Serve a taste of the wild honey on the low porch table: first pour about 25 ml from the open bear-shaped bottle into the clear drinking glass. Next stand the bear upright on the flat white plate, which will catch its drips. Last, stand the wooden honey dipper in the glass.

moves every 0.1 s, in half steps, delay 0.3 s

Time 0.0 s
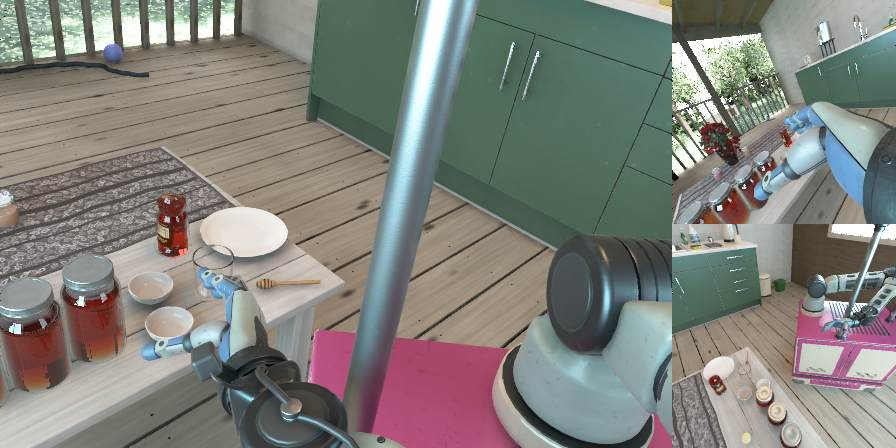C534 R474606358416535542536479591080t513490603i518589604m503590605r489590602l476588586e589578258

hold
R501496493
R505492480499498499500
R510484460494498497500
R513474441491496497500
R518466424490496496500
R522462411488494495500e573424527
R528456403487494493500e576418535
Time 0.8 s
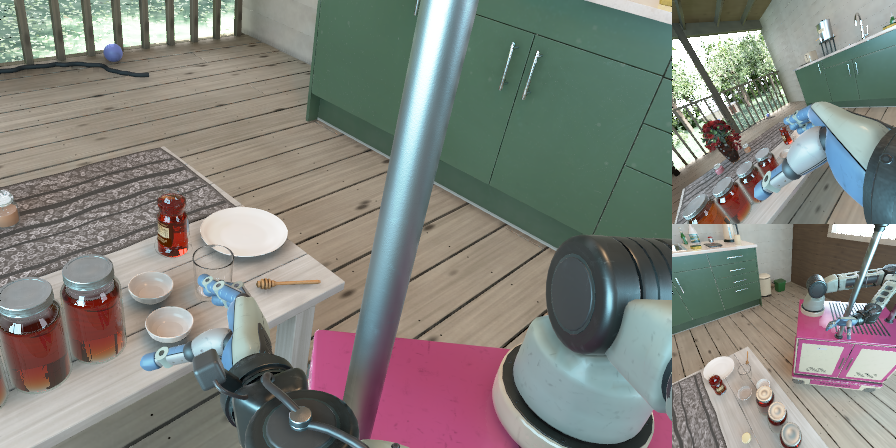C534 R475603352416538540535481592080t513490603i518589604m503590605r489590602l476588586e593575258

R532454407487494493500e574424538
R538456409487494493500e571430541
R545454413486494492500e571440544
R554452419486494492500e575462540
R562450424484494491500e578462545
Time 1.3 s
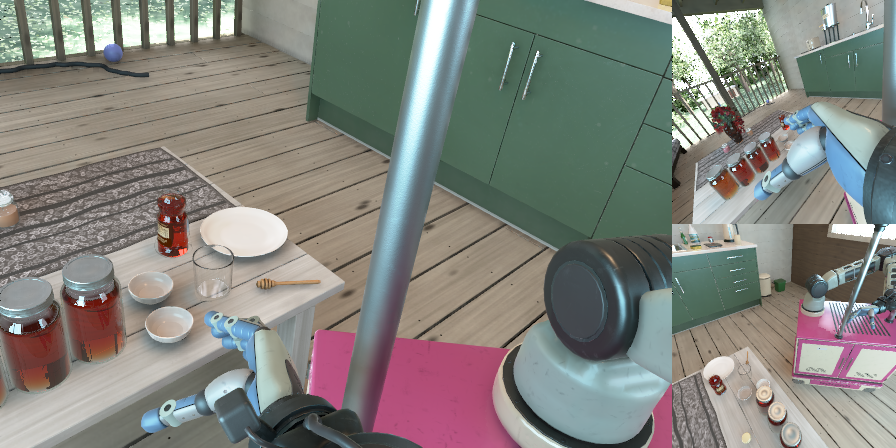C534 R483593327417546530529490595080t513490603i518589604m503590605r489590602l476588586e613555266

R573448436484494491500e577448558
R580446449483494489500
R585446467483496489500
R589446487483496486500
R587446512484496485500e567434601
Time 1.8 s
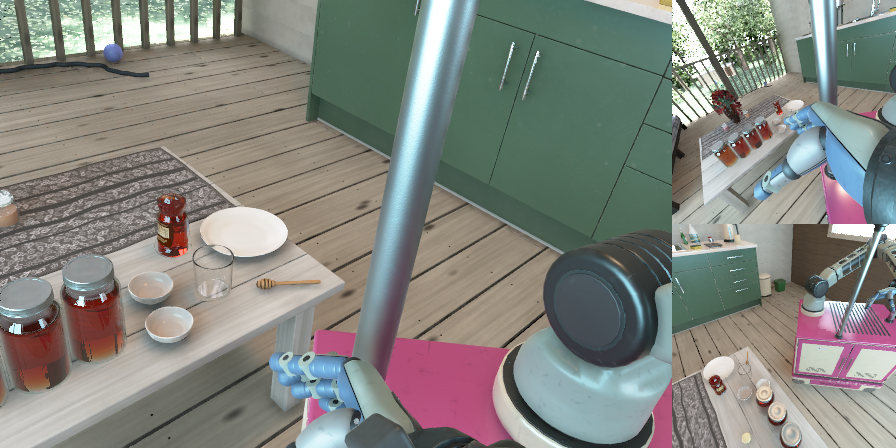C534 R500579307420557518523502597080t513490603i518589604m503590605r489590602l476588586e634541279

R583444537484496485500e565436612
R573448557485496486500e558446611
R562452574487496485500
R548456586487496485500
R539460593488496486500e533468594
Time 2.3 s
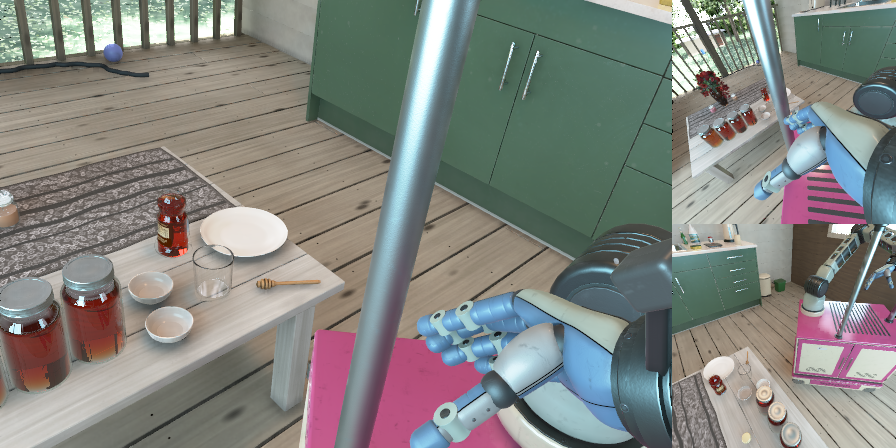C534 R525565309427568504520515597080t513490603i518589604m503590605r489590602l476588586e653524305

R529464601490496485500e526472587
R519468603491498486500e515478572
R507470607491498486500e505478559
R495476608491498486500e493474548
R481484605492500488500e476468538
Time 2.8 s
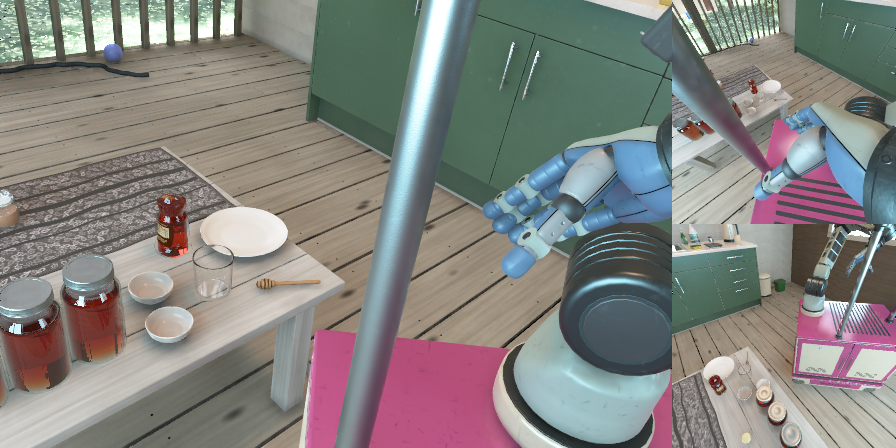C534 R537554333437578492518524595080t513490603i518589604m503590605r489590602l476588586e664514332

R467490606494500489500e459458530
R454498602495500490500e444452525
R447508598495500490500e433450519
R444516593497500492500e428452518
R441522593500498494500e423452521
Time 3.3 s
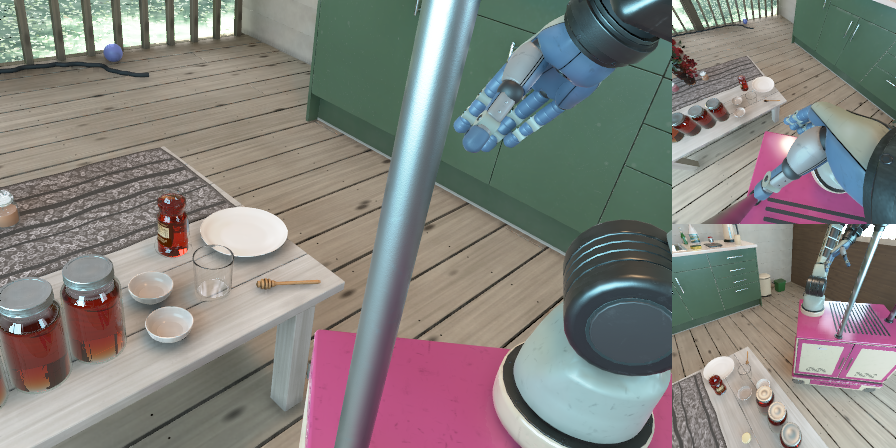C534 R533549362447584485520530593080t513490603i518589604m503590605r489590602l476588586e660506346

R440528589500498497500e422456523
R440534589499498499500e417458524
R444538584e418462527
R445542583500498500500
R445548583501496501500
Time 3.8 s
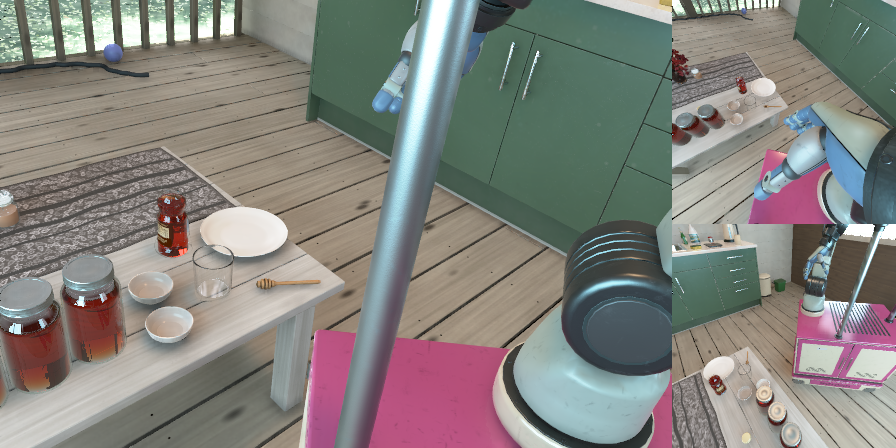C534 R517555388453586481520531593080t513490603i518589604m503590605r489590602l476588586e640492352

R446550581502496504500
R451554582502496507500
R452558581502494507500
R455560578502494507500
R456560579503494508500
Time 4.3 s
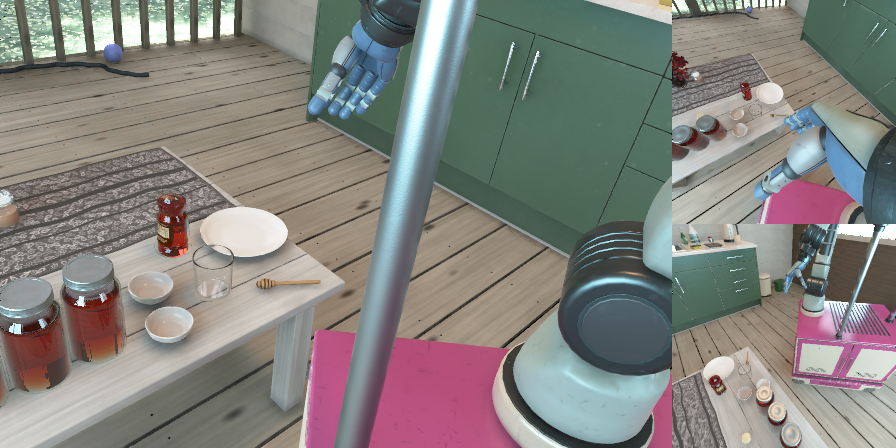C534 R502568411453586479517532593080t513490603i518589604m503590605r489590602l476588586e616483361

R458560578503494508500
R459564579503494508500
R460566578503494511500
R462566576503494511500
R465566576503494511500
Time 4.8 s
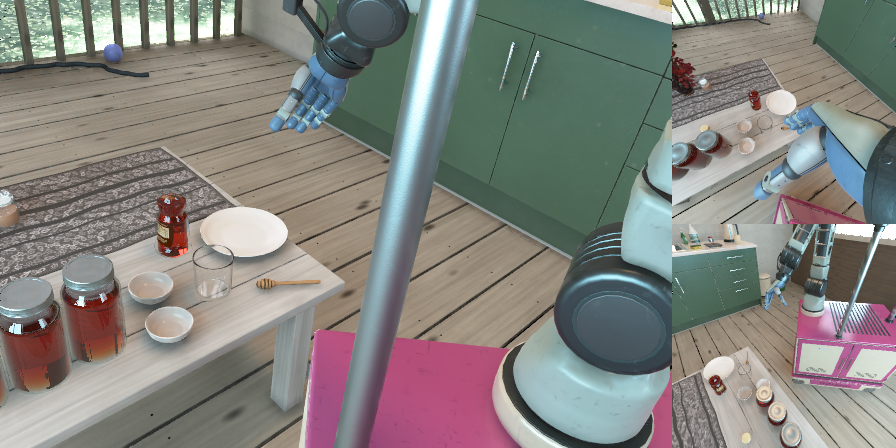C534 R490585433449583478509531595080t513490603i518589604m503590605r489590602l476588586e592480373

R465568579505494513500
R466570578503494514500
R465570576503494514500
R469570578503494514500e427546585
R469570575505492515500e434552589
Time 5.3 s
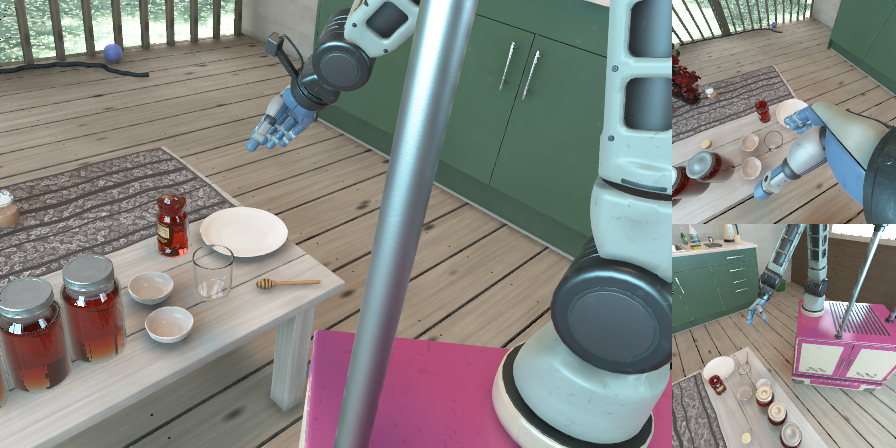C534 R480604454442578477500529596080t513490603i518589604m503590605r489590602l476588586e567485392

R469572575505492515500e437560589
R469572572506494517500e441566587
R470574573506494517500e445574588
R470574573506494517500e451580588
R470576570508492518500e455586587
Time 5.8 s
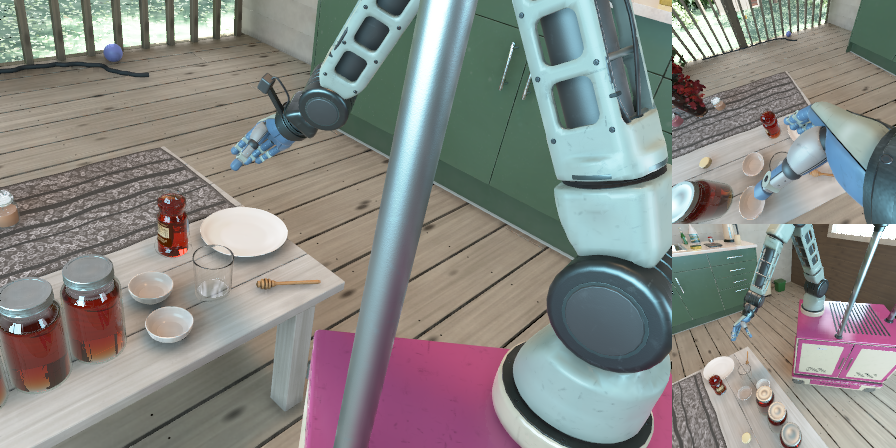C534 R470624475434570474489525596080t513490603i518589604m503590605r489590602l476588586e547498416

R470576570506492520500e459592585
R469578569506494520500
R467580568508494521500
R467578565508492521500
R466580566508492521500e479618570
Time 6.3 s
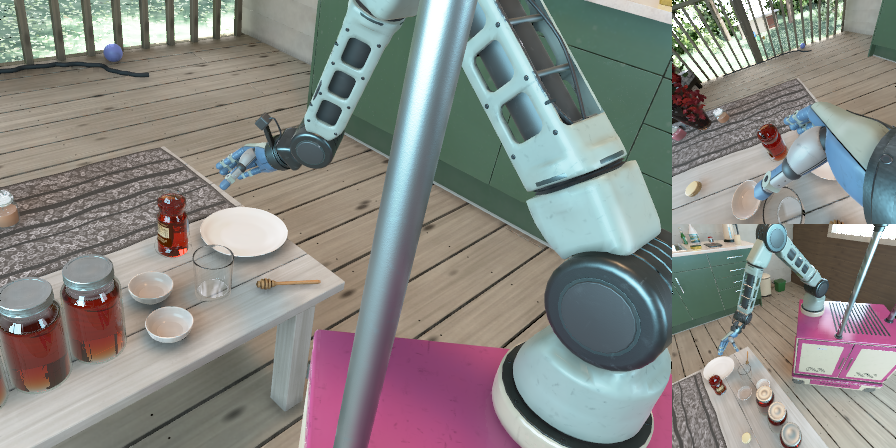C534 R461645495425560473479517596080t513490603i518589604m503590605r489590602l476588586e534520440

R465572558509494519500
R468566549509494519500
R474550536508496515500
R483534525505498510500
R491516513
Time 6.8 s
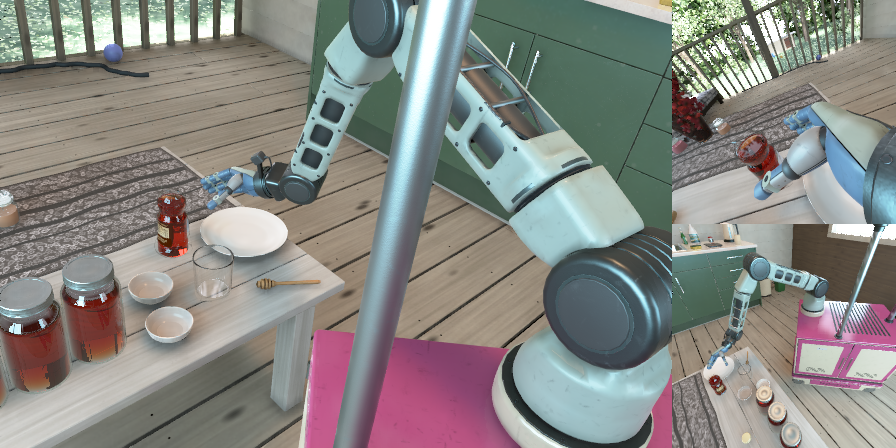C534 R452666512417547471470505595080t513490603i518589604m503590605r489590602l476588586e528550459

R497506506500500503500
hold
R501496499
hold
hold
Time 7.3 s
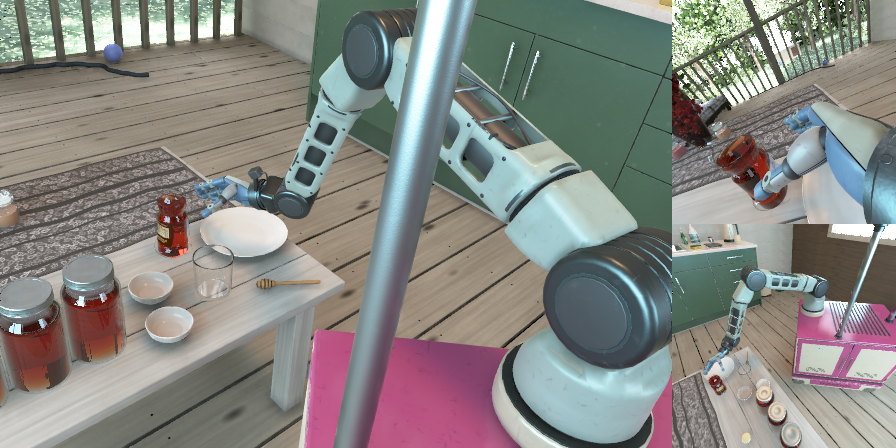C534 R448673518414542471468500595080t513490603i518589604m503590605r489590602l476588586e528565465

hold
R500494497
hold
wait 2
R494500495
R483506489
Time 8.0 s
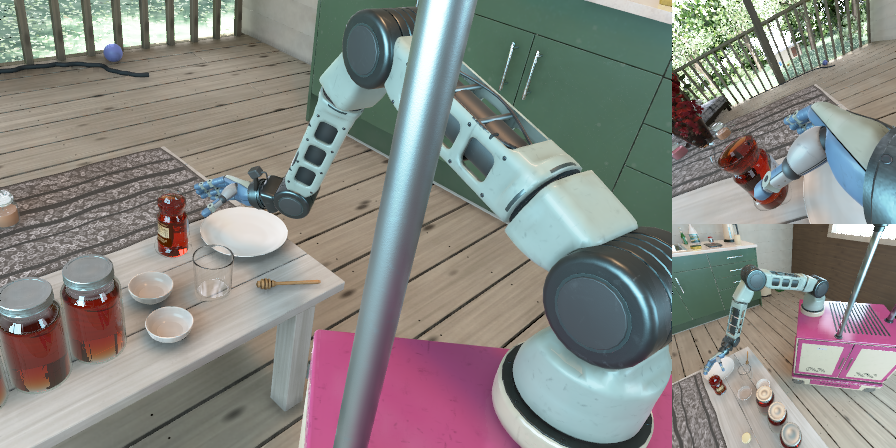C534 R448672517414542471468500595080t513490603i518589604m503590605r489590602l476588586e528564465

R470514483
R464518477e470522486
R458520475
R458520475t500501500r500498500l500499501
R465516481t500507502i500496501m500498500
R473512485t500503501i500497501m500497500r500497500l500498501
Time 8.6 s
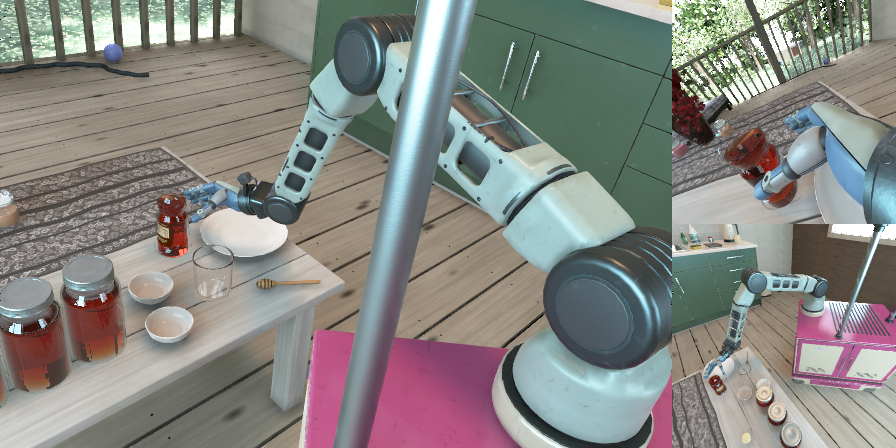C534 R442676514414542471468500595080t513490603i518589604m503590605r489590602l476588586e524567463

R478508491m500497500
R483506492
R491502495
hold
hold
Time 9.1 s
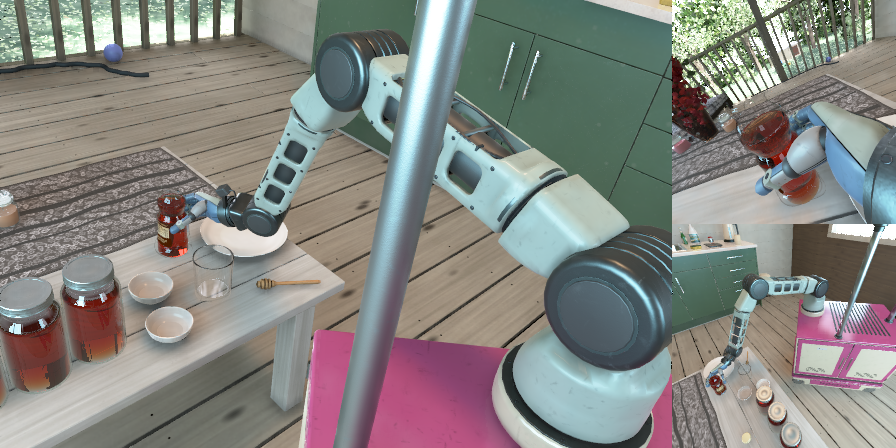C534 R433680509414542471468500595080t513493604i518586605m503587605r490587602l476586587e519573461

Rt500508500i500492500m500492500r500492500l500496502
Rt500512500i500489500m500488500r500488500l500494503
R500498500t500511500i500489500m500488500r500488500
Rt500510500i500490500m500488500r500488500l501494503
Rt500496500i500489500m500488500r500488500l501487502
Ri500489500m500488500r500499500l500483502
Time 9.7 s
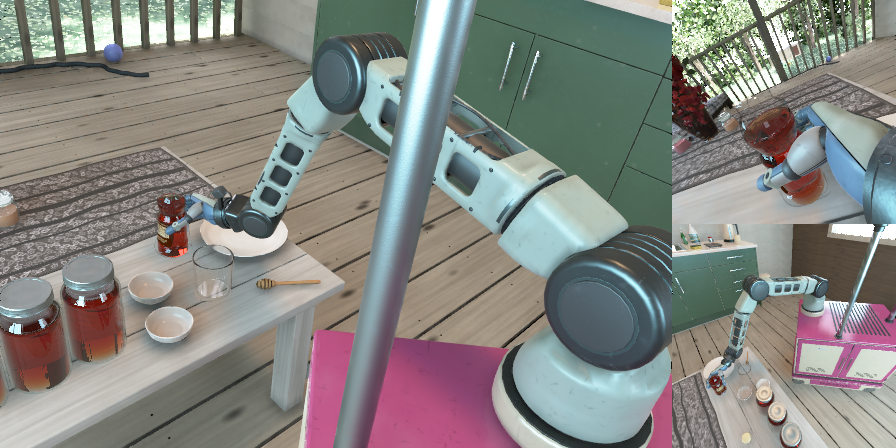C534 R432681509414542471468500595067t513500605i518579606m503580605r490580602l476583588e518574460

Ri500489500m500501500r500502500
Rt501521499i500497499m500500499r500499500l500498500
Rt502540495i500492498m500497498r500496499
Rt503550489i499485496m500489497l501500500
R501492499t501542490i499480496m500487497r500494499l500497500
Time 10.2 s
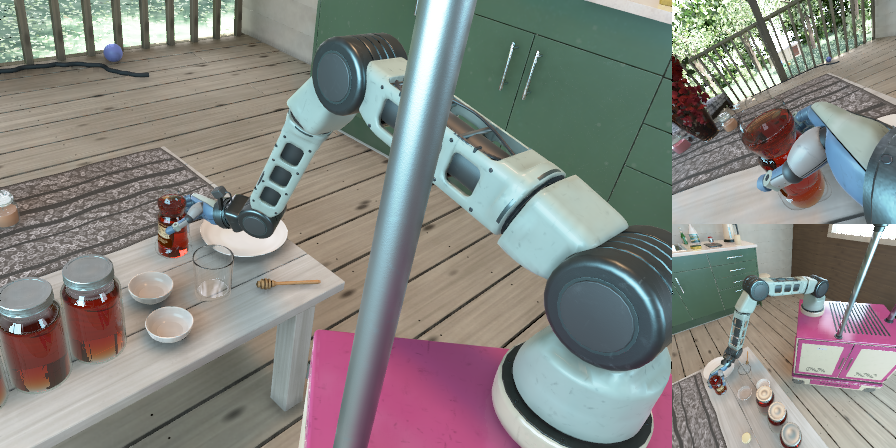C534 R432681509414542471468500595056t513497604i518564606m503567606r489571602l477565592e518574460

R501482499t500542489i499476495m500484497
R500466500r501493500l501496500
R500448500l502496500e504458490
R500436500e504450487
R500432500
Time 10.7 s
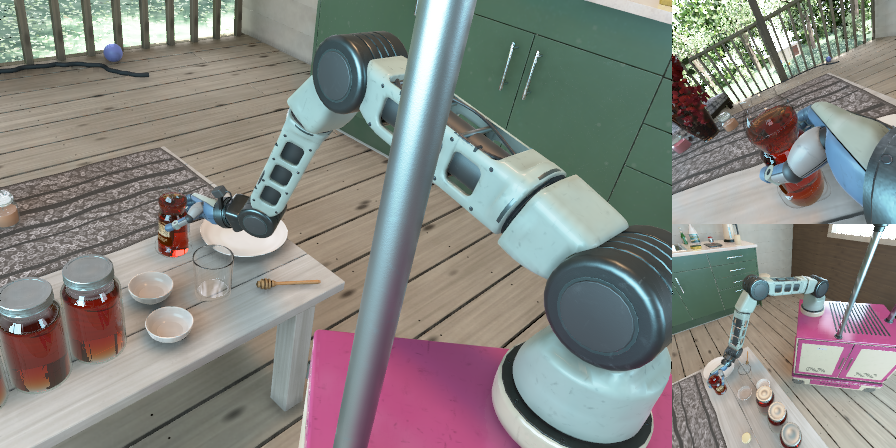C534 R432680509414542471468500595050t514506605i517568605m503570605r489572602l476568592e518573460

R503444500
R501458499
R501474499
Rt499542488l502496500
hold
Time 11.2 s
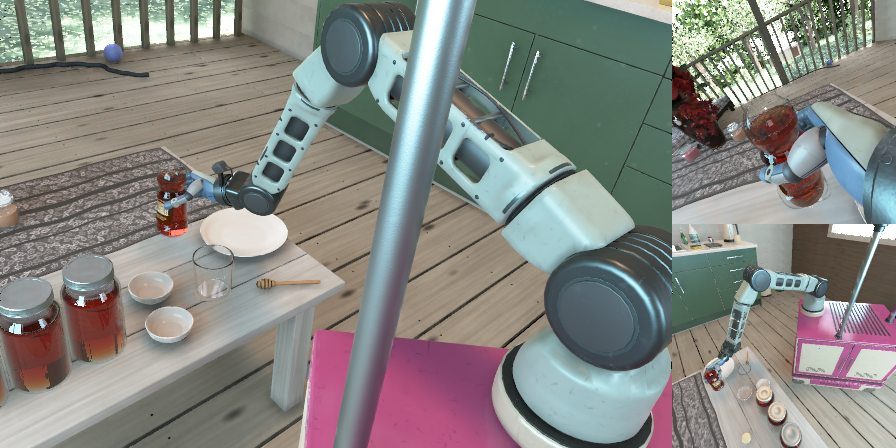C534 R432666509414542471468500595050t514506605i516568605m502569605r489571602l476567592e520561458

hold
R504492493497502500500
R509486484493504499500
R515478473486506498500
R518472463479508497500
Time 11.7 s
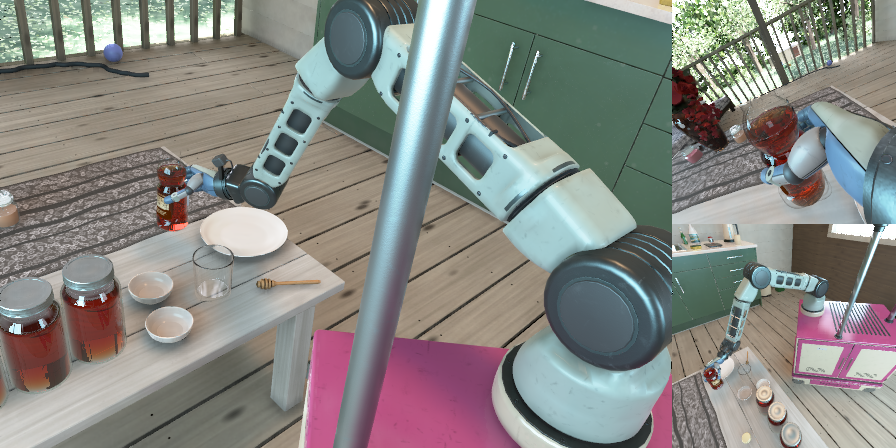C534 R432664509414542471468500595050t512505604i516567605m502569605r489571602l476568592e521559457

R524470454473510497500e515446481
R528466447469514495500
R528466444467514494500
R529468442466514496500
R530474444466514496500
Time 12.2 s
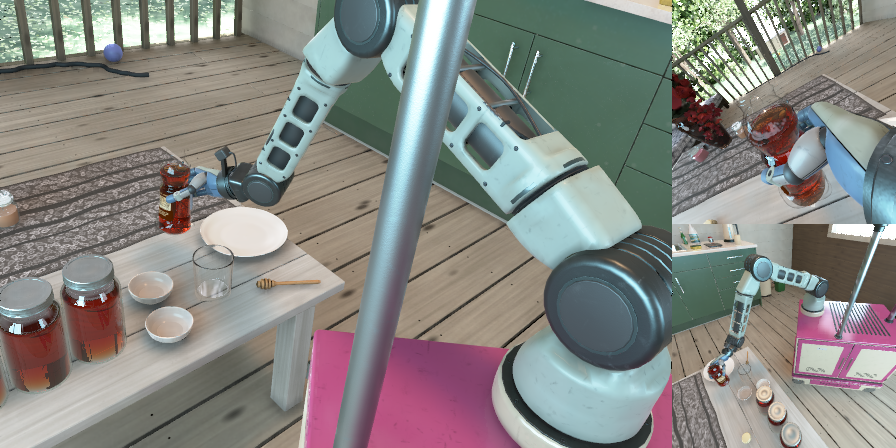C534 R436659501413539470475516595050t512505604i516567605m502569606r489572602l476568592e524549454

R528480444467512497500
R529486442466512496500e525464491
R529496442466514496500
R528508441466514496500
R529520437466514496500
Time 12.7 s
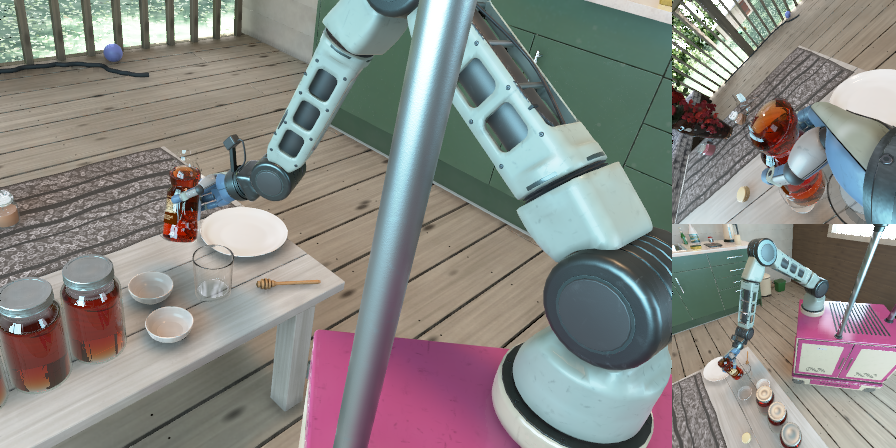C534 R443652485410533471488546588050t512505604i517567605m502569606r489572602l476568591e531534450

R529532434467514497500
R524542433469512495500
R522544438472510495500e495522514
R521538448474510495500e495522514
R516528463480508498500e496518513
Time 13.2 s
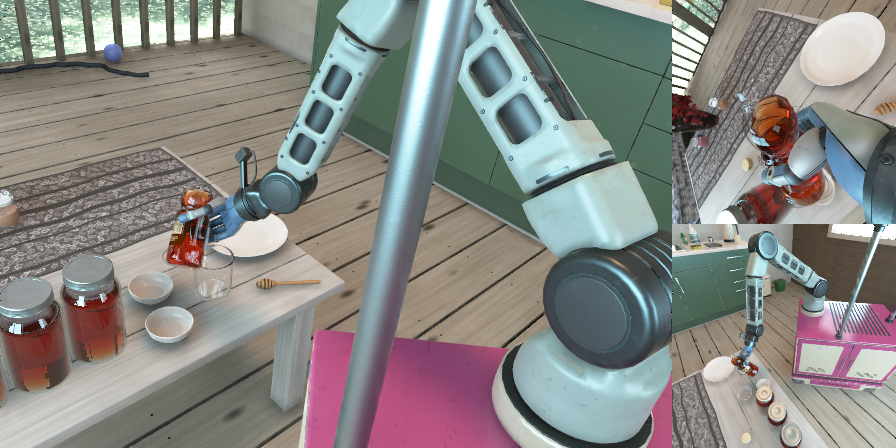C534 R451657469407527474501572569050t512505604i517567605m502569606r489572602l476568591e535531451

R512516476487504499500e499514510
R505506486e500508506
Re502502504
hold
hold
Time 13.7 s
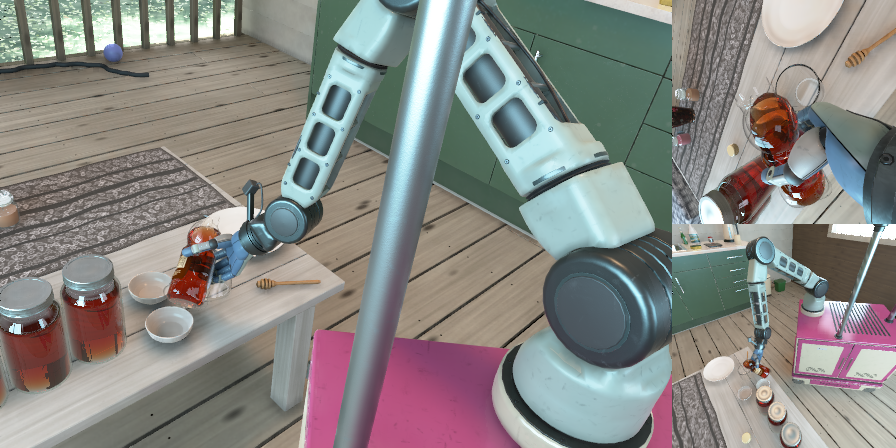C534 R455666457406525476508584553050t512505604i517567605m502570606r489572602l476568591e534536454

R501496499494500500500
R500498497490500502500
R501500496482500502500t504545487i500475494m501483496r501494499l501496500
R501500493475500504500
R504502493472500504500
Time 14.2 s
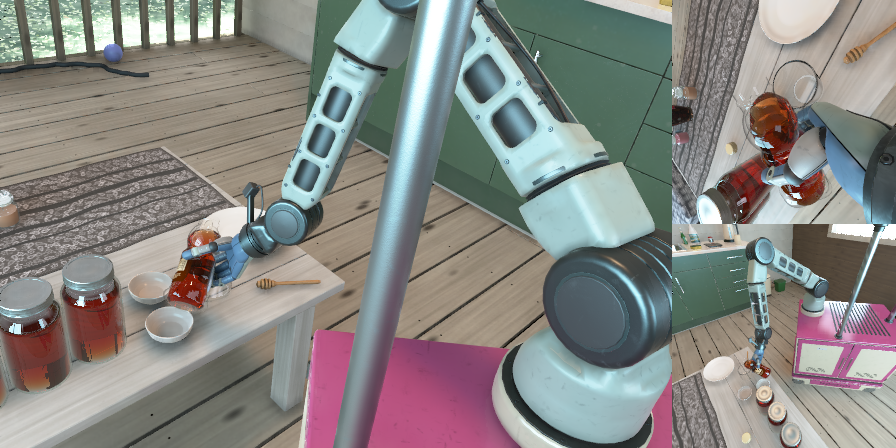C534 R455667456406524475508585551050t512505604i517567605m503570606r489572602l476568591e535537455

R501500493470500505500
R501496496470500505500
R501494499472500504500
R501494499480500504500
R501494499486500503500
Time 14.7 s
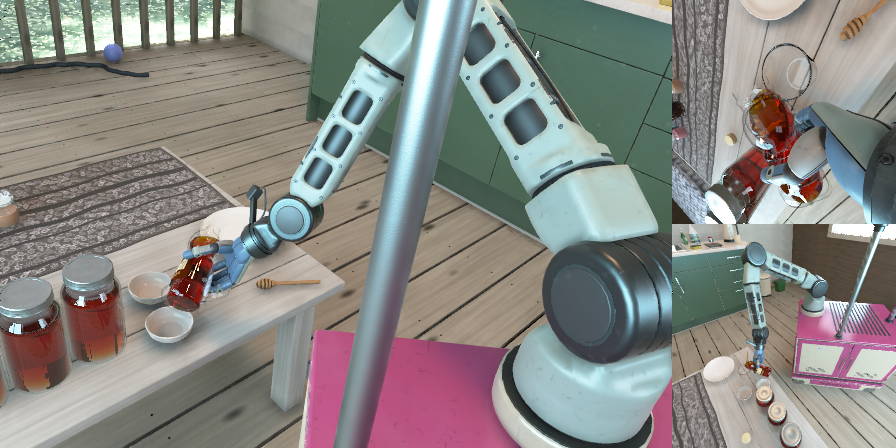C534 R455668455405515471505595531050t513506604i517567605m503570606r489572602l476568591e549546469

hold
hold
hold
hold
hold
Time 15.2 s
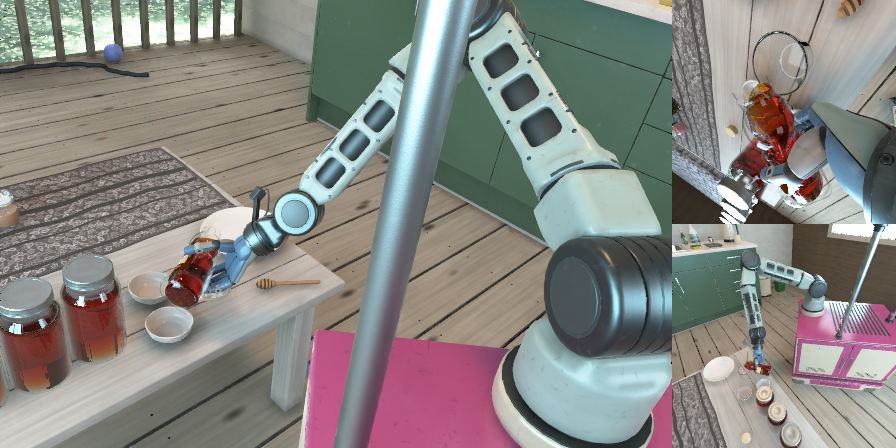C534 R455667455405507470503599515050t513506604i517567605m503570606r489572602l476568591e563556479

hold
hold
hold
hold
hold
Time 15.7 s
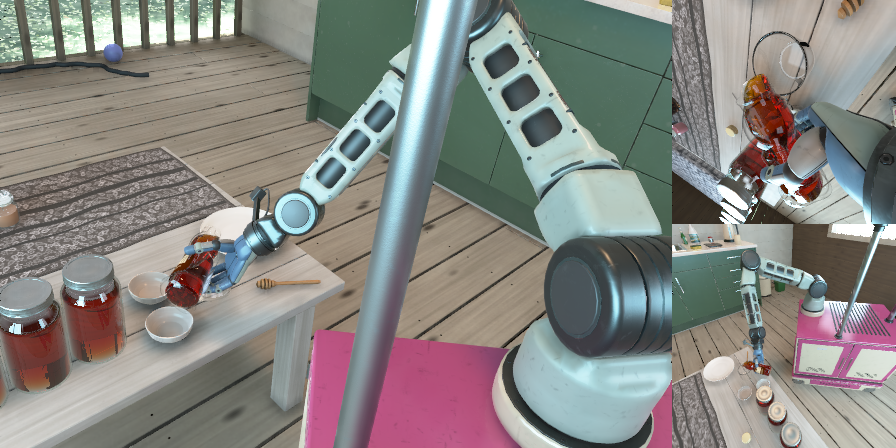C534 R455667455405507469503599515050t513506604i517567605m503570606r489572602l476568591e563556479

hold
hold
hold
hold
hold
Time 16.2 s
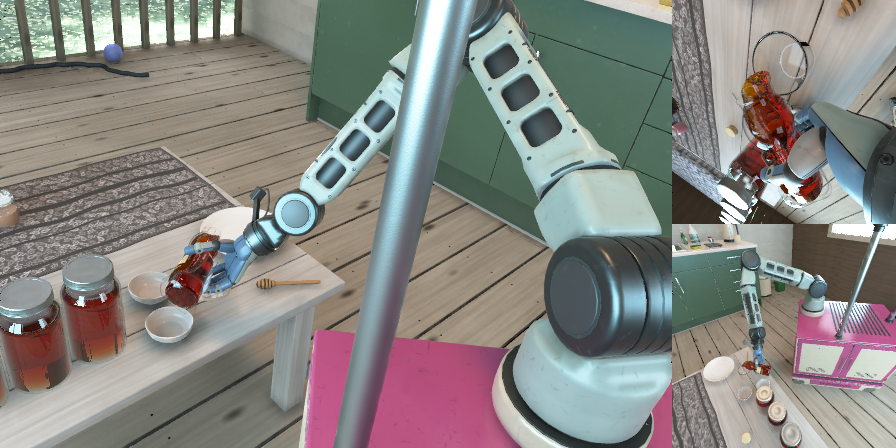C534 R455667455405507469503599515050t513506604i517567605m503570606r489572602l476568591e563556479

hold
hold
hold
hold
hold
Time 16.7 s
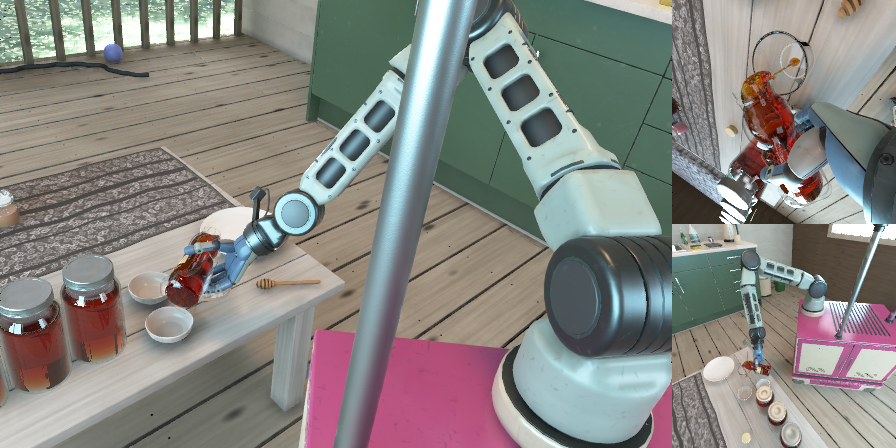C534 R455667455405507469503599515050t514506604i517567605m503570606r489572602l476568591e563556479

hold
hold
hold
hold
hold
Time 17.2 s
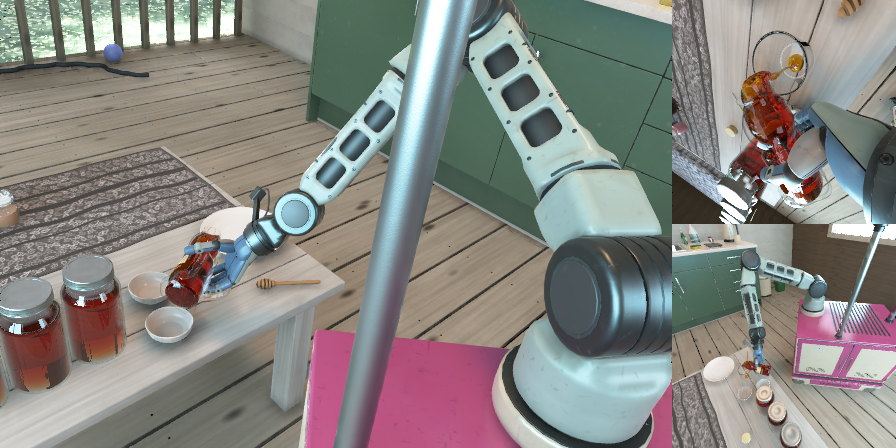C534 R455667455405507469503599515050t514506604i517567605m503570606r489572602l476568591e563556479

hold
hold
hold
hold
hold
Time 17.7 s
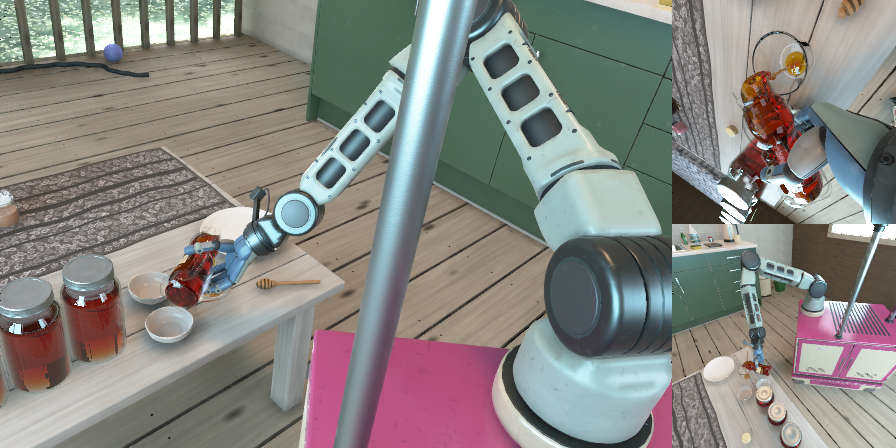C534 R455667455405507469503599515050t514506604i517567605m503570606r489572602l476568591e563556479

hold
hold
hold
hold
R501496499501500499500e490492493
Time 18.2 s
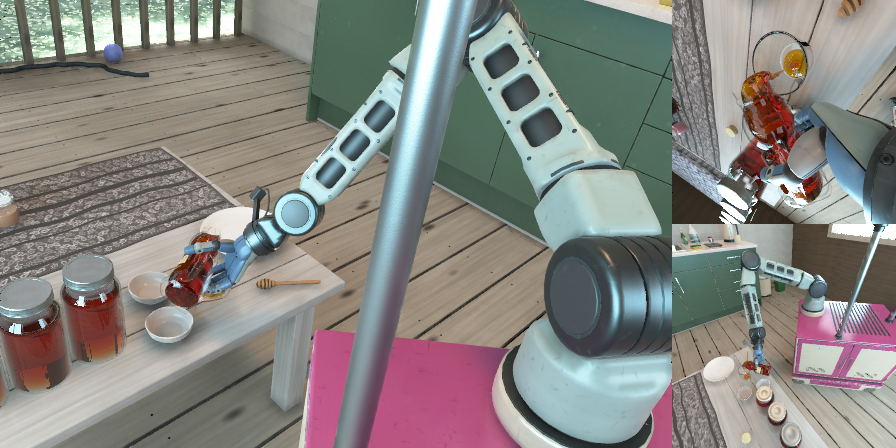C534 R455667455405507469503599515050t514506604i517567605m503570606r489572602l476568591e563556479

R501500499514500497500e451460468
R500500497527500495500e411434440
R499496499532500495500e400428423
R500496503535500494500
R502492504535500494500
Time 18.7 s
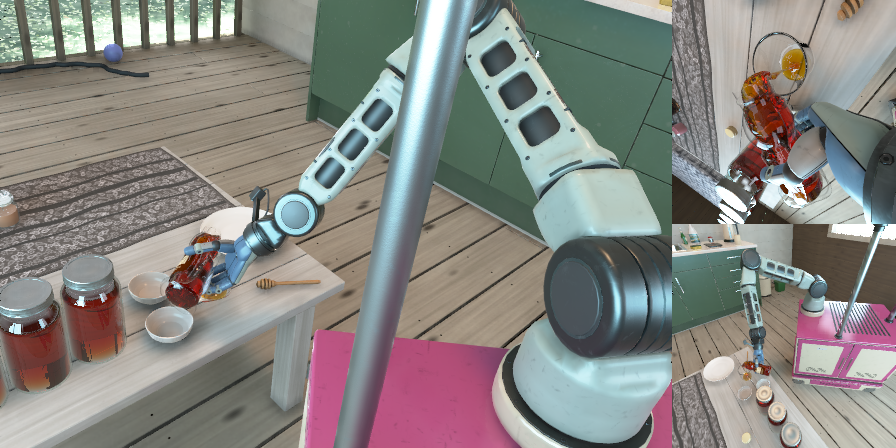C534 R456668455405509470504598519050t514506604i517567605m503570606r489572602l476568591e559553476

R503490506532500495500
R503492506525500496500
R500494503517502497500
hold
hold
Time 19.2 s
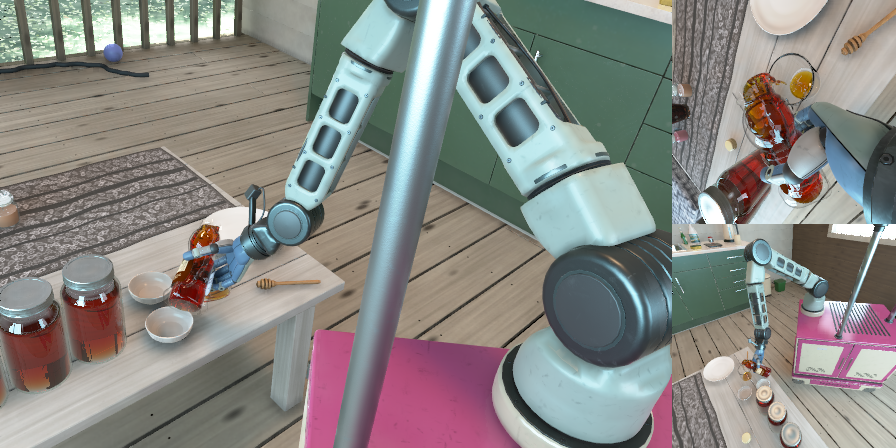C534 R456667456406523474508587549050t514506604i517567605m503569606r489572602l476568591e536538457

R503496500500500500500
hold
hold
hold
hold
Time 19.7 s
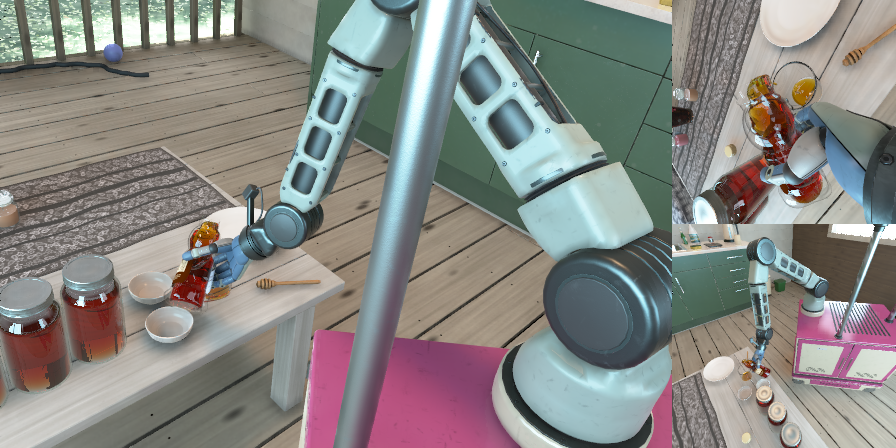C534 R456667456406526477509583555050t514506604i517567605m503569606r489572602l476568591e531536452

hold
hold
hold
hold
R501490501504500498500
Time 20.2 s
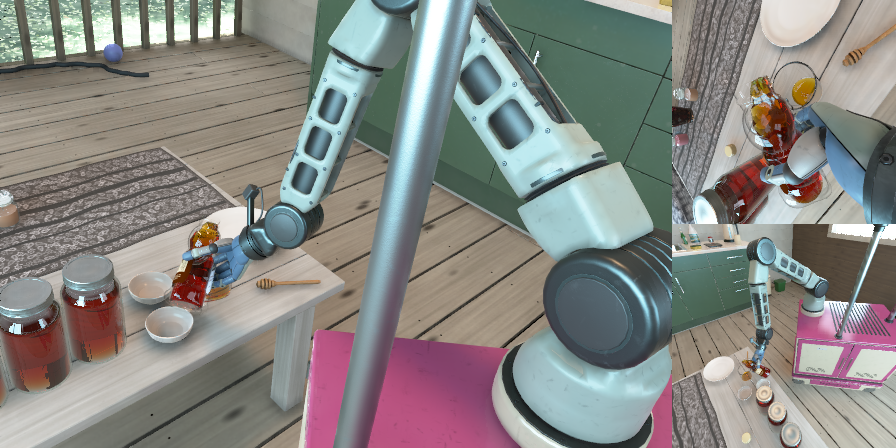C534 R456667456406526477509583555050t514506604i517567605m503569606r489572602l476568591e531536452

R502482504510500498500
R502474504517500497500
R503466508523500496500
R502456510530500495500e465460429
R503452514535500494500
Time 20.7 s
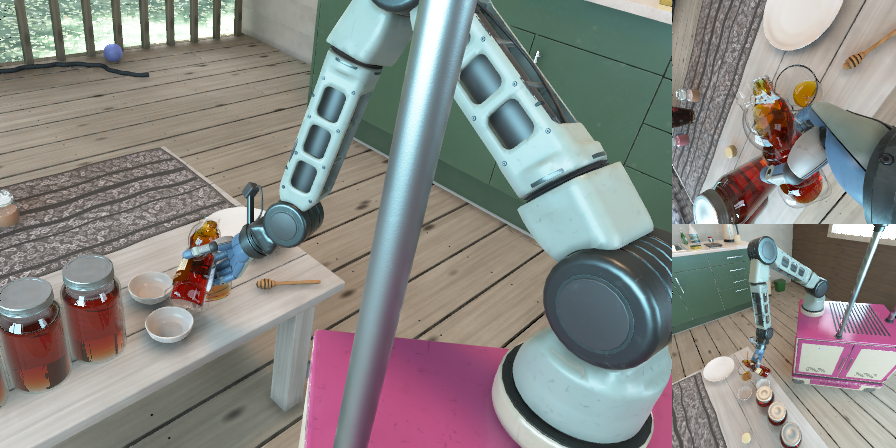C534 R456666457406527477509581558050t514506604i517567605m503569606r489572602l476568591e530534450

R502454518537502493500
R507460528537502493500
R507466537537504493500
R509476546537506493500
R509482552537506493500e462512462
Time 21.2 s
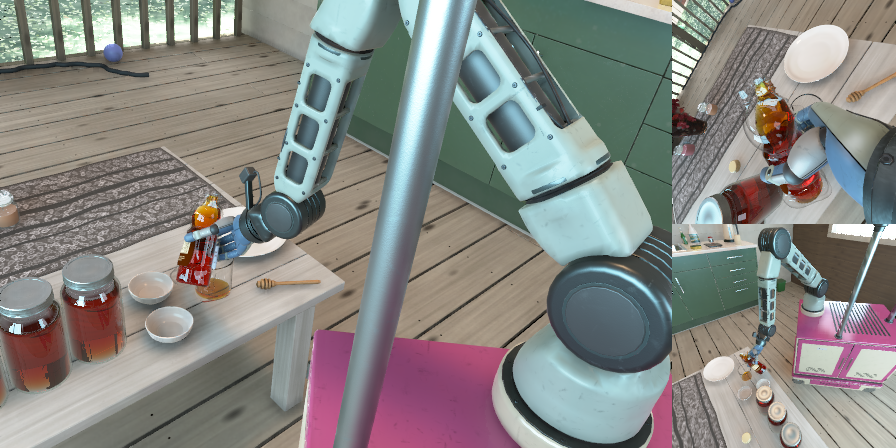C534 R457656461408537487513561578050t514506604i517567605m503569606r489572602l476568591e522525432

R512488555535506492500
R512492555535506492500
R512496558537506493500
R514502565534508493500
R517506579531510493500e465550506
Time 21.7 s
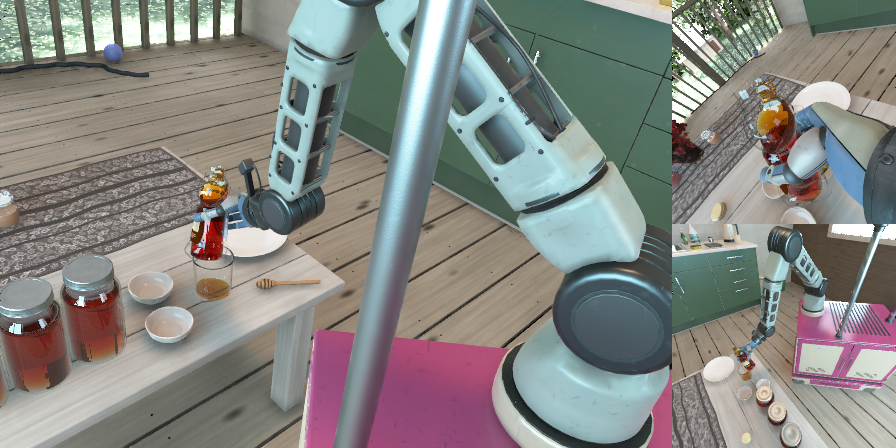C534 R459651474411545504520530593050t514506604i517567605m503569606r489572602l476568591e514525421

R519512591521510495500e477550525
R521516598508510497500e495544544
R524520604503510500500e505542554
R521524601500510500500e506546555
R519528597500510500500
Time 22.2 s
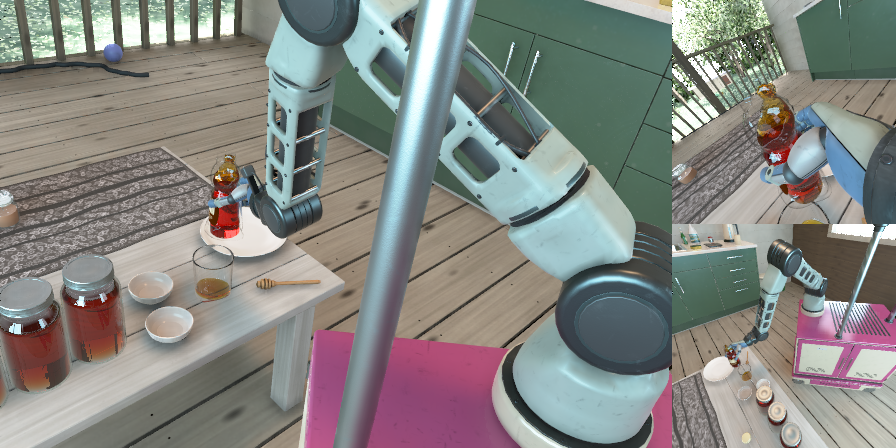C534 R462654495415546524527501596050t514505604i516567605m503569606r489572602l476568591e505537422

R519534591500510500500
R517546567500508500500
R511554541e491562530
R505546518500502500500e488552516
R503530506
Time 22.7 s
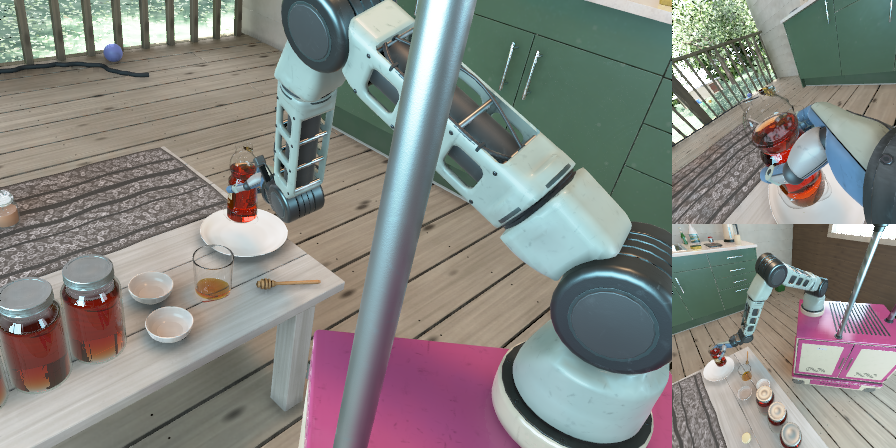C534 R467662522417546532536500593050t514505604i516567605m503569606r489572602l476568591e507550437

R503512500
R500500497
hold
hold
hold
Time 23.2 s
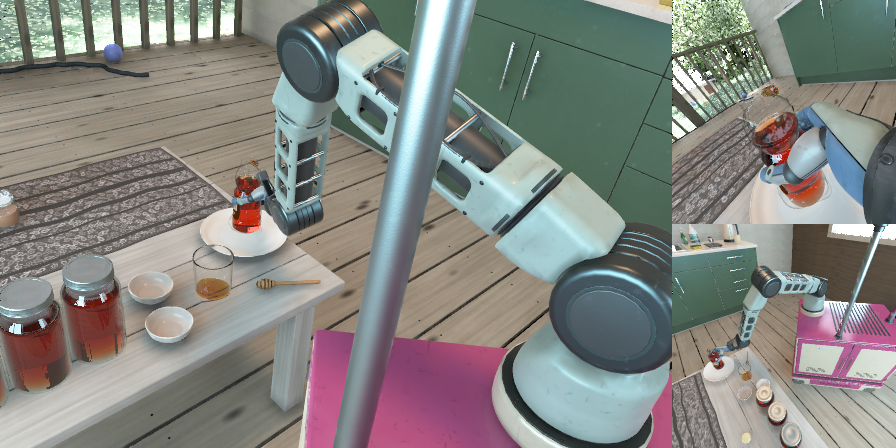C534 R469673529418546534538500593050t514505604i516567605m503569606r489572602l476568591e505561442

hold
hold
hold
hold
R501506499
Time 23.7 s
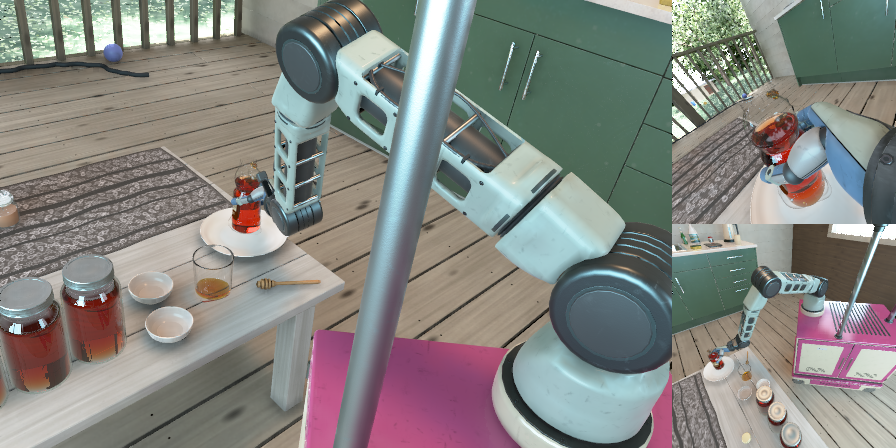C534 R469673528418546534538500593050t514505604i516567605m503569606r489572602l476568591e505561442

R501516499
R503520500
R503516500
R501512499
R500508497
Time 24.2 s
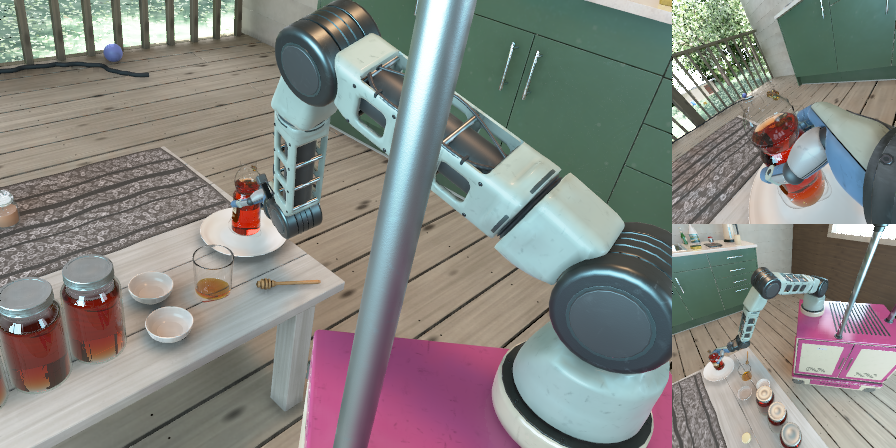C534 R469676528418546534538500593050t514505604i516567605m503569606r489572602l476568591e505563443

R501504499
hold
hold
hold
hold
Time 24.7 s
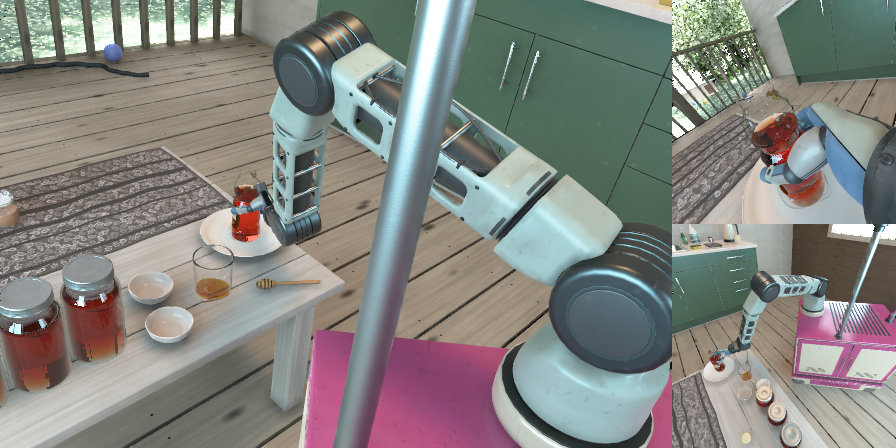C534 R469680529418546534538500593050t514505604i517567605m503569606r489572602l476568591e505566444

hold
Rt501538491i500479495m501486497r501495500
Rt500515499i500492499m500495499r500498500l500499500
Rt500499500i500501500m500501500r500501500l500501500
Rt500498500i500502500m500502500r500502500l500502500
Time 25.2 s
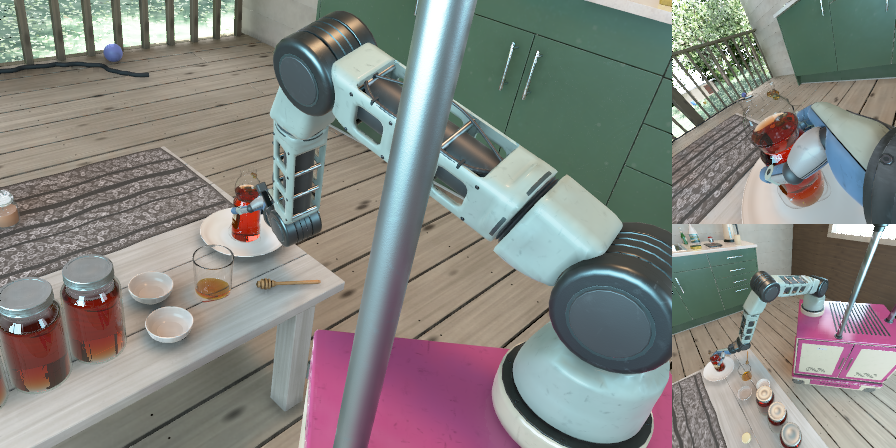C534 R469680528418546534538500593050t514505604i517567605m503569606r489571602l476568591e505566444

Rt500497500i500503500m500503500r500504500l500502500
R500498500t500497500i500504500m500504500r500505500l500504500
Rt499492500i500511500m500510500r500510500l500512498
Rt499486498i500515500m500517500r500515500l501515496
Rt498486497i500513500l501512495
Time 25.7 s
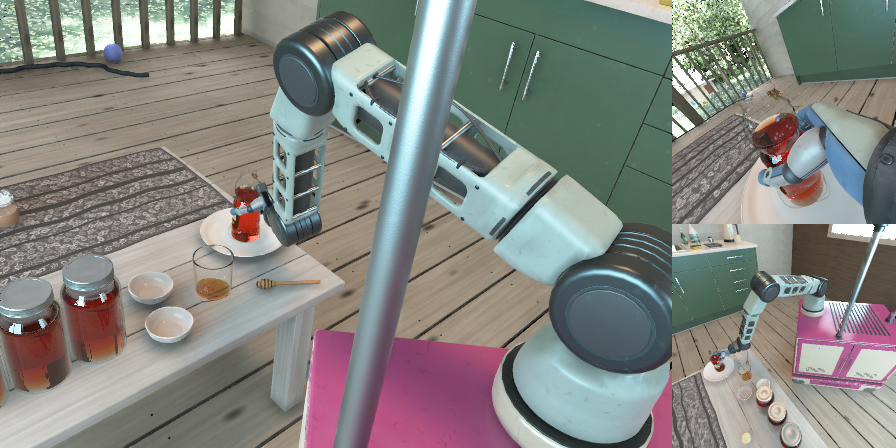C534 R469680528418546534538500593056t515502604i517569605m503571606r489574602l476569591e505566444

Rt499493498i501509498l500508496
Rt499500500l500504498
Rt500503501
hold
hold
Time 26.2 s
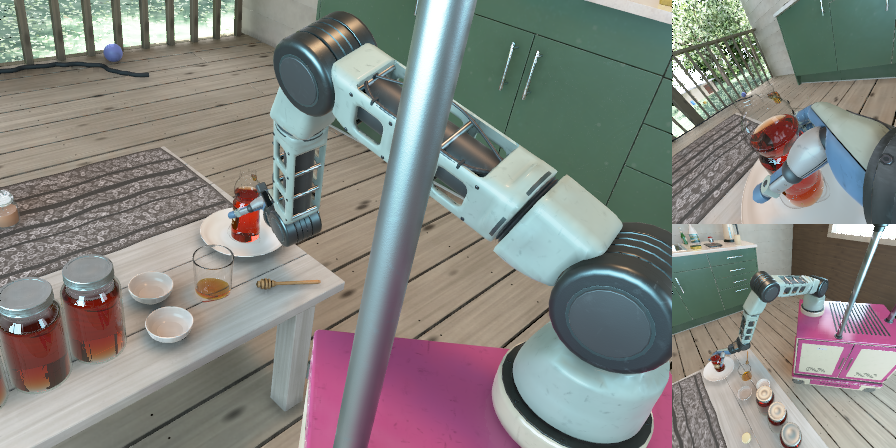C534 R469680529418546534538500593080t513486602i517586605m503589606r489590602l477585587e505566444

hold
hold
hold
hold
hold
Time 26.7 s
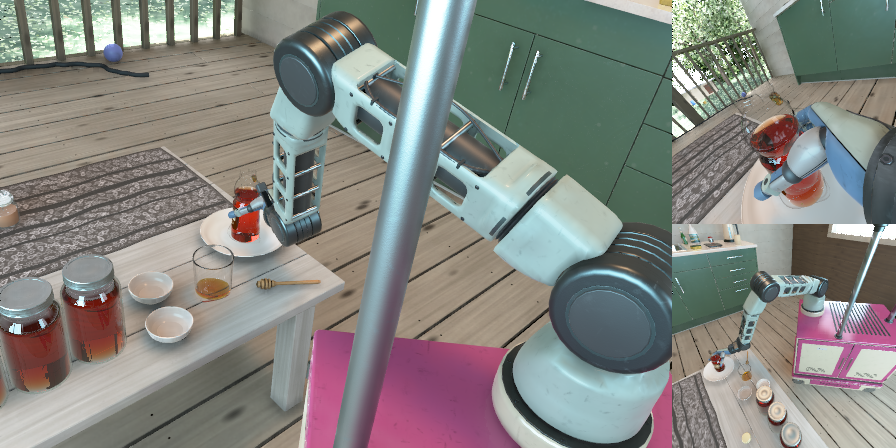C534 R469680529418546534538500593080t513489603i518586605m503589606r489590602l476588586e505566444

R508492494
R519486491
R536476485
R550470478e511466497
R557466477
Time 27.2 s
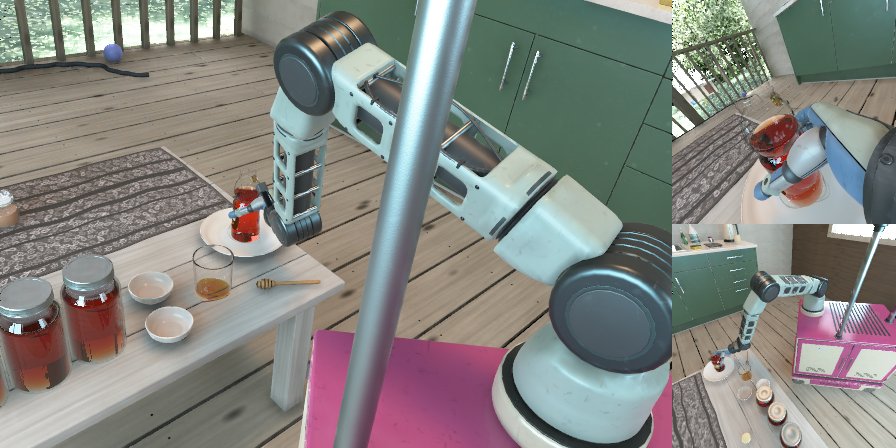C534 R469680528418546534538500593080t513489603i518586605m503589606r489590602l476588586e505566444

R556466475
R545470481
R529480486
R515490492
hold
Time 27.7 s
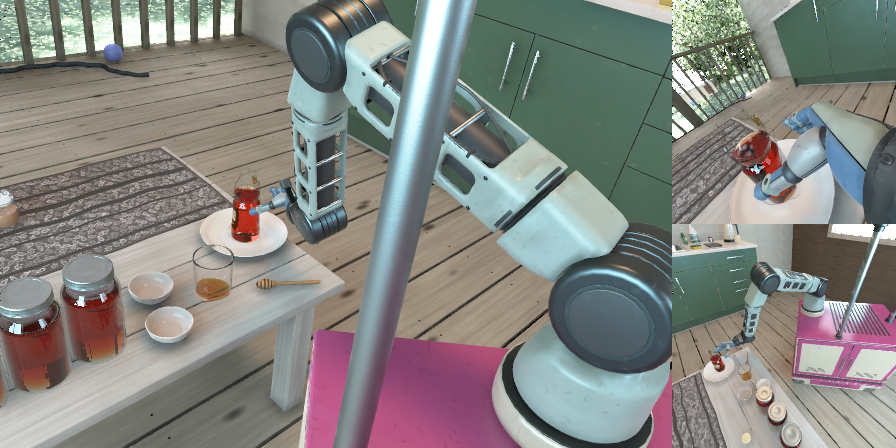C534 R482672523418546534538500593080t513489603i518586605m503589606r489590602l476588586e509557444

hold
hold
hold
hold
hold
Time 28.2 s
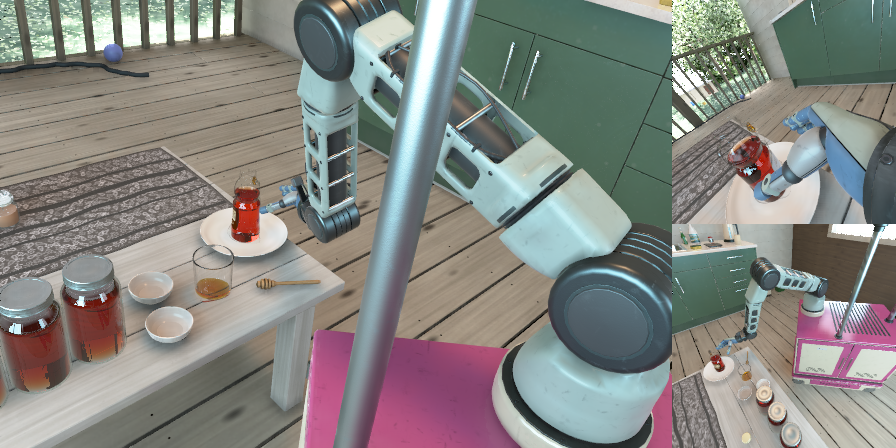C534 R486670521418546534538500593080t513489603i518586605m503589606r489590602l476588586e510554444

R501496499
hold
hold
hold
hold
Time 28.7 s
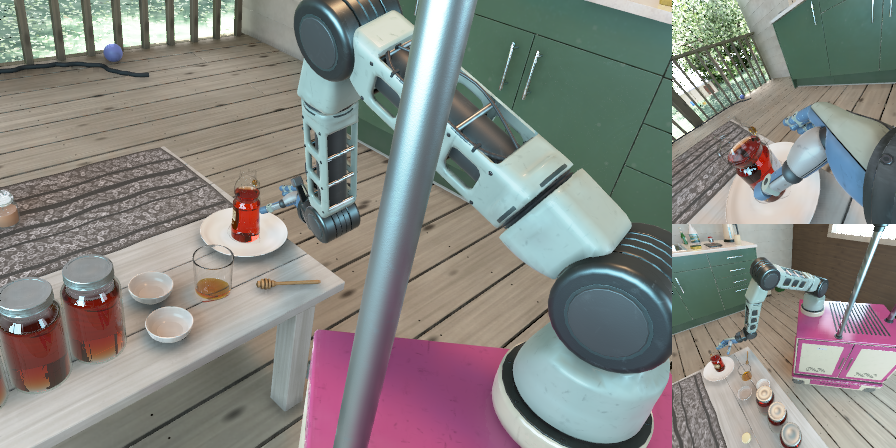C534 R486670521418546534538500593080t513489603i518586605m503589606r489590602l476588586e510554444

hold
hold
hold
Ri499502499m500494500r500499500
Ri498502499m500474496r500483501l500493503
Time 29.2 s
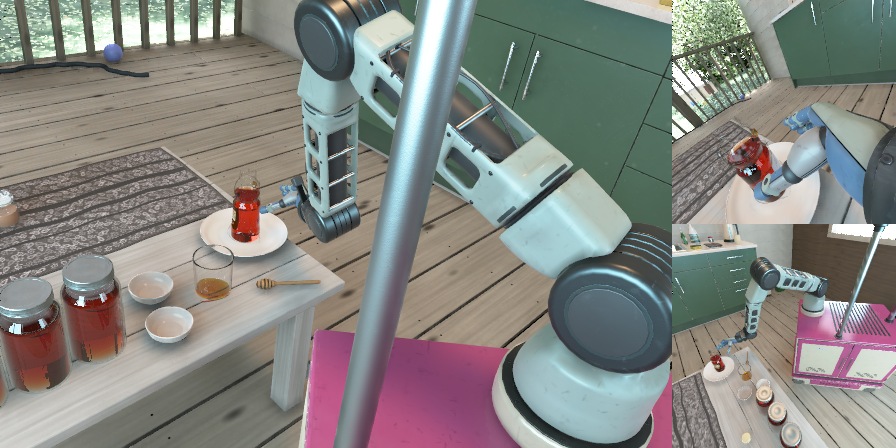C534 R486670521418546534538500593080t513489603i518587605m503589606r489590602l476588586e510553444

Ri496502499m501454478r501456490l503469505
Rm502456463r502446465l506449489
Ri497503498m503474465r503462456l505453465
Rm502492480r501486467l504476461
Rm500498491r500499484l501495476
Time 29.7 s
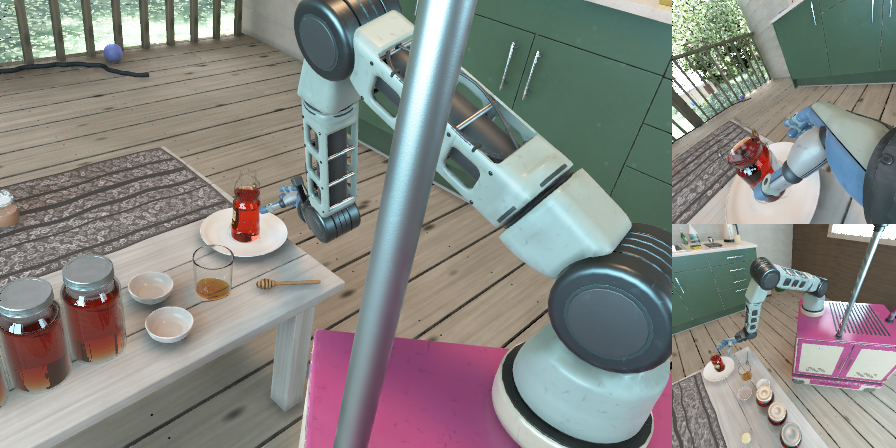C534 R486670521418546534538500593072t513489603i516586605m502563601r489571602l477578590e510553444

Rm500499495r500501494l500501493
Rl501500498
hold
Rl500500498
R503500497t500502501i500501500
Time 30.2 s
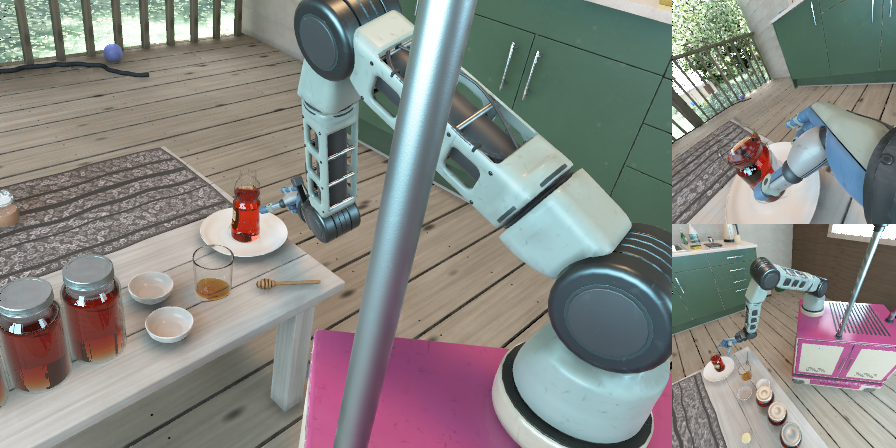C534 R486670521418546534538500593059t513489603i513586605m505537564r491533557l482532553e510553444

R507502493500498497500
R514506483500494492500t500505501i500499500
R523514472499488486500t500504501e494502495
R530522462499482483500i500496500e491506495
R535526453499478477500t500507501i500493501r500500499
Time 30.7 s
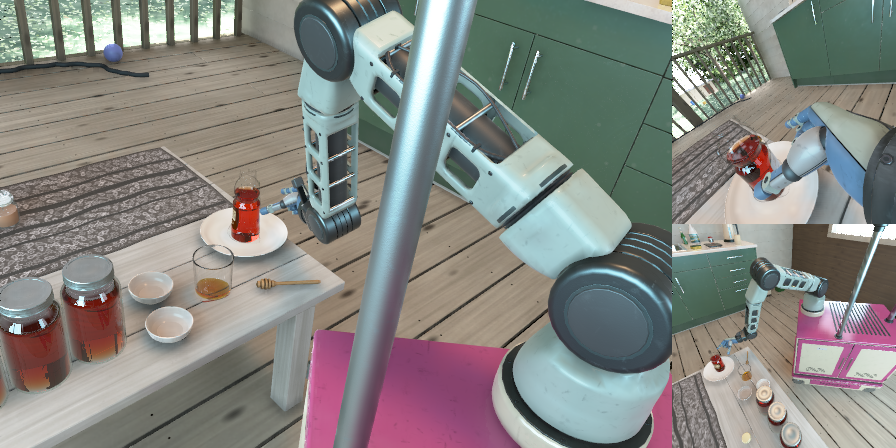C534 R487671521418547533537500593058t513490604i513586605m505536562r492534556l482532551e510554444

R542528449499476475500t500501500i500499500
R539528452498476473500t500504497i500498497
R534524458499476472500t500507500i500492500m500500499l500501499
R528520464499476472500t500499500i500500499m500501500e488502486
R524516468498474473500t500501498i500497494r500500501e488502486
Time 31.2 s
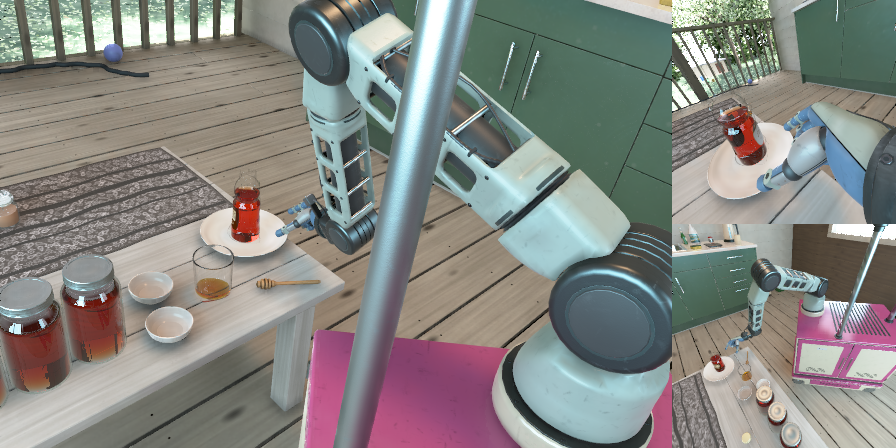C534 R495677510424562519521495598048t513498605i513580606m505536562r492534555l482532550e509555443

R522514471498474473500t500502493m500500501
R522514471499476472500i500498494l500500501
R522514471499476472500t500504493i500497494
R520514472499476475500t500504493i500496494
R520514475499480477500t500505493i500496494
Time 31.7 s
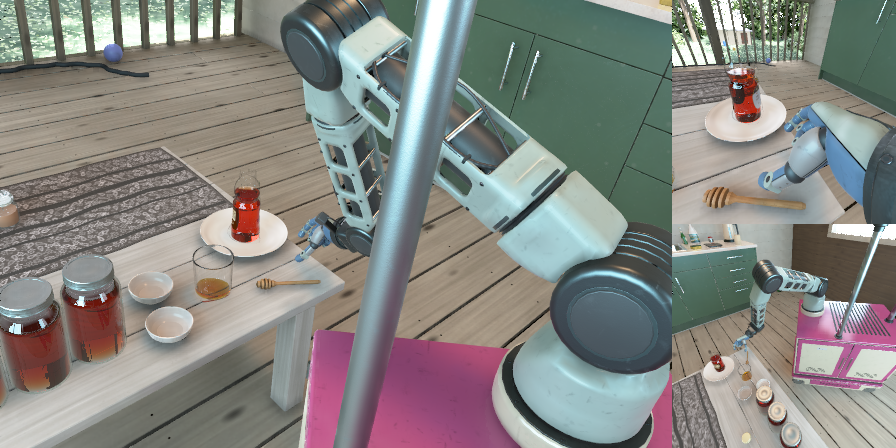C534 R503684500440580502496494600042t513501602i513575600m505537562r492534556l482533549e506555441

R515512478498484482500t500505495i500496497e487504485
R509506484499488486500t500505498i500495499
R507502490500492492500t500506499i501495499m500500499r500500499l501500499
Rt500501500i500499500l501500500
Rt500501500i500499500
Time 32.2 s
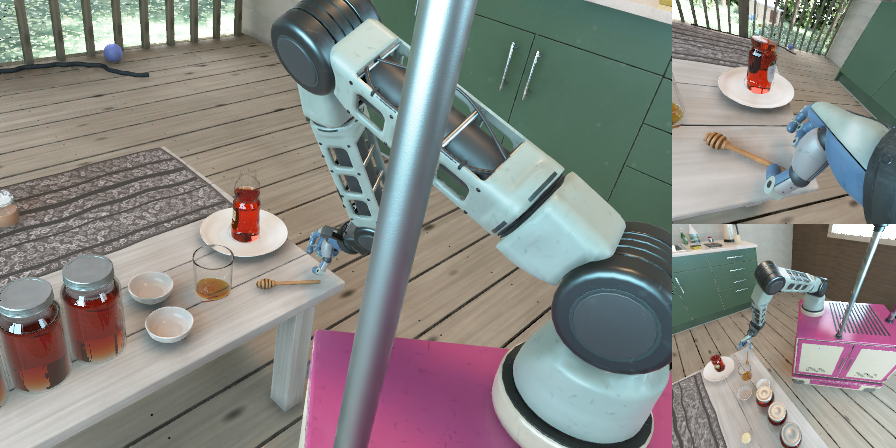C534 R509689492460591491475499597032t513509591i513569592m505536563r492534556l482533550e503556437

Ri500501500
hold
hold
hold
hold
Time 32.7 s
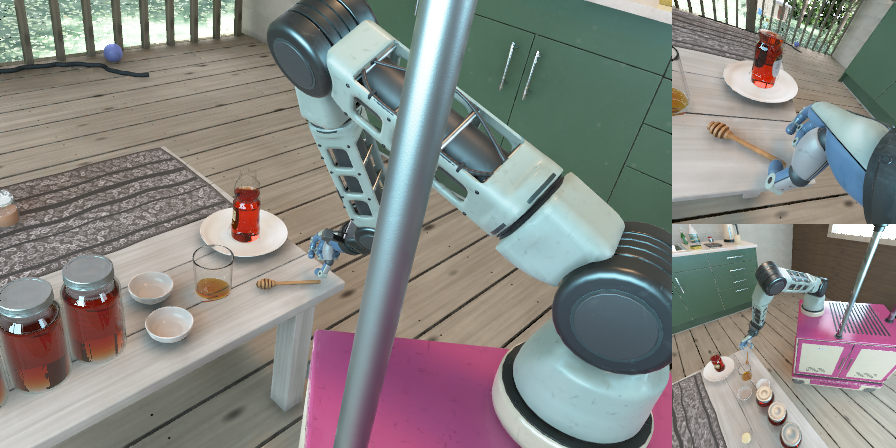C534 R510690491464593490472500596026t513512591i513566591m505536562r492534555l482533550e503556436

hold
hold
hold
hold
hold
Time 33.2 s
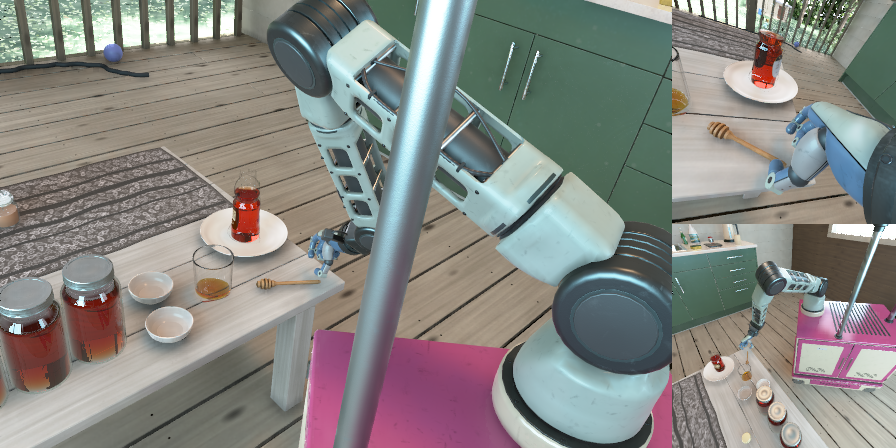C534 R510690491464593490472500596026t513513591i513566591m505536562r492534555l482533550e503556436

hold
Rt500501500i500499500
R500504500
R499514501t500504499i500496499m500500499r500500499l500500499
R499524501t500504500i500495501m500500501r500500501l500499500
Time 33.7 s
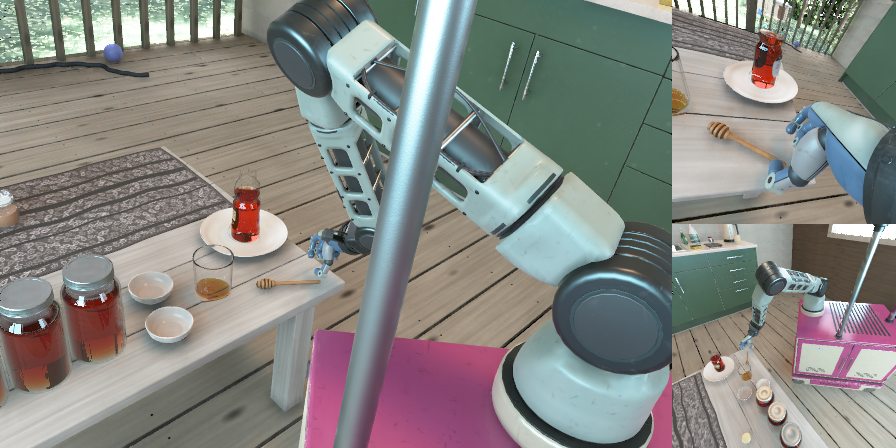C534 R510690491464593490472500596026t513513591i513566591m505536562r492534555l482533550e503556436

R499530501500502500500t501504500m500500501
R497530503i501496501m500500501r500500501e489532503
R497526503i501495500
R499522501t500502500
R503520500t500503500l500501500
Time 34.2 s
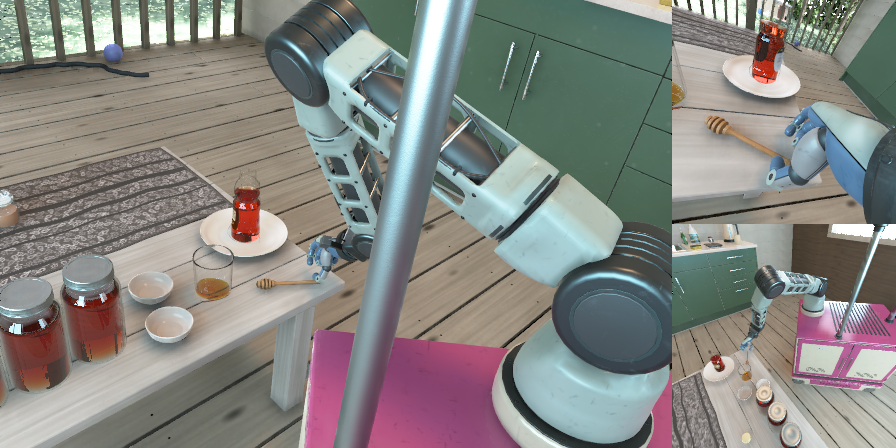C534 R509695492464593490472500596020t513517591i514562592m505536562r492534556l482532550e502561438

R501518499t500504500
R499518499t500501499i500497499m500500499r500500499
R499516499t501501500i499500500m501500500
R501514499t500502499i500497499m500500499l500500499e491518497
Rt500506499i501495498m500500498r500500498l500500498
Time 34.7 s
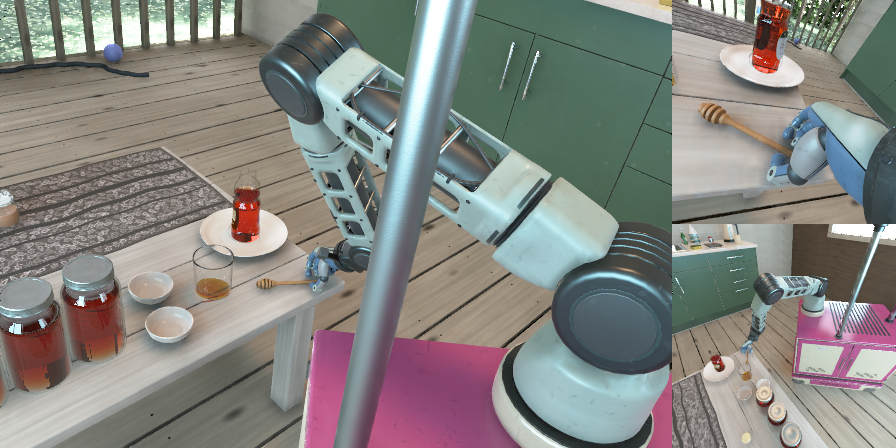C534 R509702492464593490473500596014t514520591i515557592m505536563r492534556l482533550e500568439

R500512497t499507499i501493498m500500497r500500497
Ri501495499l501500498
Rt499503501i500500501m500500497r500500498l501501498
Ri499503502r500500498
Rt498499503i499504503m500500497r500500498l500500498
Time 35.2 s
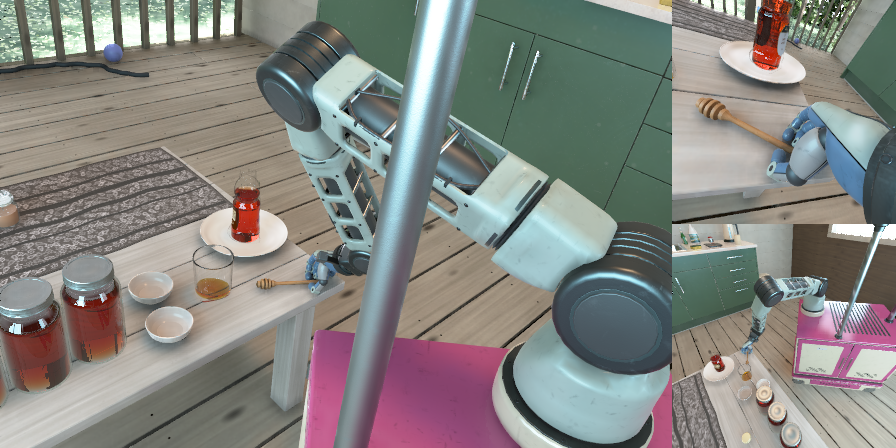C534 R509704492464593490473500596007t516524588i515552589m505536560r492534554l482533549e500570439

Rt498498503i499505503r500501498l500500498
Rt498497503r500501499l500500499
Ri499505503m500500501r500501501l500500501
Rt498496503i499505503m500500502
Rm500500503r500500502l500499502
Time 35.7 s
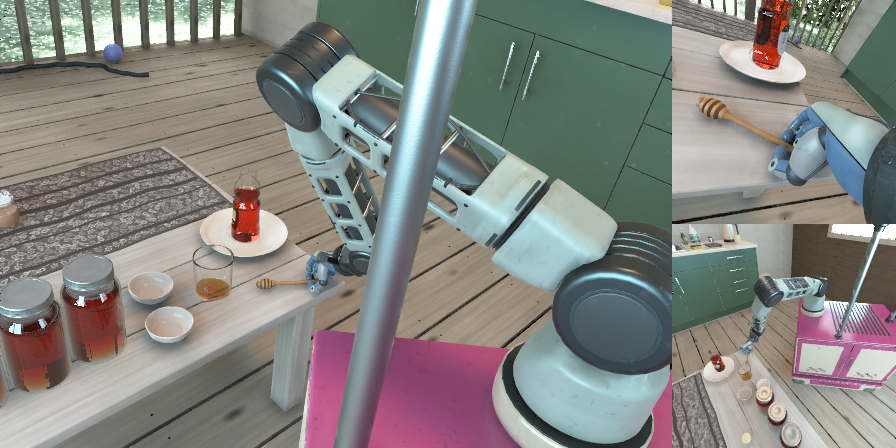C534 R509704492464593490473500596003t516527587i516550588m505536556r492534551l482534546e500570439

Ri499505503
R499504499m500500502r500499502
R499498499t498498503i499500503m500500502l500500501
R500498497t499501501i500497501m500500501
Rt500505499i501493498m500500498r500501498l500501499
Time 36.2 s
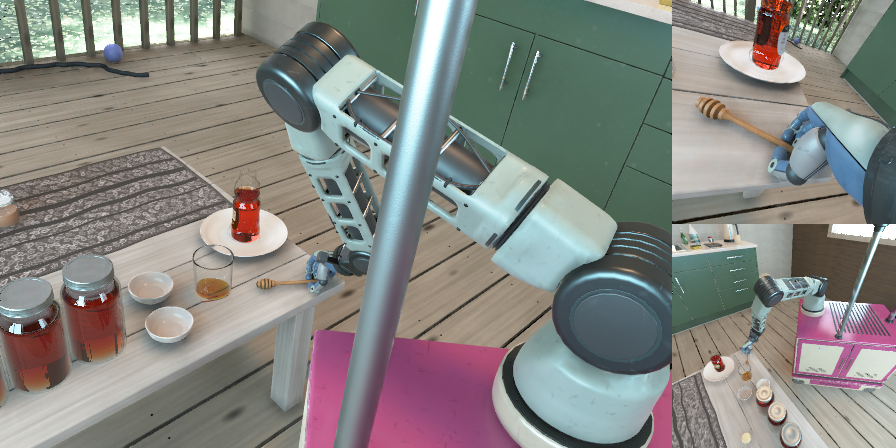C534 R509704492464593490473500596005t516526588i516551589m505536559r492535552l482533547e500570439

R500500497t501508497i502491496r500500498l501501498
Rt500508497i501492497m500500497r500500498
R500492500t500506499m500500497r500500498l501501498
R500484500t499502500i500498500r500500498
R501480499t500501500i500499500m500500497r500500498l500500498
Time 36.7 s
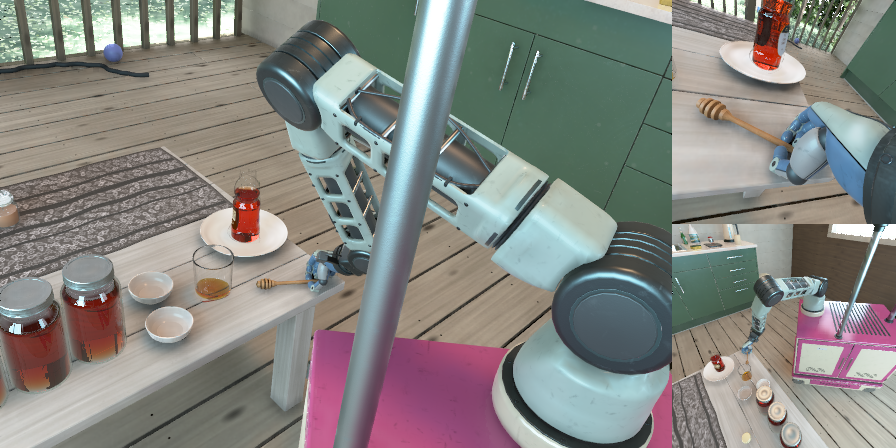C534 R509703492464593490473500596000t516529588i516547589m506536558r492534552l482534547e500570439

R501480499r500500498l500500498
R501472499t500504499i500497500m500501498
R500462500r499501499e504466487
R500452500
R501442499t501504499i501495498
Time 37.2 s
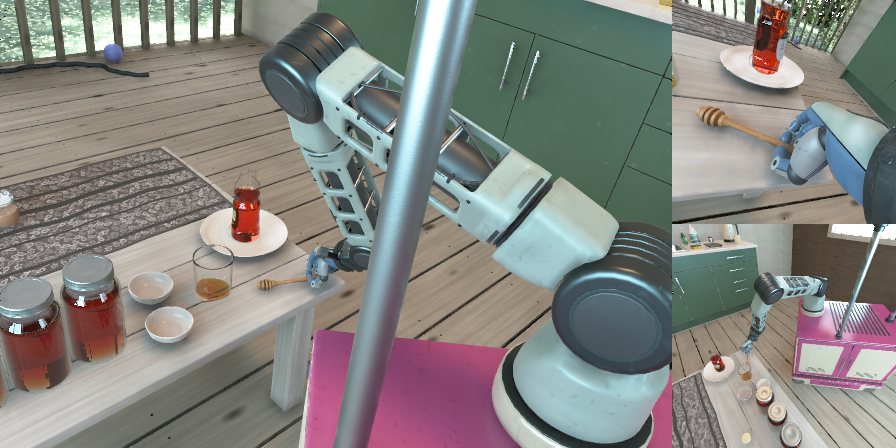C534 R509700492464593490473500596000t515529589i516547590m506536554r492534549l482534544e501566439

R501450499r500501499
R500464500
R501480499
Re497494492
hold
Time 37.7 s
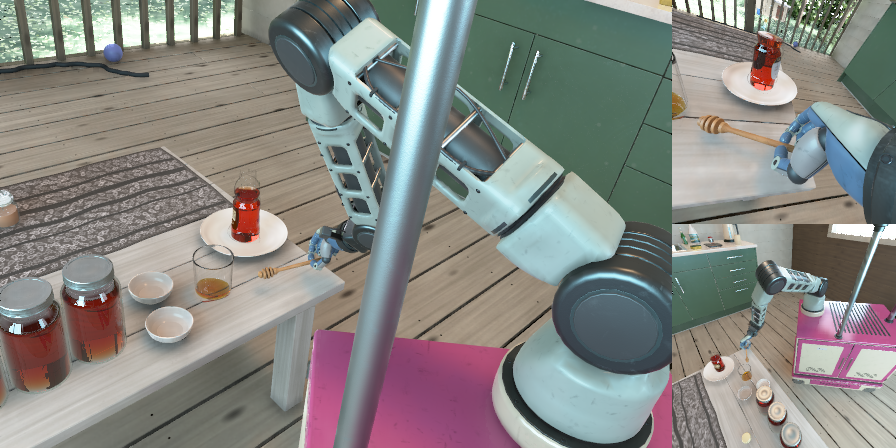C534 R509688492464593490473500596000t515530590i516546591m506537553r491535548l482535543e503554436

hold
R500496500
hold
hold
hold
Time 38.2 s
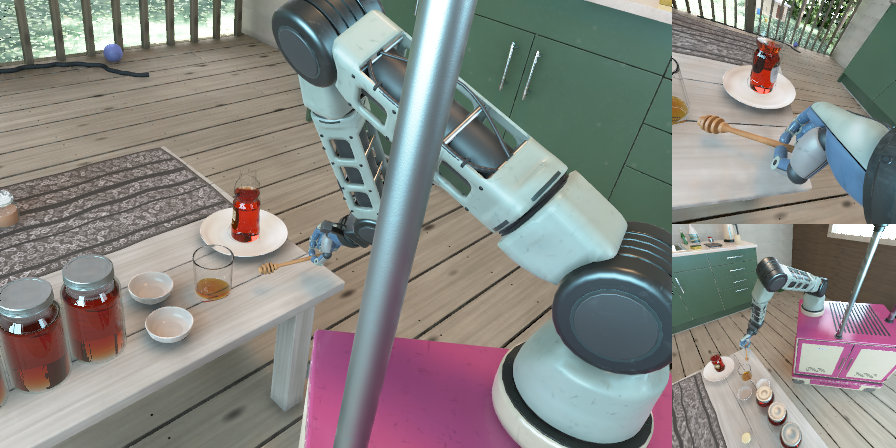C534 R509686492464593490473500596000t515530590i516546591m506537553r492536547l482535543e504552435

hold
hold
hold
hold
hold
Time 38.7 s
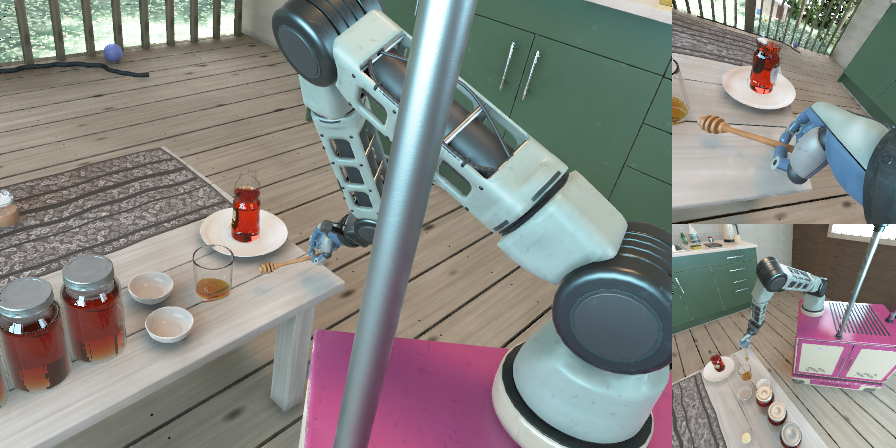C534 R509686492464593490473500596000t515530590i516546591m506537553r492536547l482535543e504552435

hold
hold
hold
hold
hold
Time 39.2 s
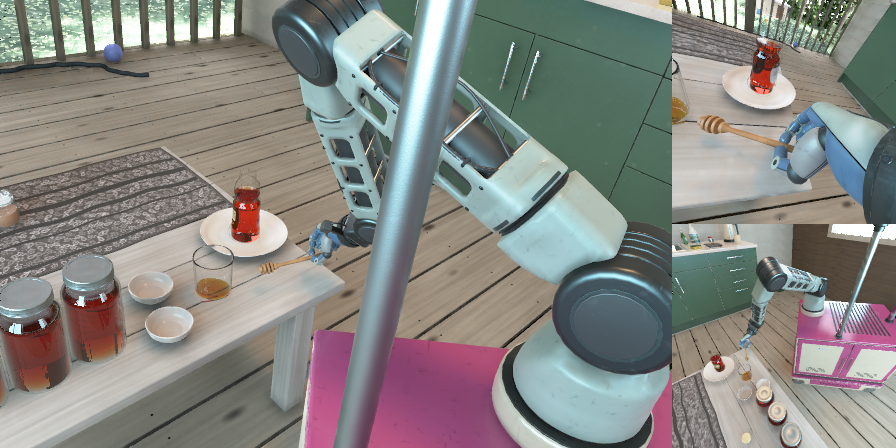C534 R509686492464593490473500596000t515530590i516546591m506537553r492536547l482535543e504552435

hold
R494488497503498497500
R487476496507494496500
R476462494512490492500e480480454
R469450493518486489500e475474436
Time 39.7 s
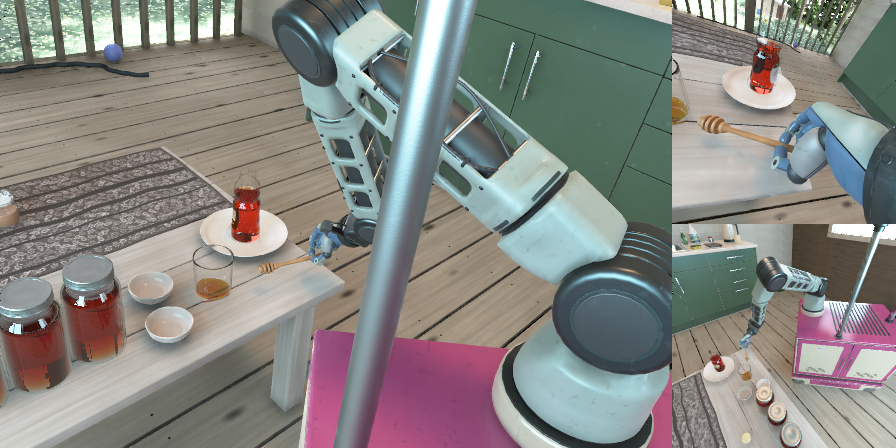C534 R509686492464593490473500596000t515530590i516546591m506537553r492536547l482535543e504552435

R459438489522480488500e475468425
R454434490526478486500
R450434489528478485500
R453444489528478485500
R453454489528476485500e473498423
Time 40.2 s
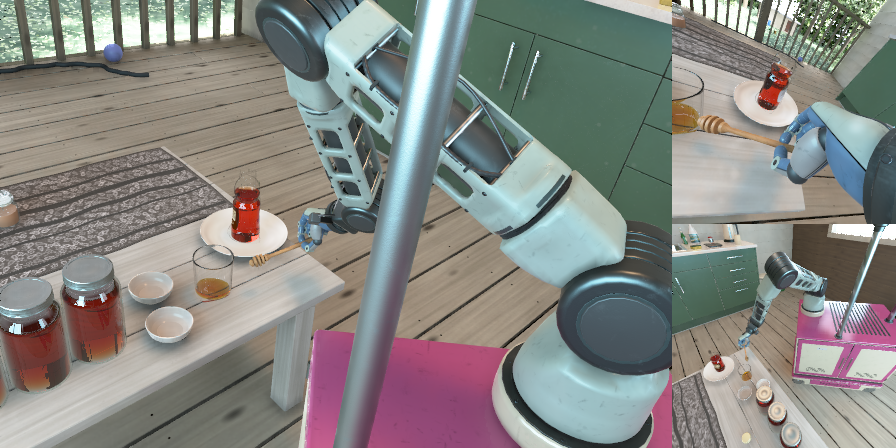C534 R502676491472596498462490592000t515530590i516546591m506537553r492536547l482535543e499546422

R452462490526476486500e472508425
R452468490526478486500
R450472489528478485500
R453478489528478485500t502505498
R453480489528476485500e472534433
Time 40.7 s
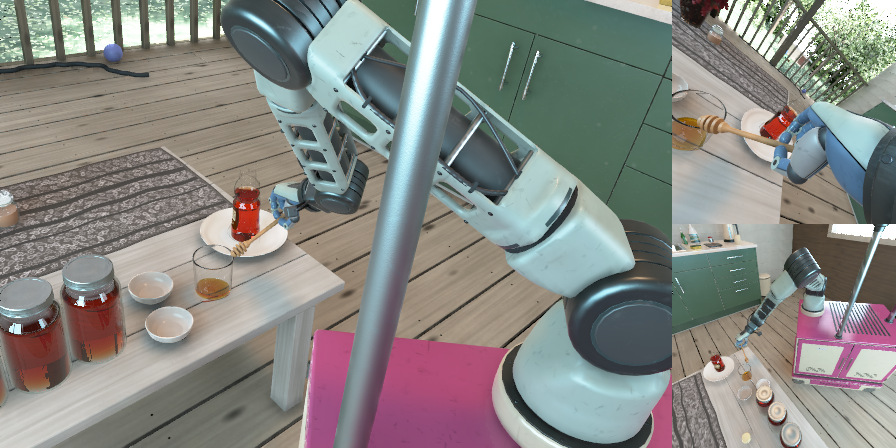C534 R489662489484597518440475576000t515530590i516546591m506537553r492536547l482535543e493542401

R456482489528476485500e475538436
R454482488526478486500e478538441
R459486489522480488500e483536448
R466488493519484488500t500504498
R474490495515488492500
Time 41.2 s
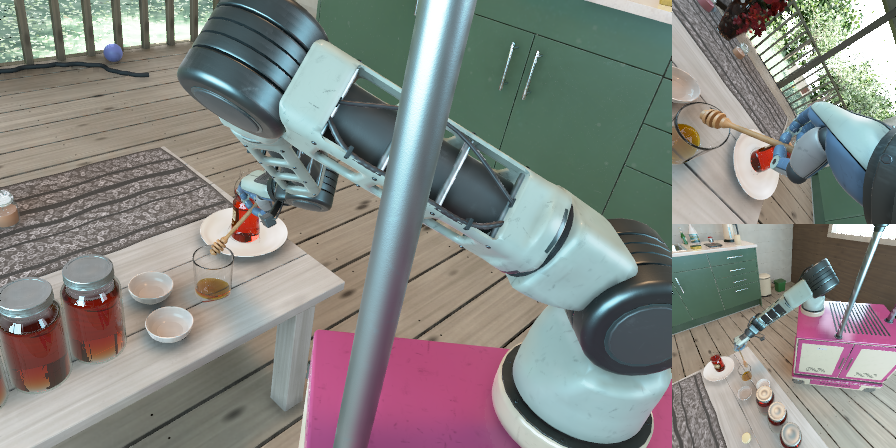C534 R476656487491591540422469554000t516530590i516546591m506537553r492536547l482535543e486549383

R484492496510492495500
hold
R500496497503498500500
hold
hold
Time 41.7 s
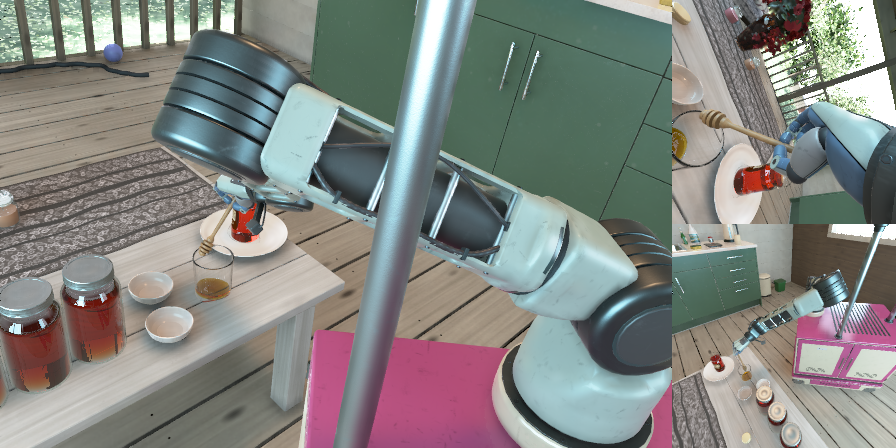C534 R468653486493584553413469537000t516530590i516546591m506537553r492536547l482535543e483556373

R501498501
hold
R501498499
hold
hold
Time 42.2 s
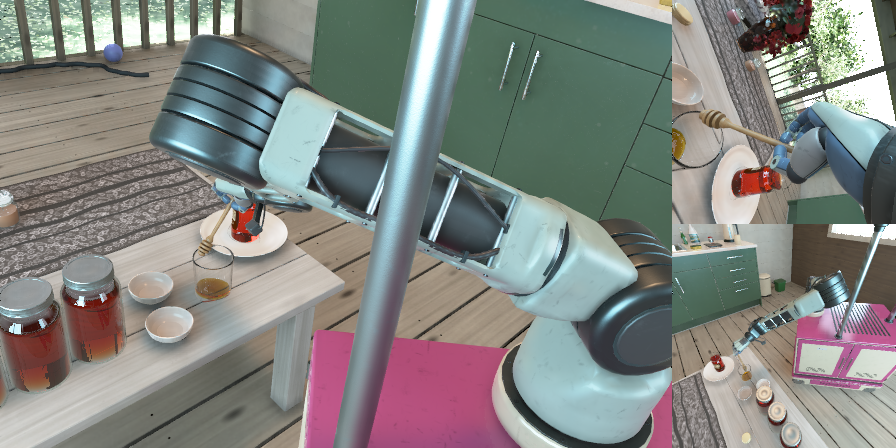C534 R468653486492584554412469536000t516530590i516546591m506537553r492536547l482535543e482557372

hold
hold
hold
hold
hold
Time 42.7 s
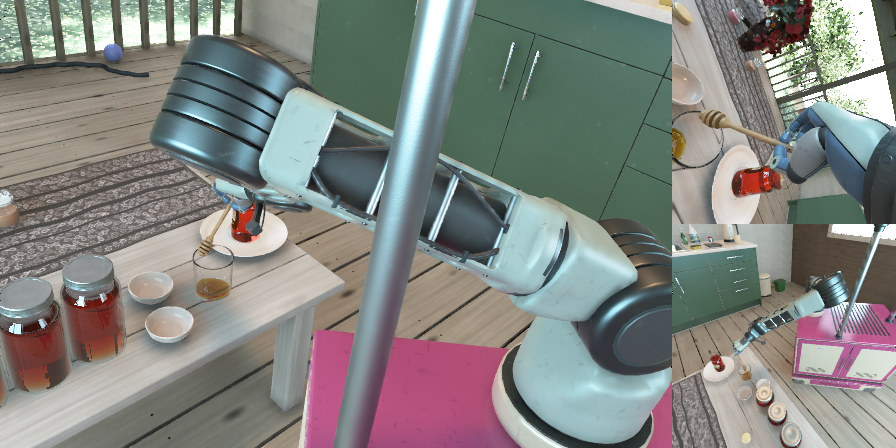C534 R468653486492584554412469536000t516530590i516546591m506537553r492536547l482535543e482557372

R501510501
R501526501
R500546503e485548508
R500560503e482562508
R501564501e482564508
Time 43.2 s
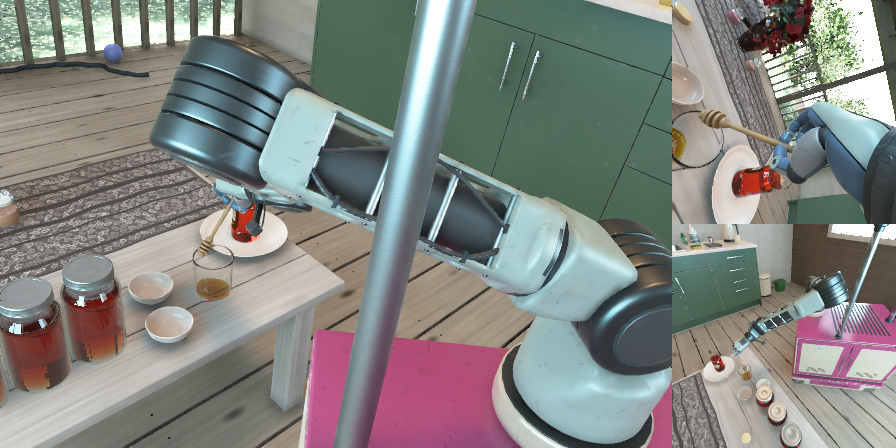C534 R468654486492584554412469536000t516530590i516546591m506537553r492536547l482535543e482558373

R503560500e486558506
R501546499e490544505
R500532500e494532503
R500522500e496522502
R501518499e496518502
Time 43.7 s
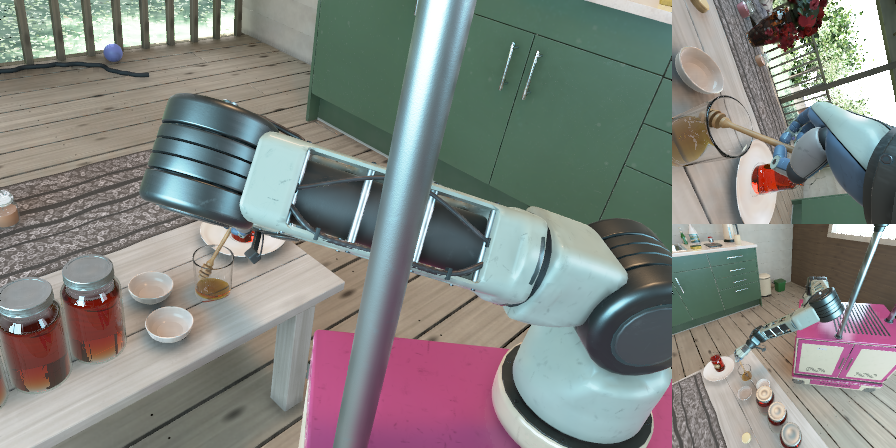C534 R468670487493584554412469536000t516530590i516546591m506537553r492536547l482535543e478573375

Re497510500
R501500499
hold
hold
hold
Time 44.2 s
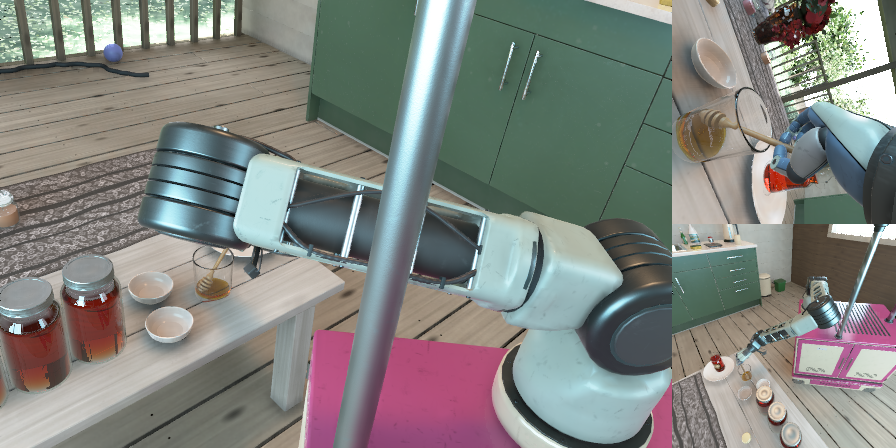C534 R468676487492584554412469536000t516530590i516546591m506537553r492536547l482535543e477579376

hold
Rt500503499
Rt500501499i500499499
Rt500499500i500501500
Rt500498500i500502500
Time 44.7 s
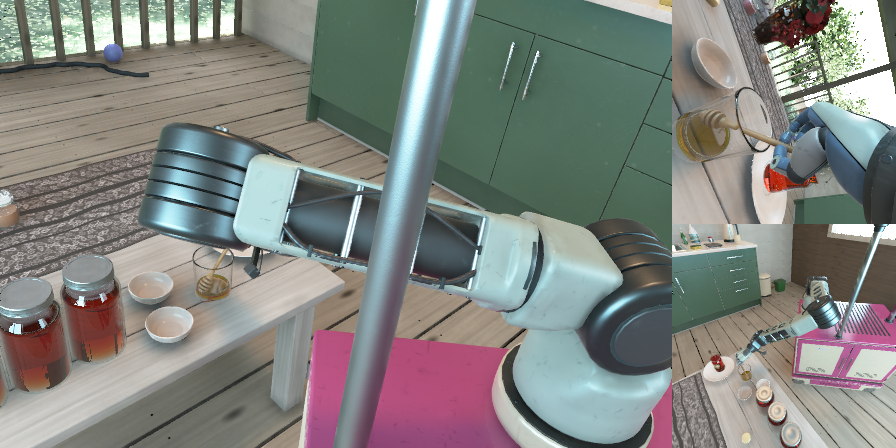C534 R468676487492584554412469536000t516530590i516546591m506537553r492536547l482535543e477579376

Rt500497500i500503500
Rt500496501i499504500
Rt499491501i498511500m500499504r500499503l500500502
Rt499493501m500500505l500499503
Rm500500505r500498504l501498503
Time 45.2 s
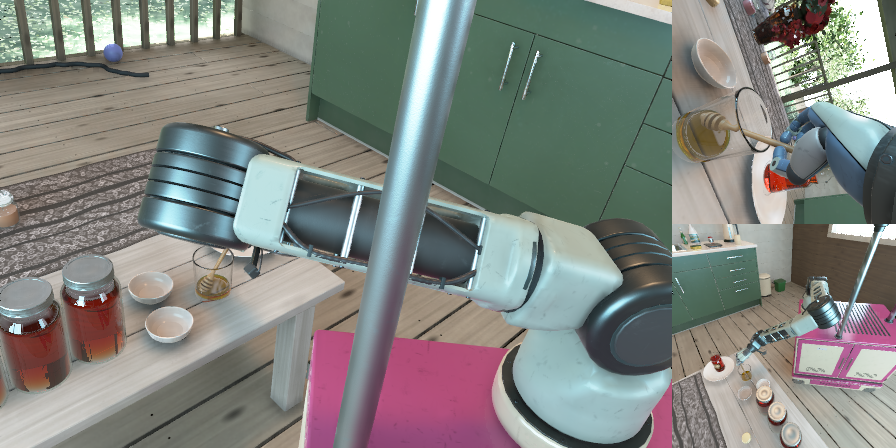C534 R468676487492584554412469536002t515528590i516548591m506537553r492536547l482535543e477579376

Rt499499499m500500505r500499505l500499504
Rt499499499i500501500m500500504
R504488498
R506474497t500498500i500502500m500500502r500500502l500500501
R510456495t500498500l500500501
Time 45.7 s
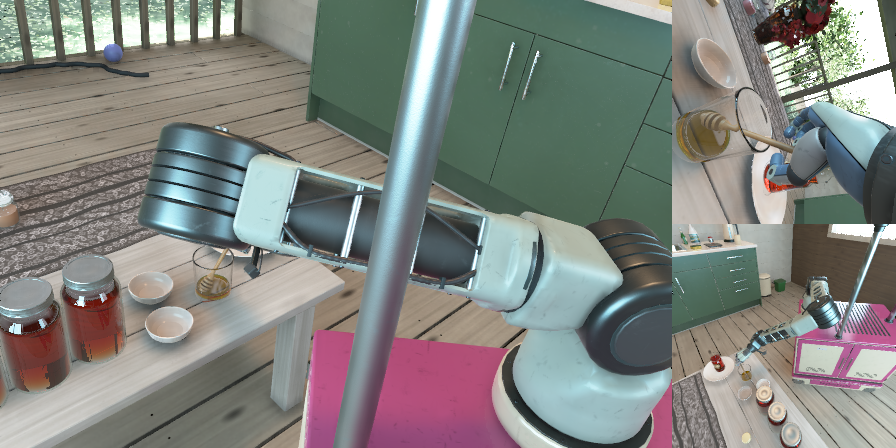C534 R468676487492584554412469536015t514520591i514559591m506537559r492533552l482533547e477579376

R515442492499500501500t500497500i500503500e510448493
R521432484496498504500t499491501i499509500e517436494
R527424476493496507500t499495501i499503500e521422498
R533416470492494509500t499492502i499509503e530408500
R537410466490492510500t499496502i499506505e537402501
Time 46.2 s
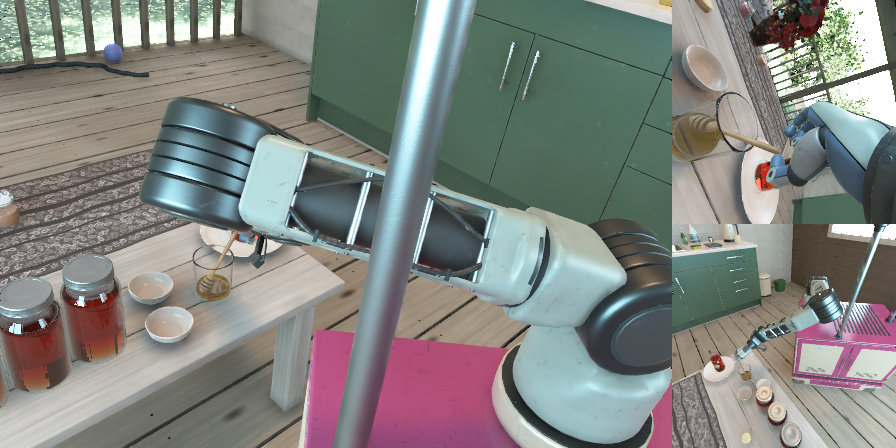C534 R470668486492584554412469536018t514518590i514561592m506537562r492533556l482533549e478571375

R534418469493492510500t500492506i500510508
R530430473493494510500t500494506i500507507
R519450479495496506500t500492508i500508507
R514466485496496504500t500487507i500513504
R507482493t502487505e508484500
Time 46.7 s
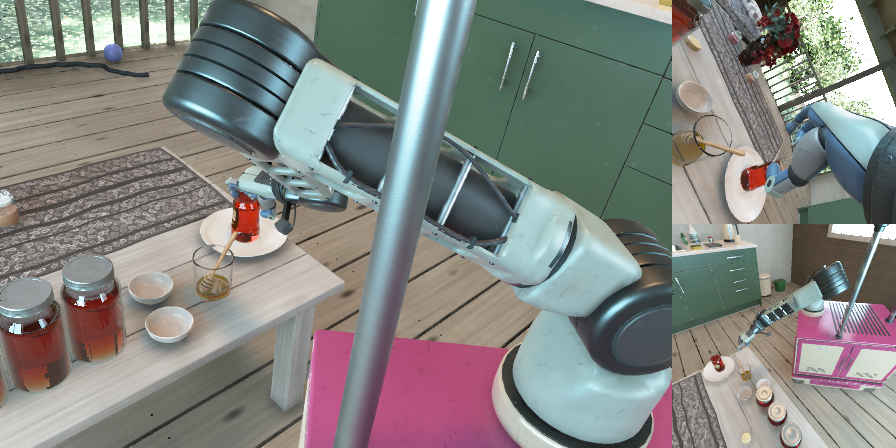C534 R478647478482586547413464533034t513508594i512573597m506537563r492533556l482533550e486548374

R504492498t501492502e501498499
Rt500496500
hold
hold
hold
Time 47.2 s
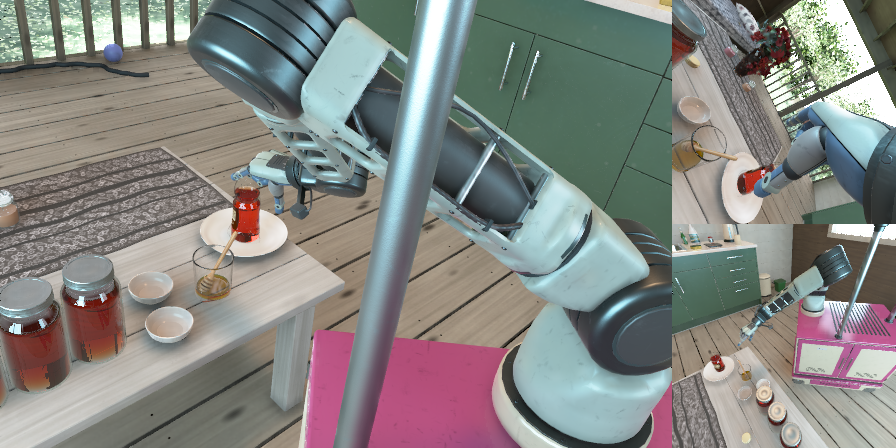C534 R481639475478587544413462532060t514491604i512589604m506537563r492533556l482533550e491539374

hold
hold
hold
hold
hold
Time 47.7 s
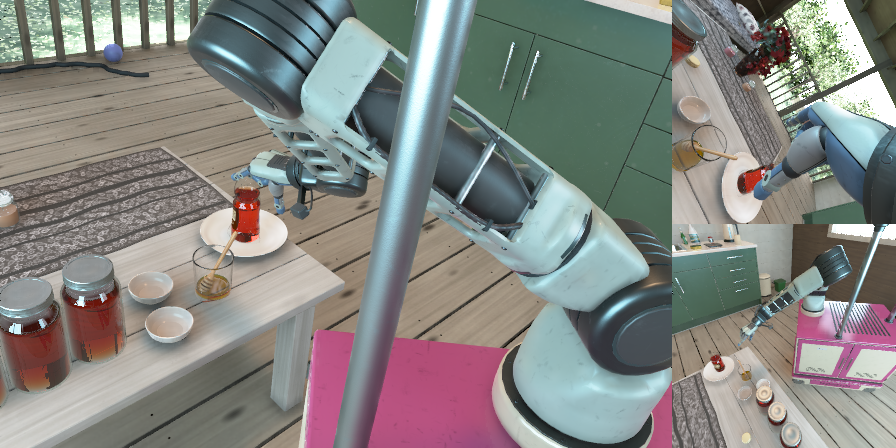C534 R481639475478587544413462532061t513489603i512589604m506537563r492533556l482533550e491539374

hold
hold
hold
hold
hold
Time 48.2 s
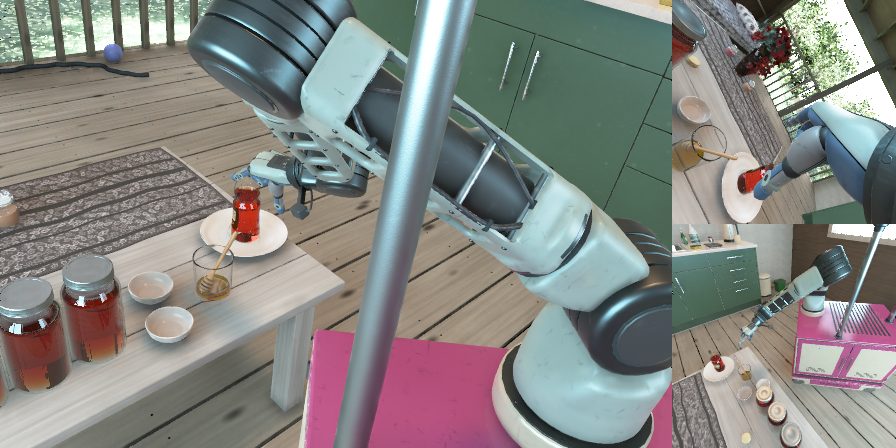C534 R481639475478587544413462532061t513489603i512589604m506537563r492533556l482533550e491539374

hold
hold
hold
hold
hold
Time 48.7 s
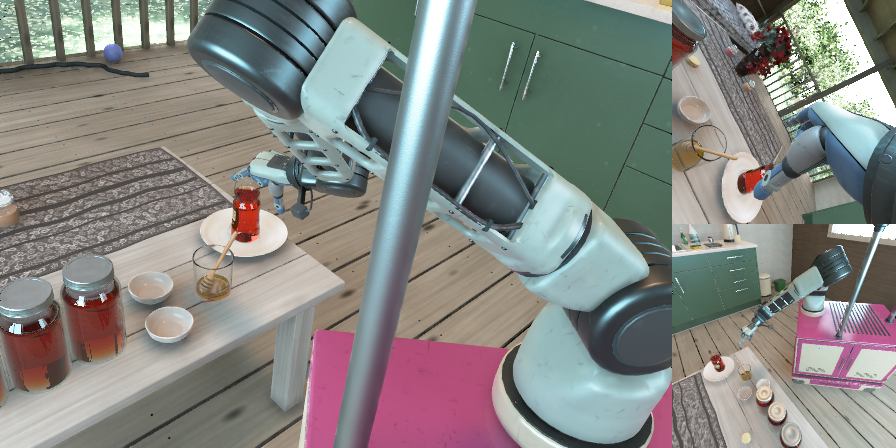C534 R481639475478587544413462532061t513489603i512589604m506537563r492533556l482533550e491539374

hold
hold
hold
hold
hold
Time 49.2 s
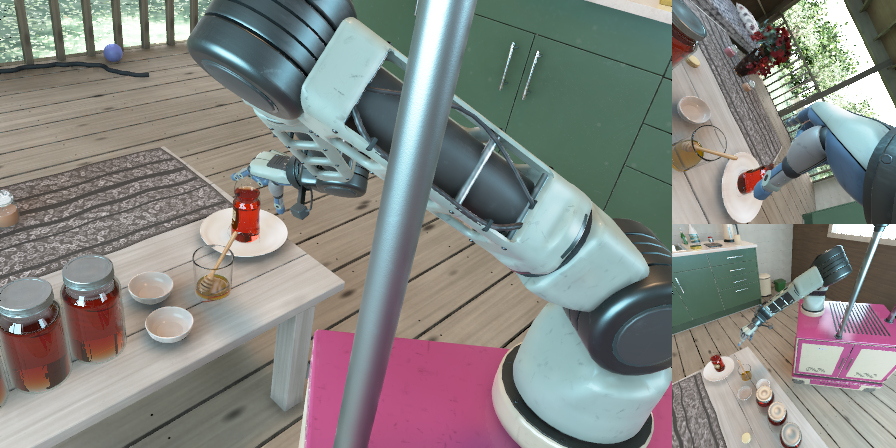C534 R481639475478587544413462532061t513489603i512589604m506537563r492533556l482533550e491539374

done
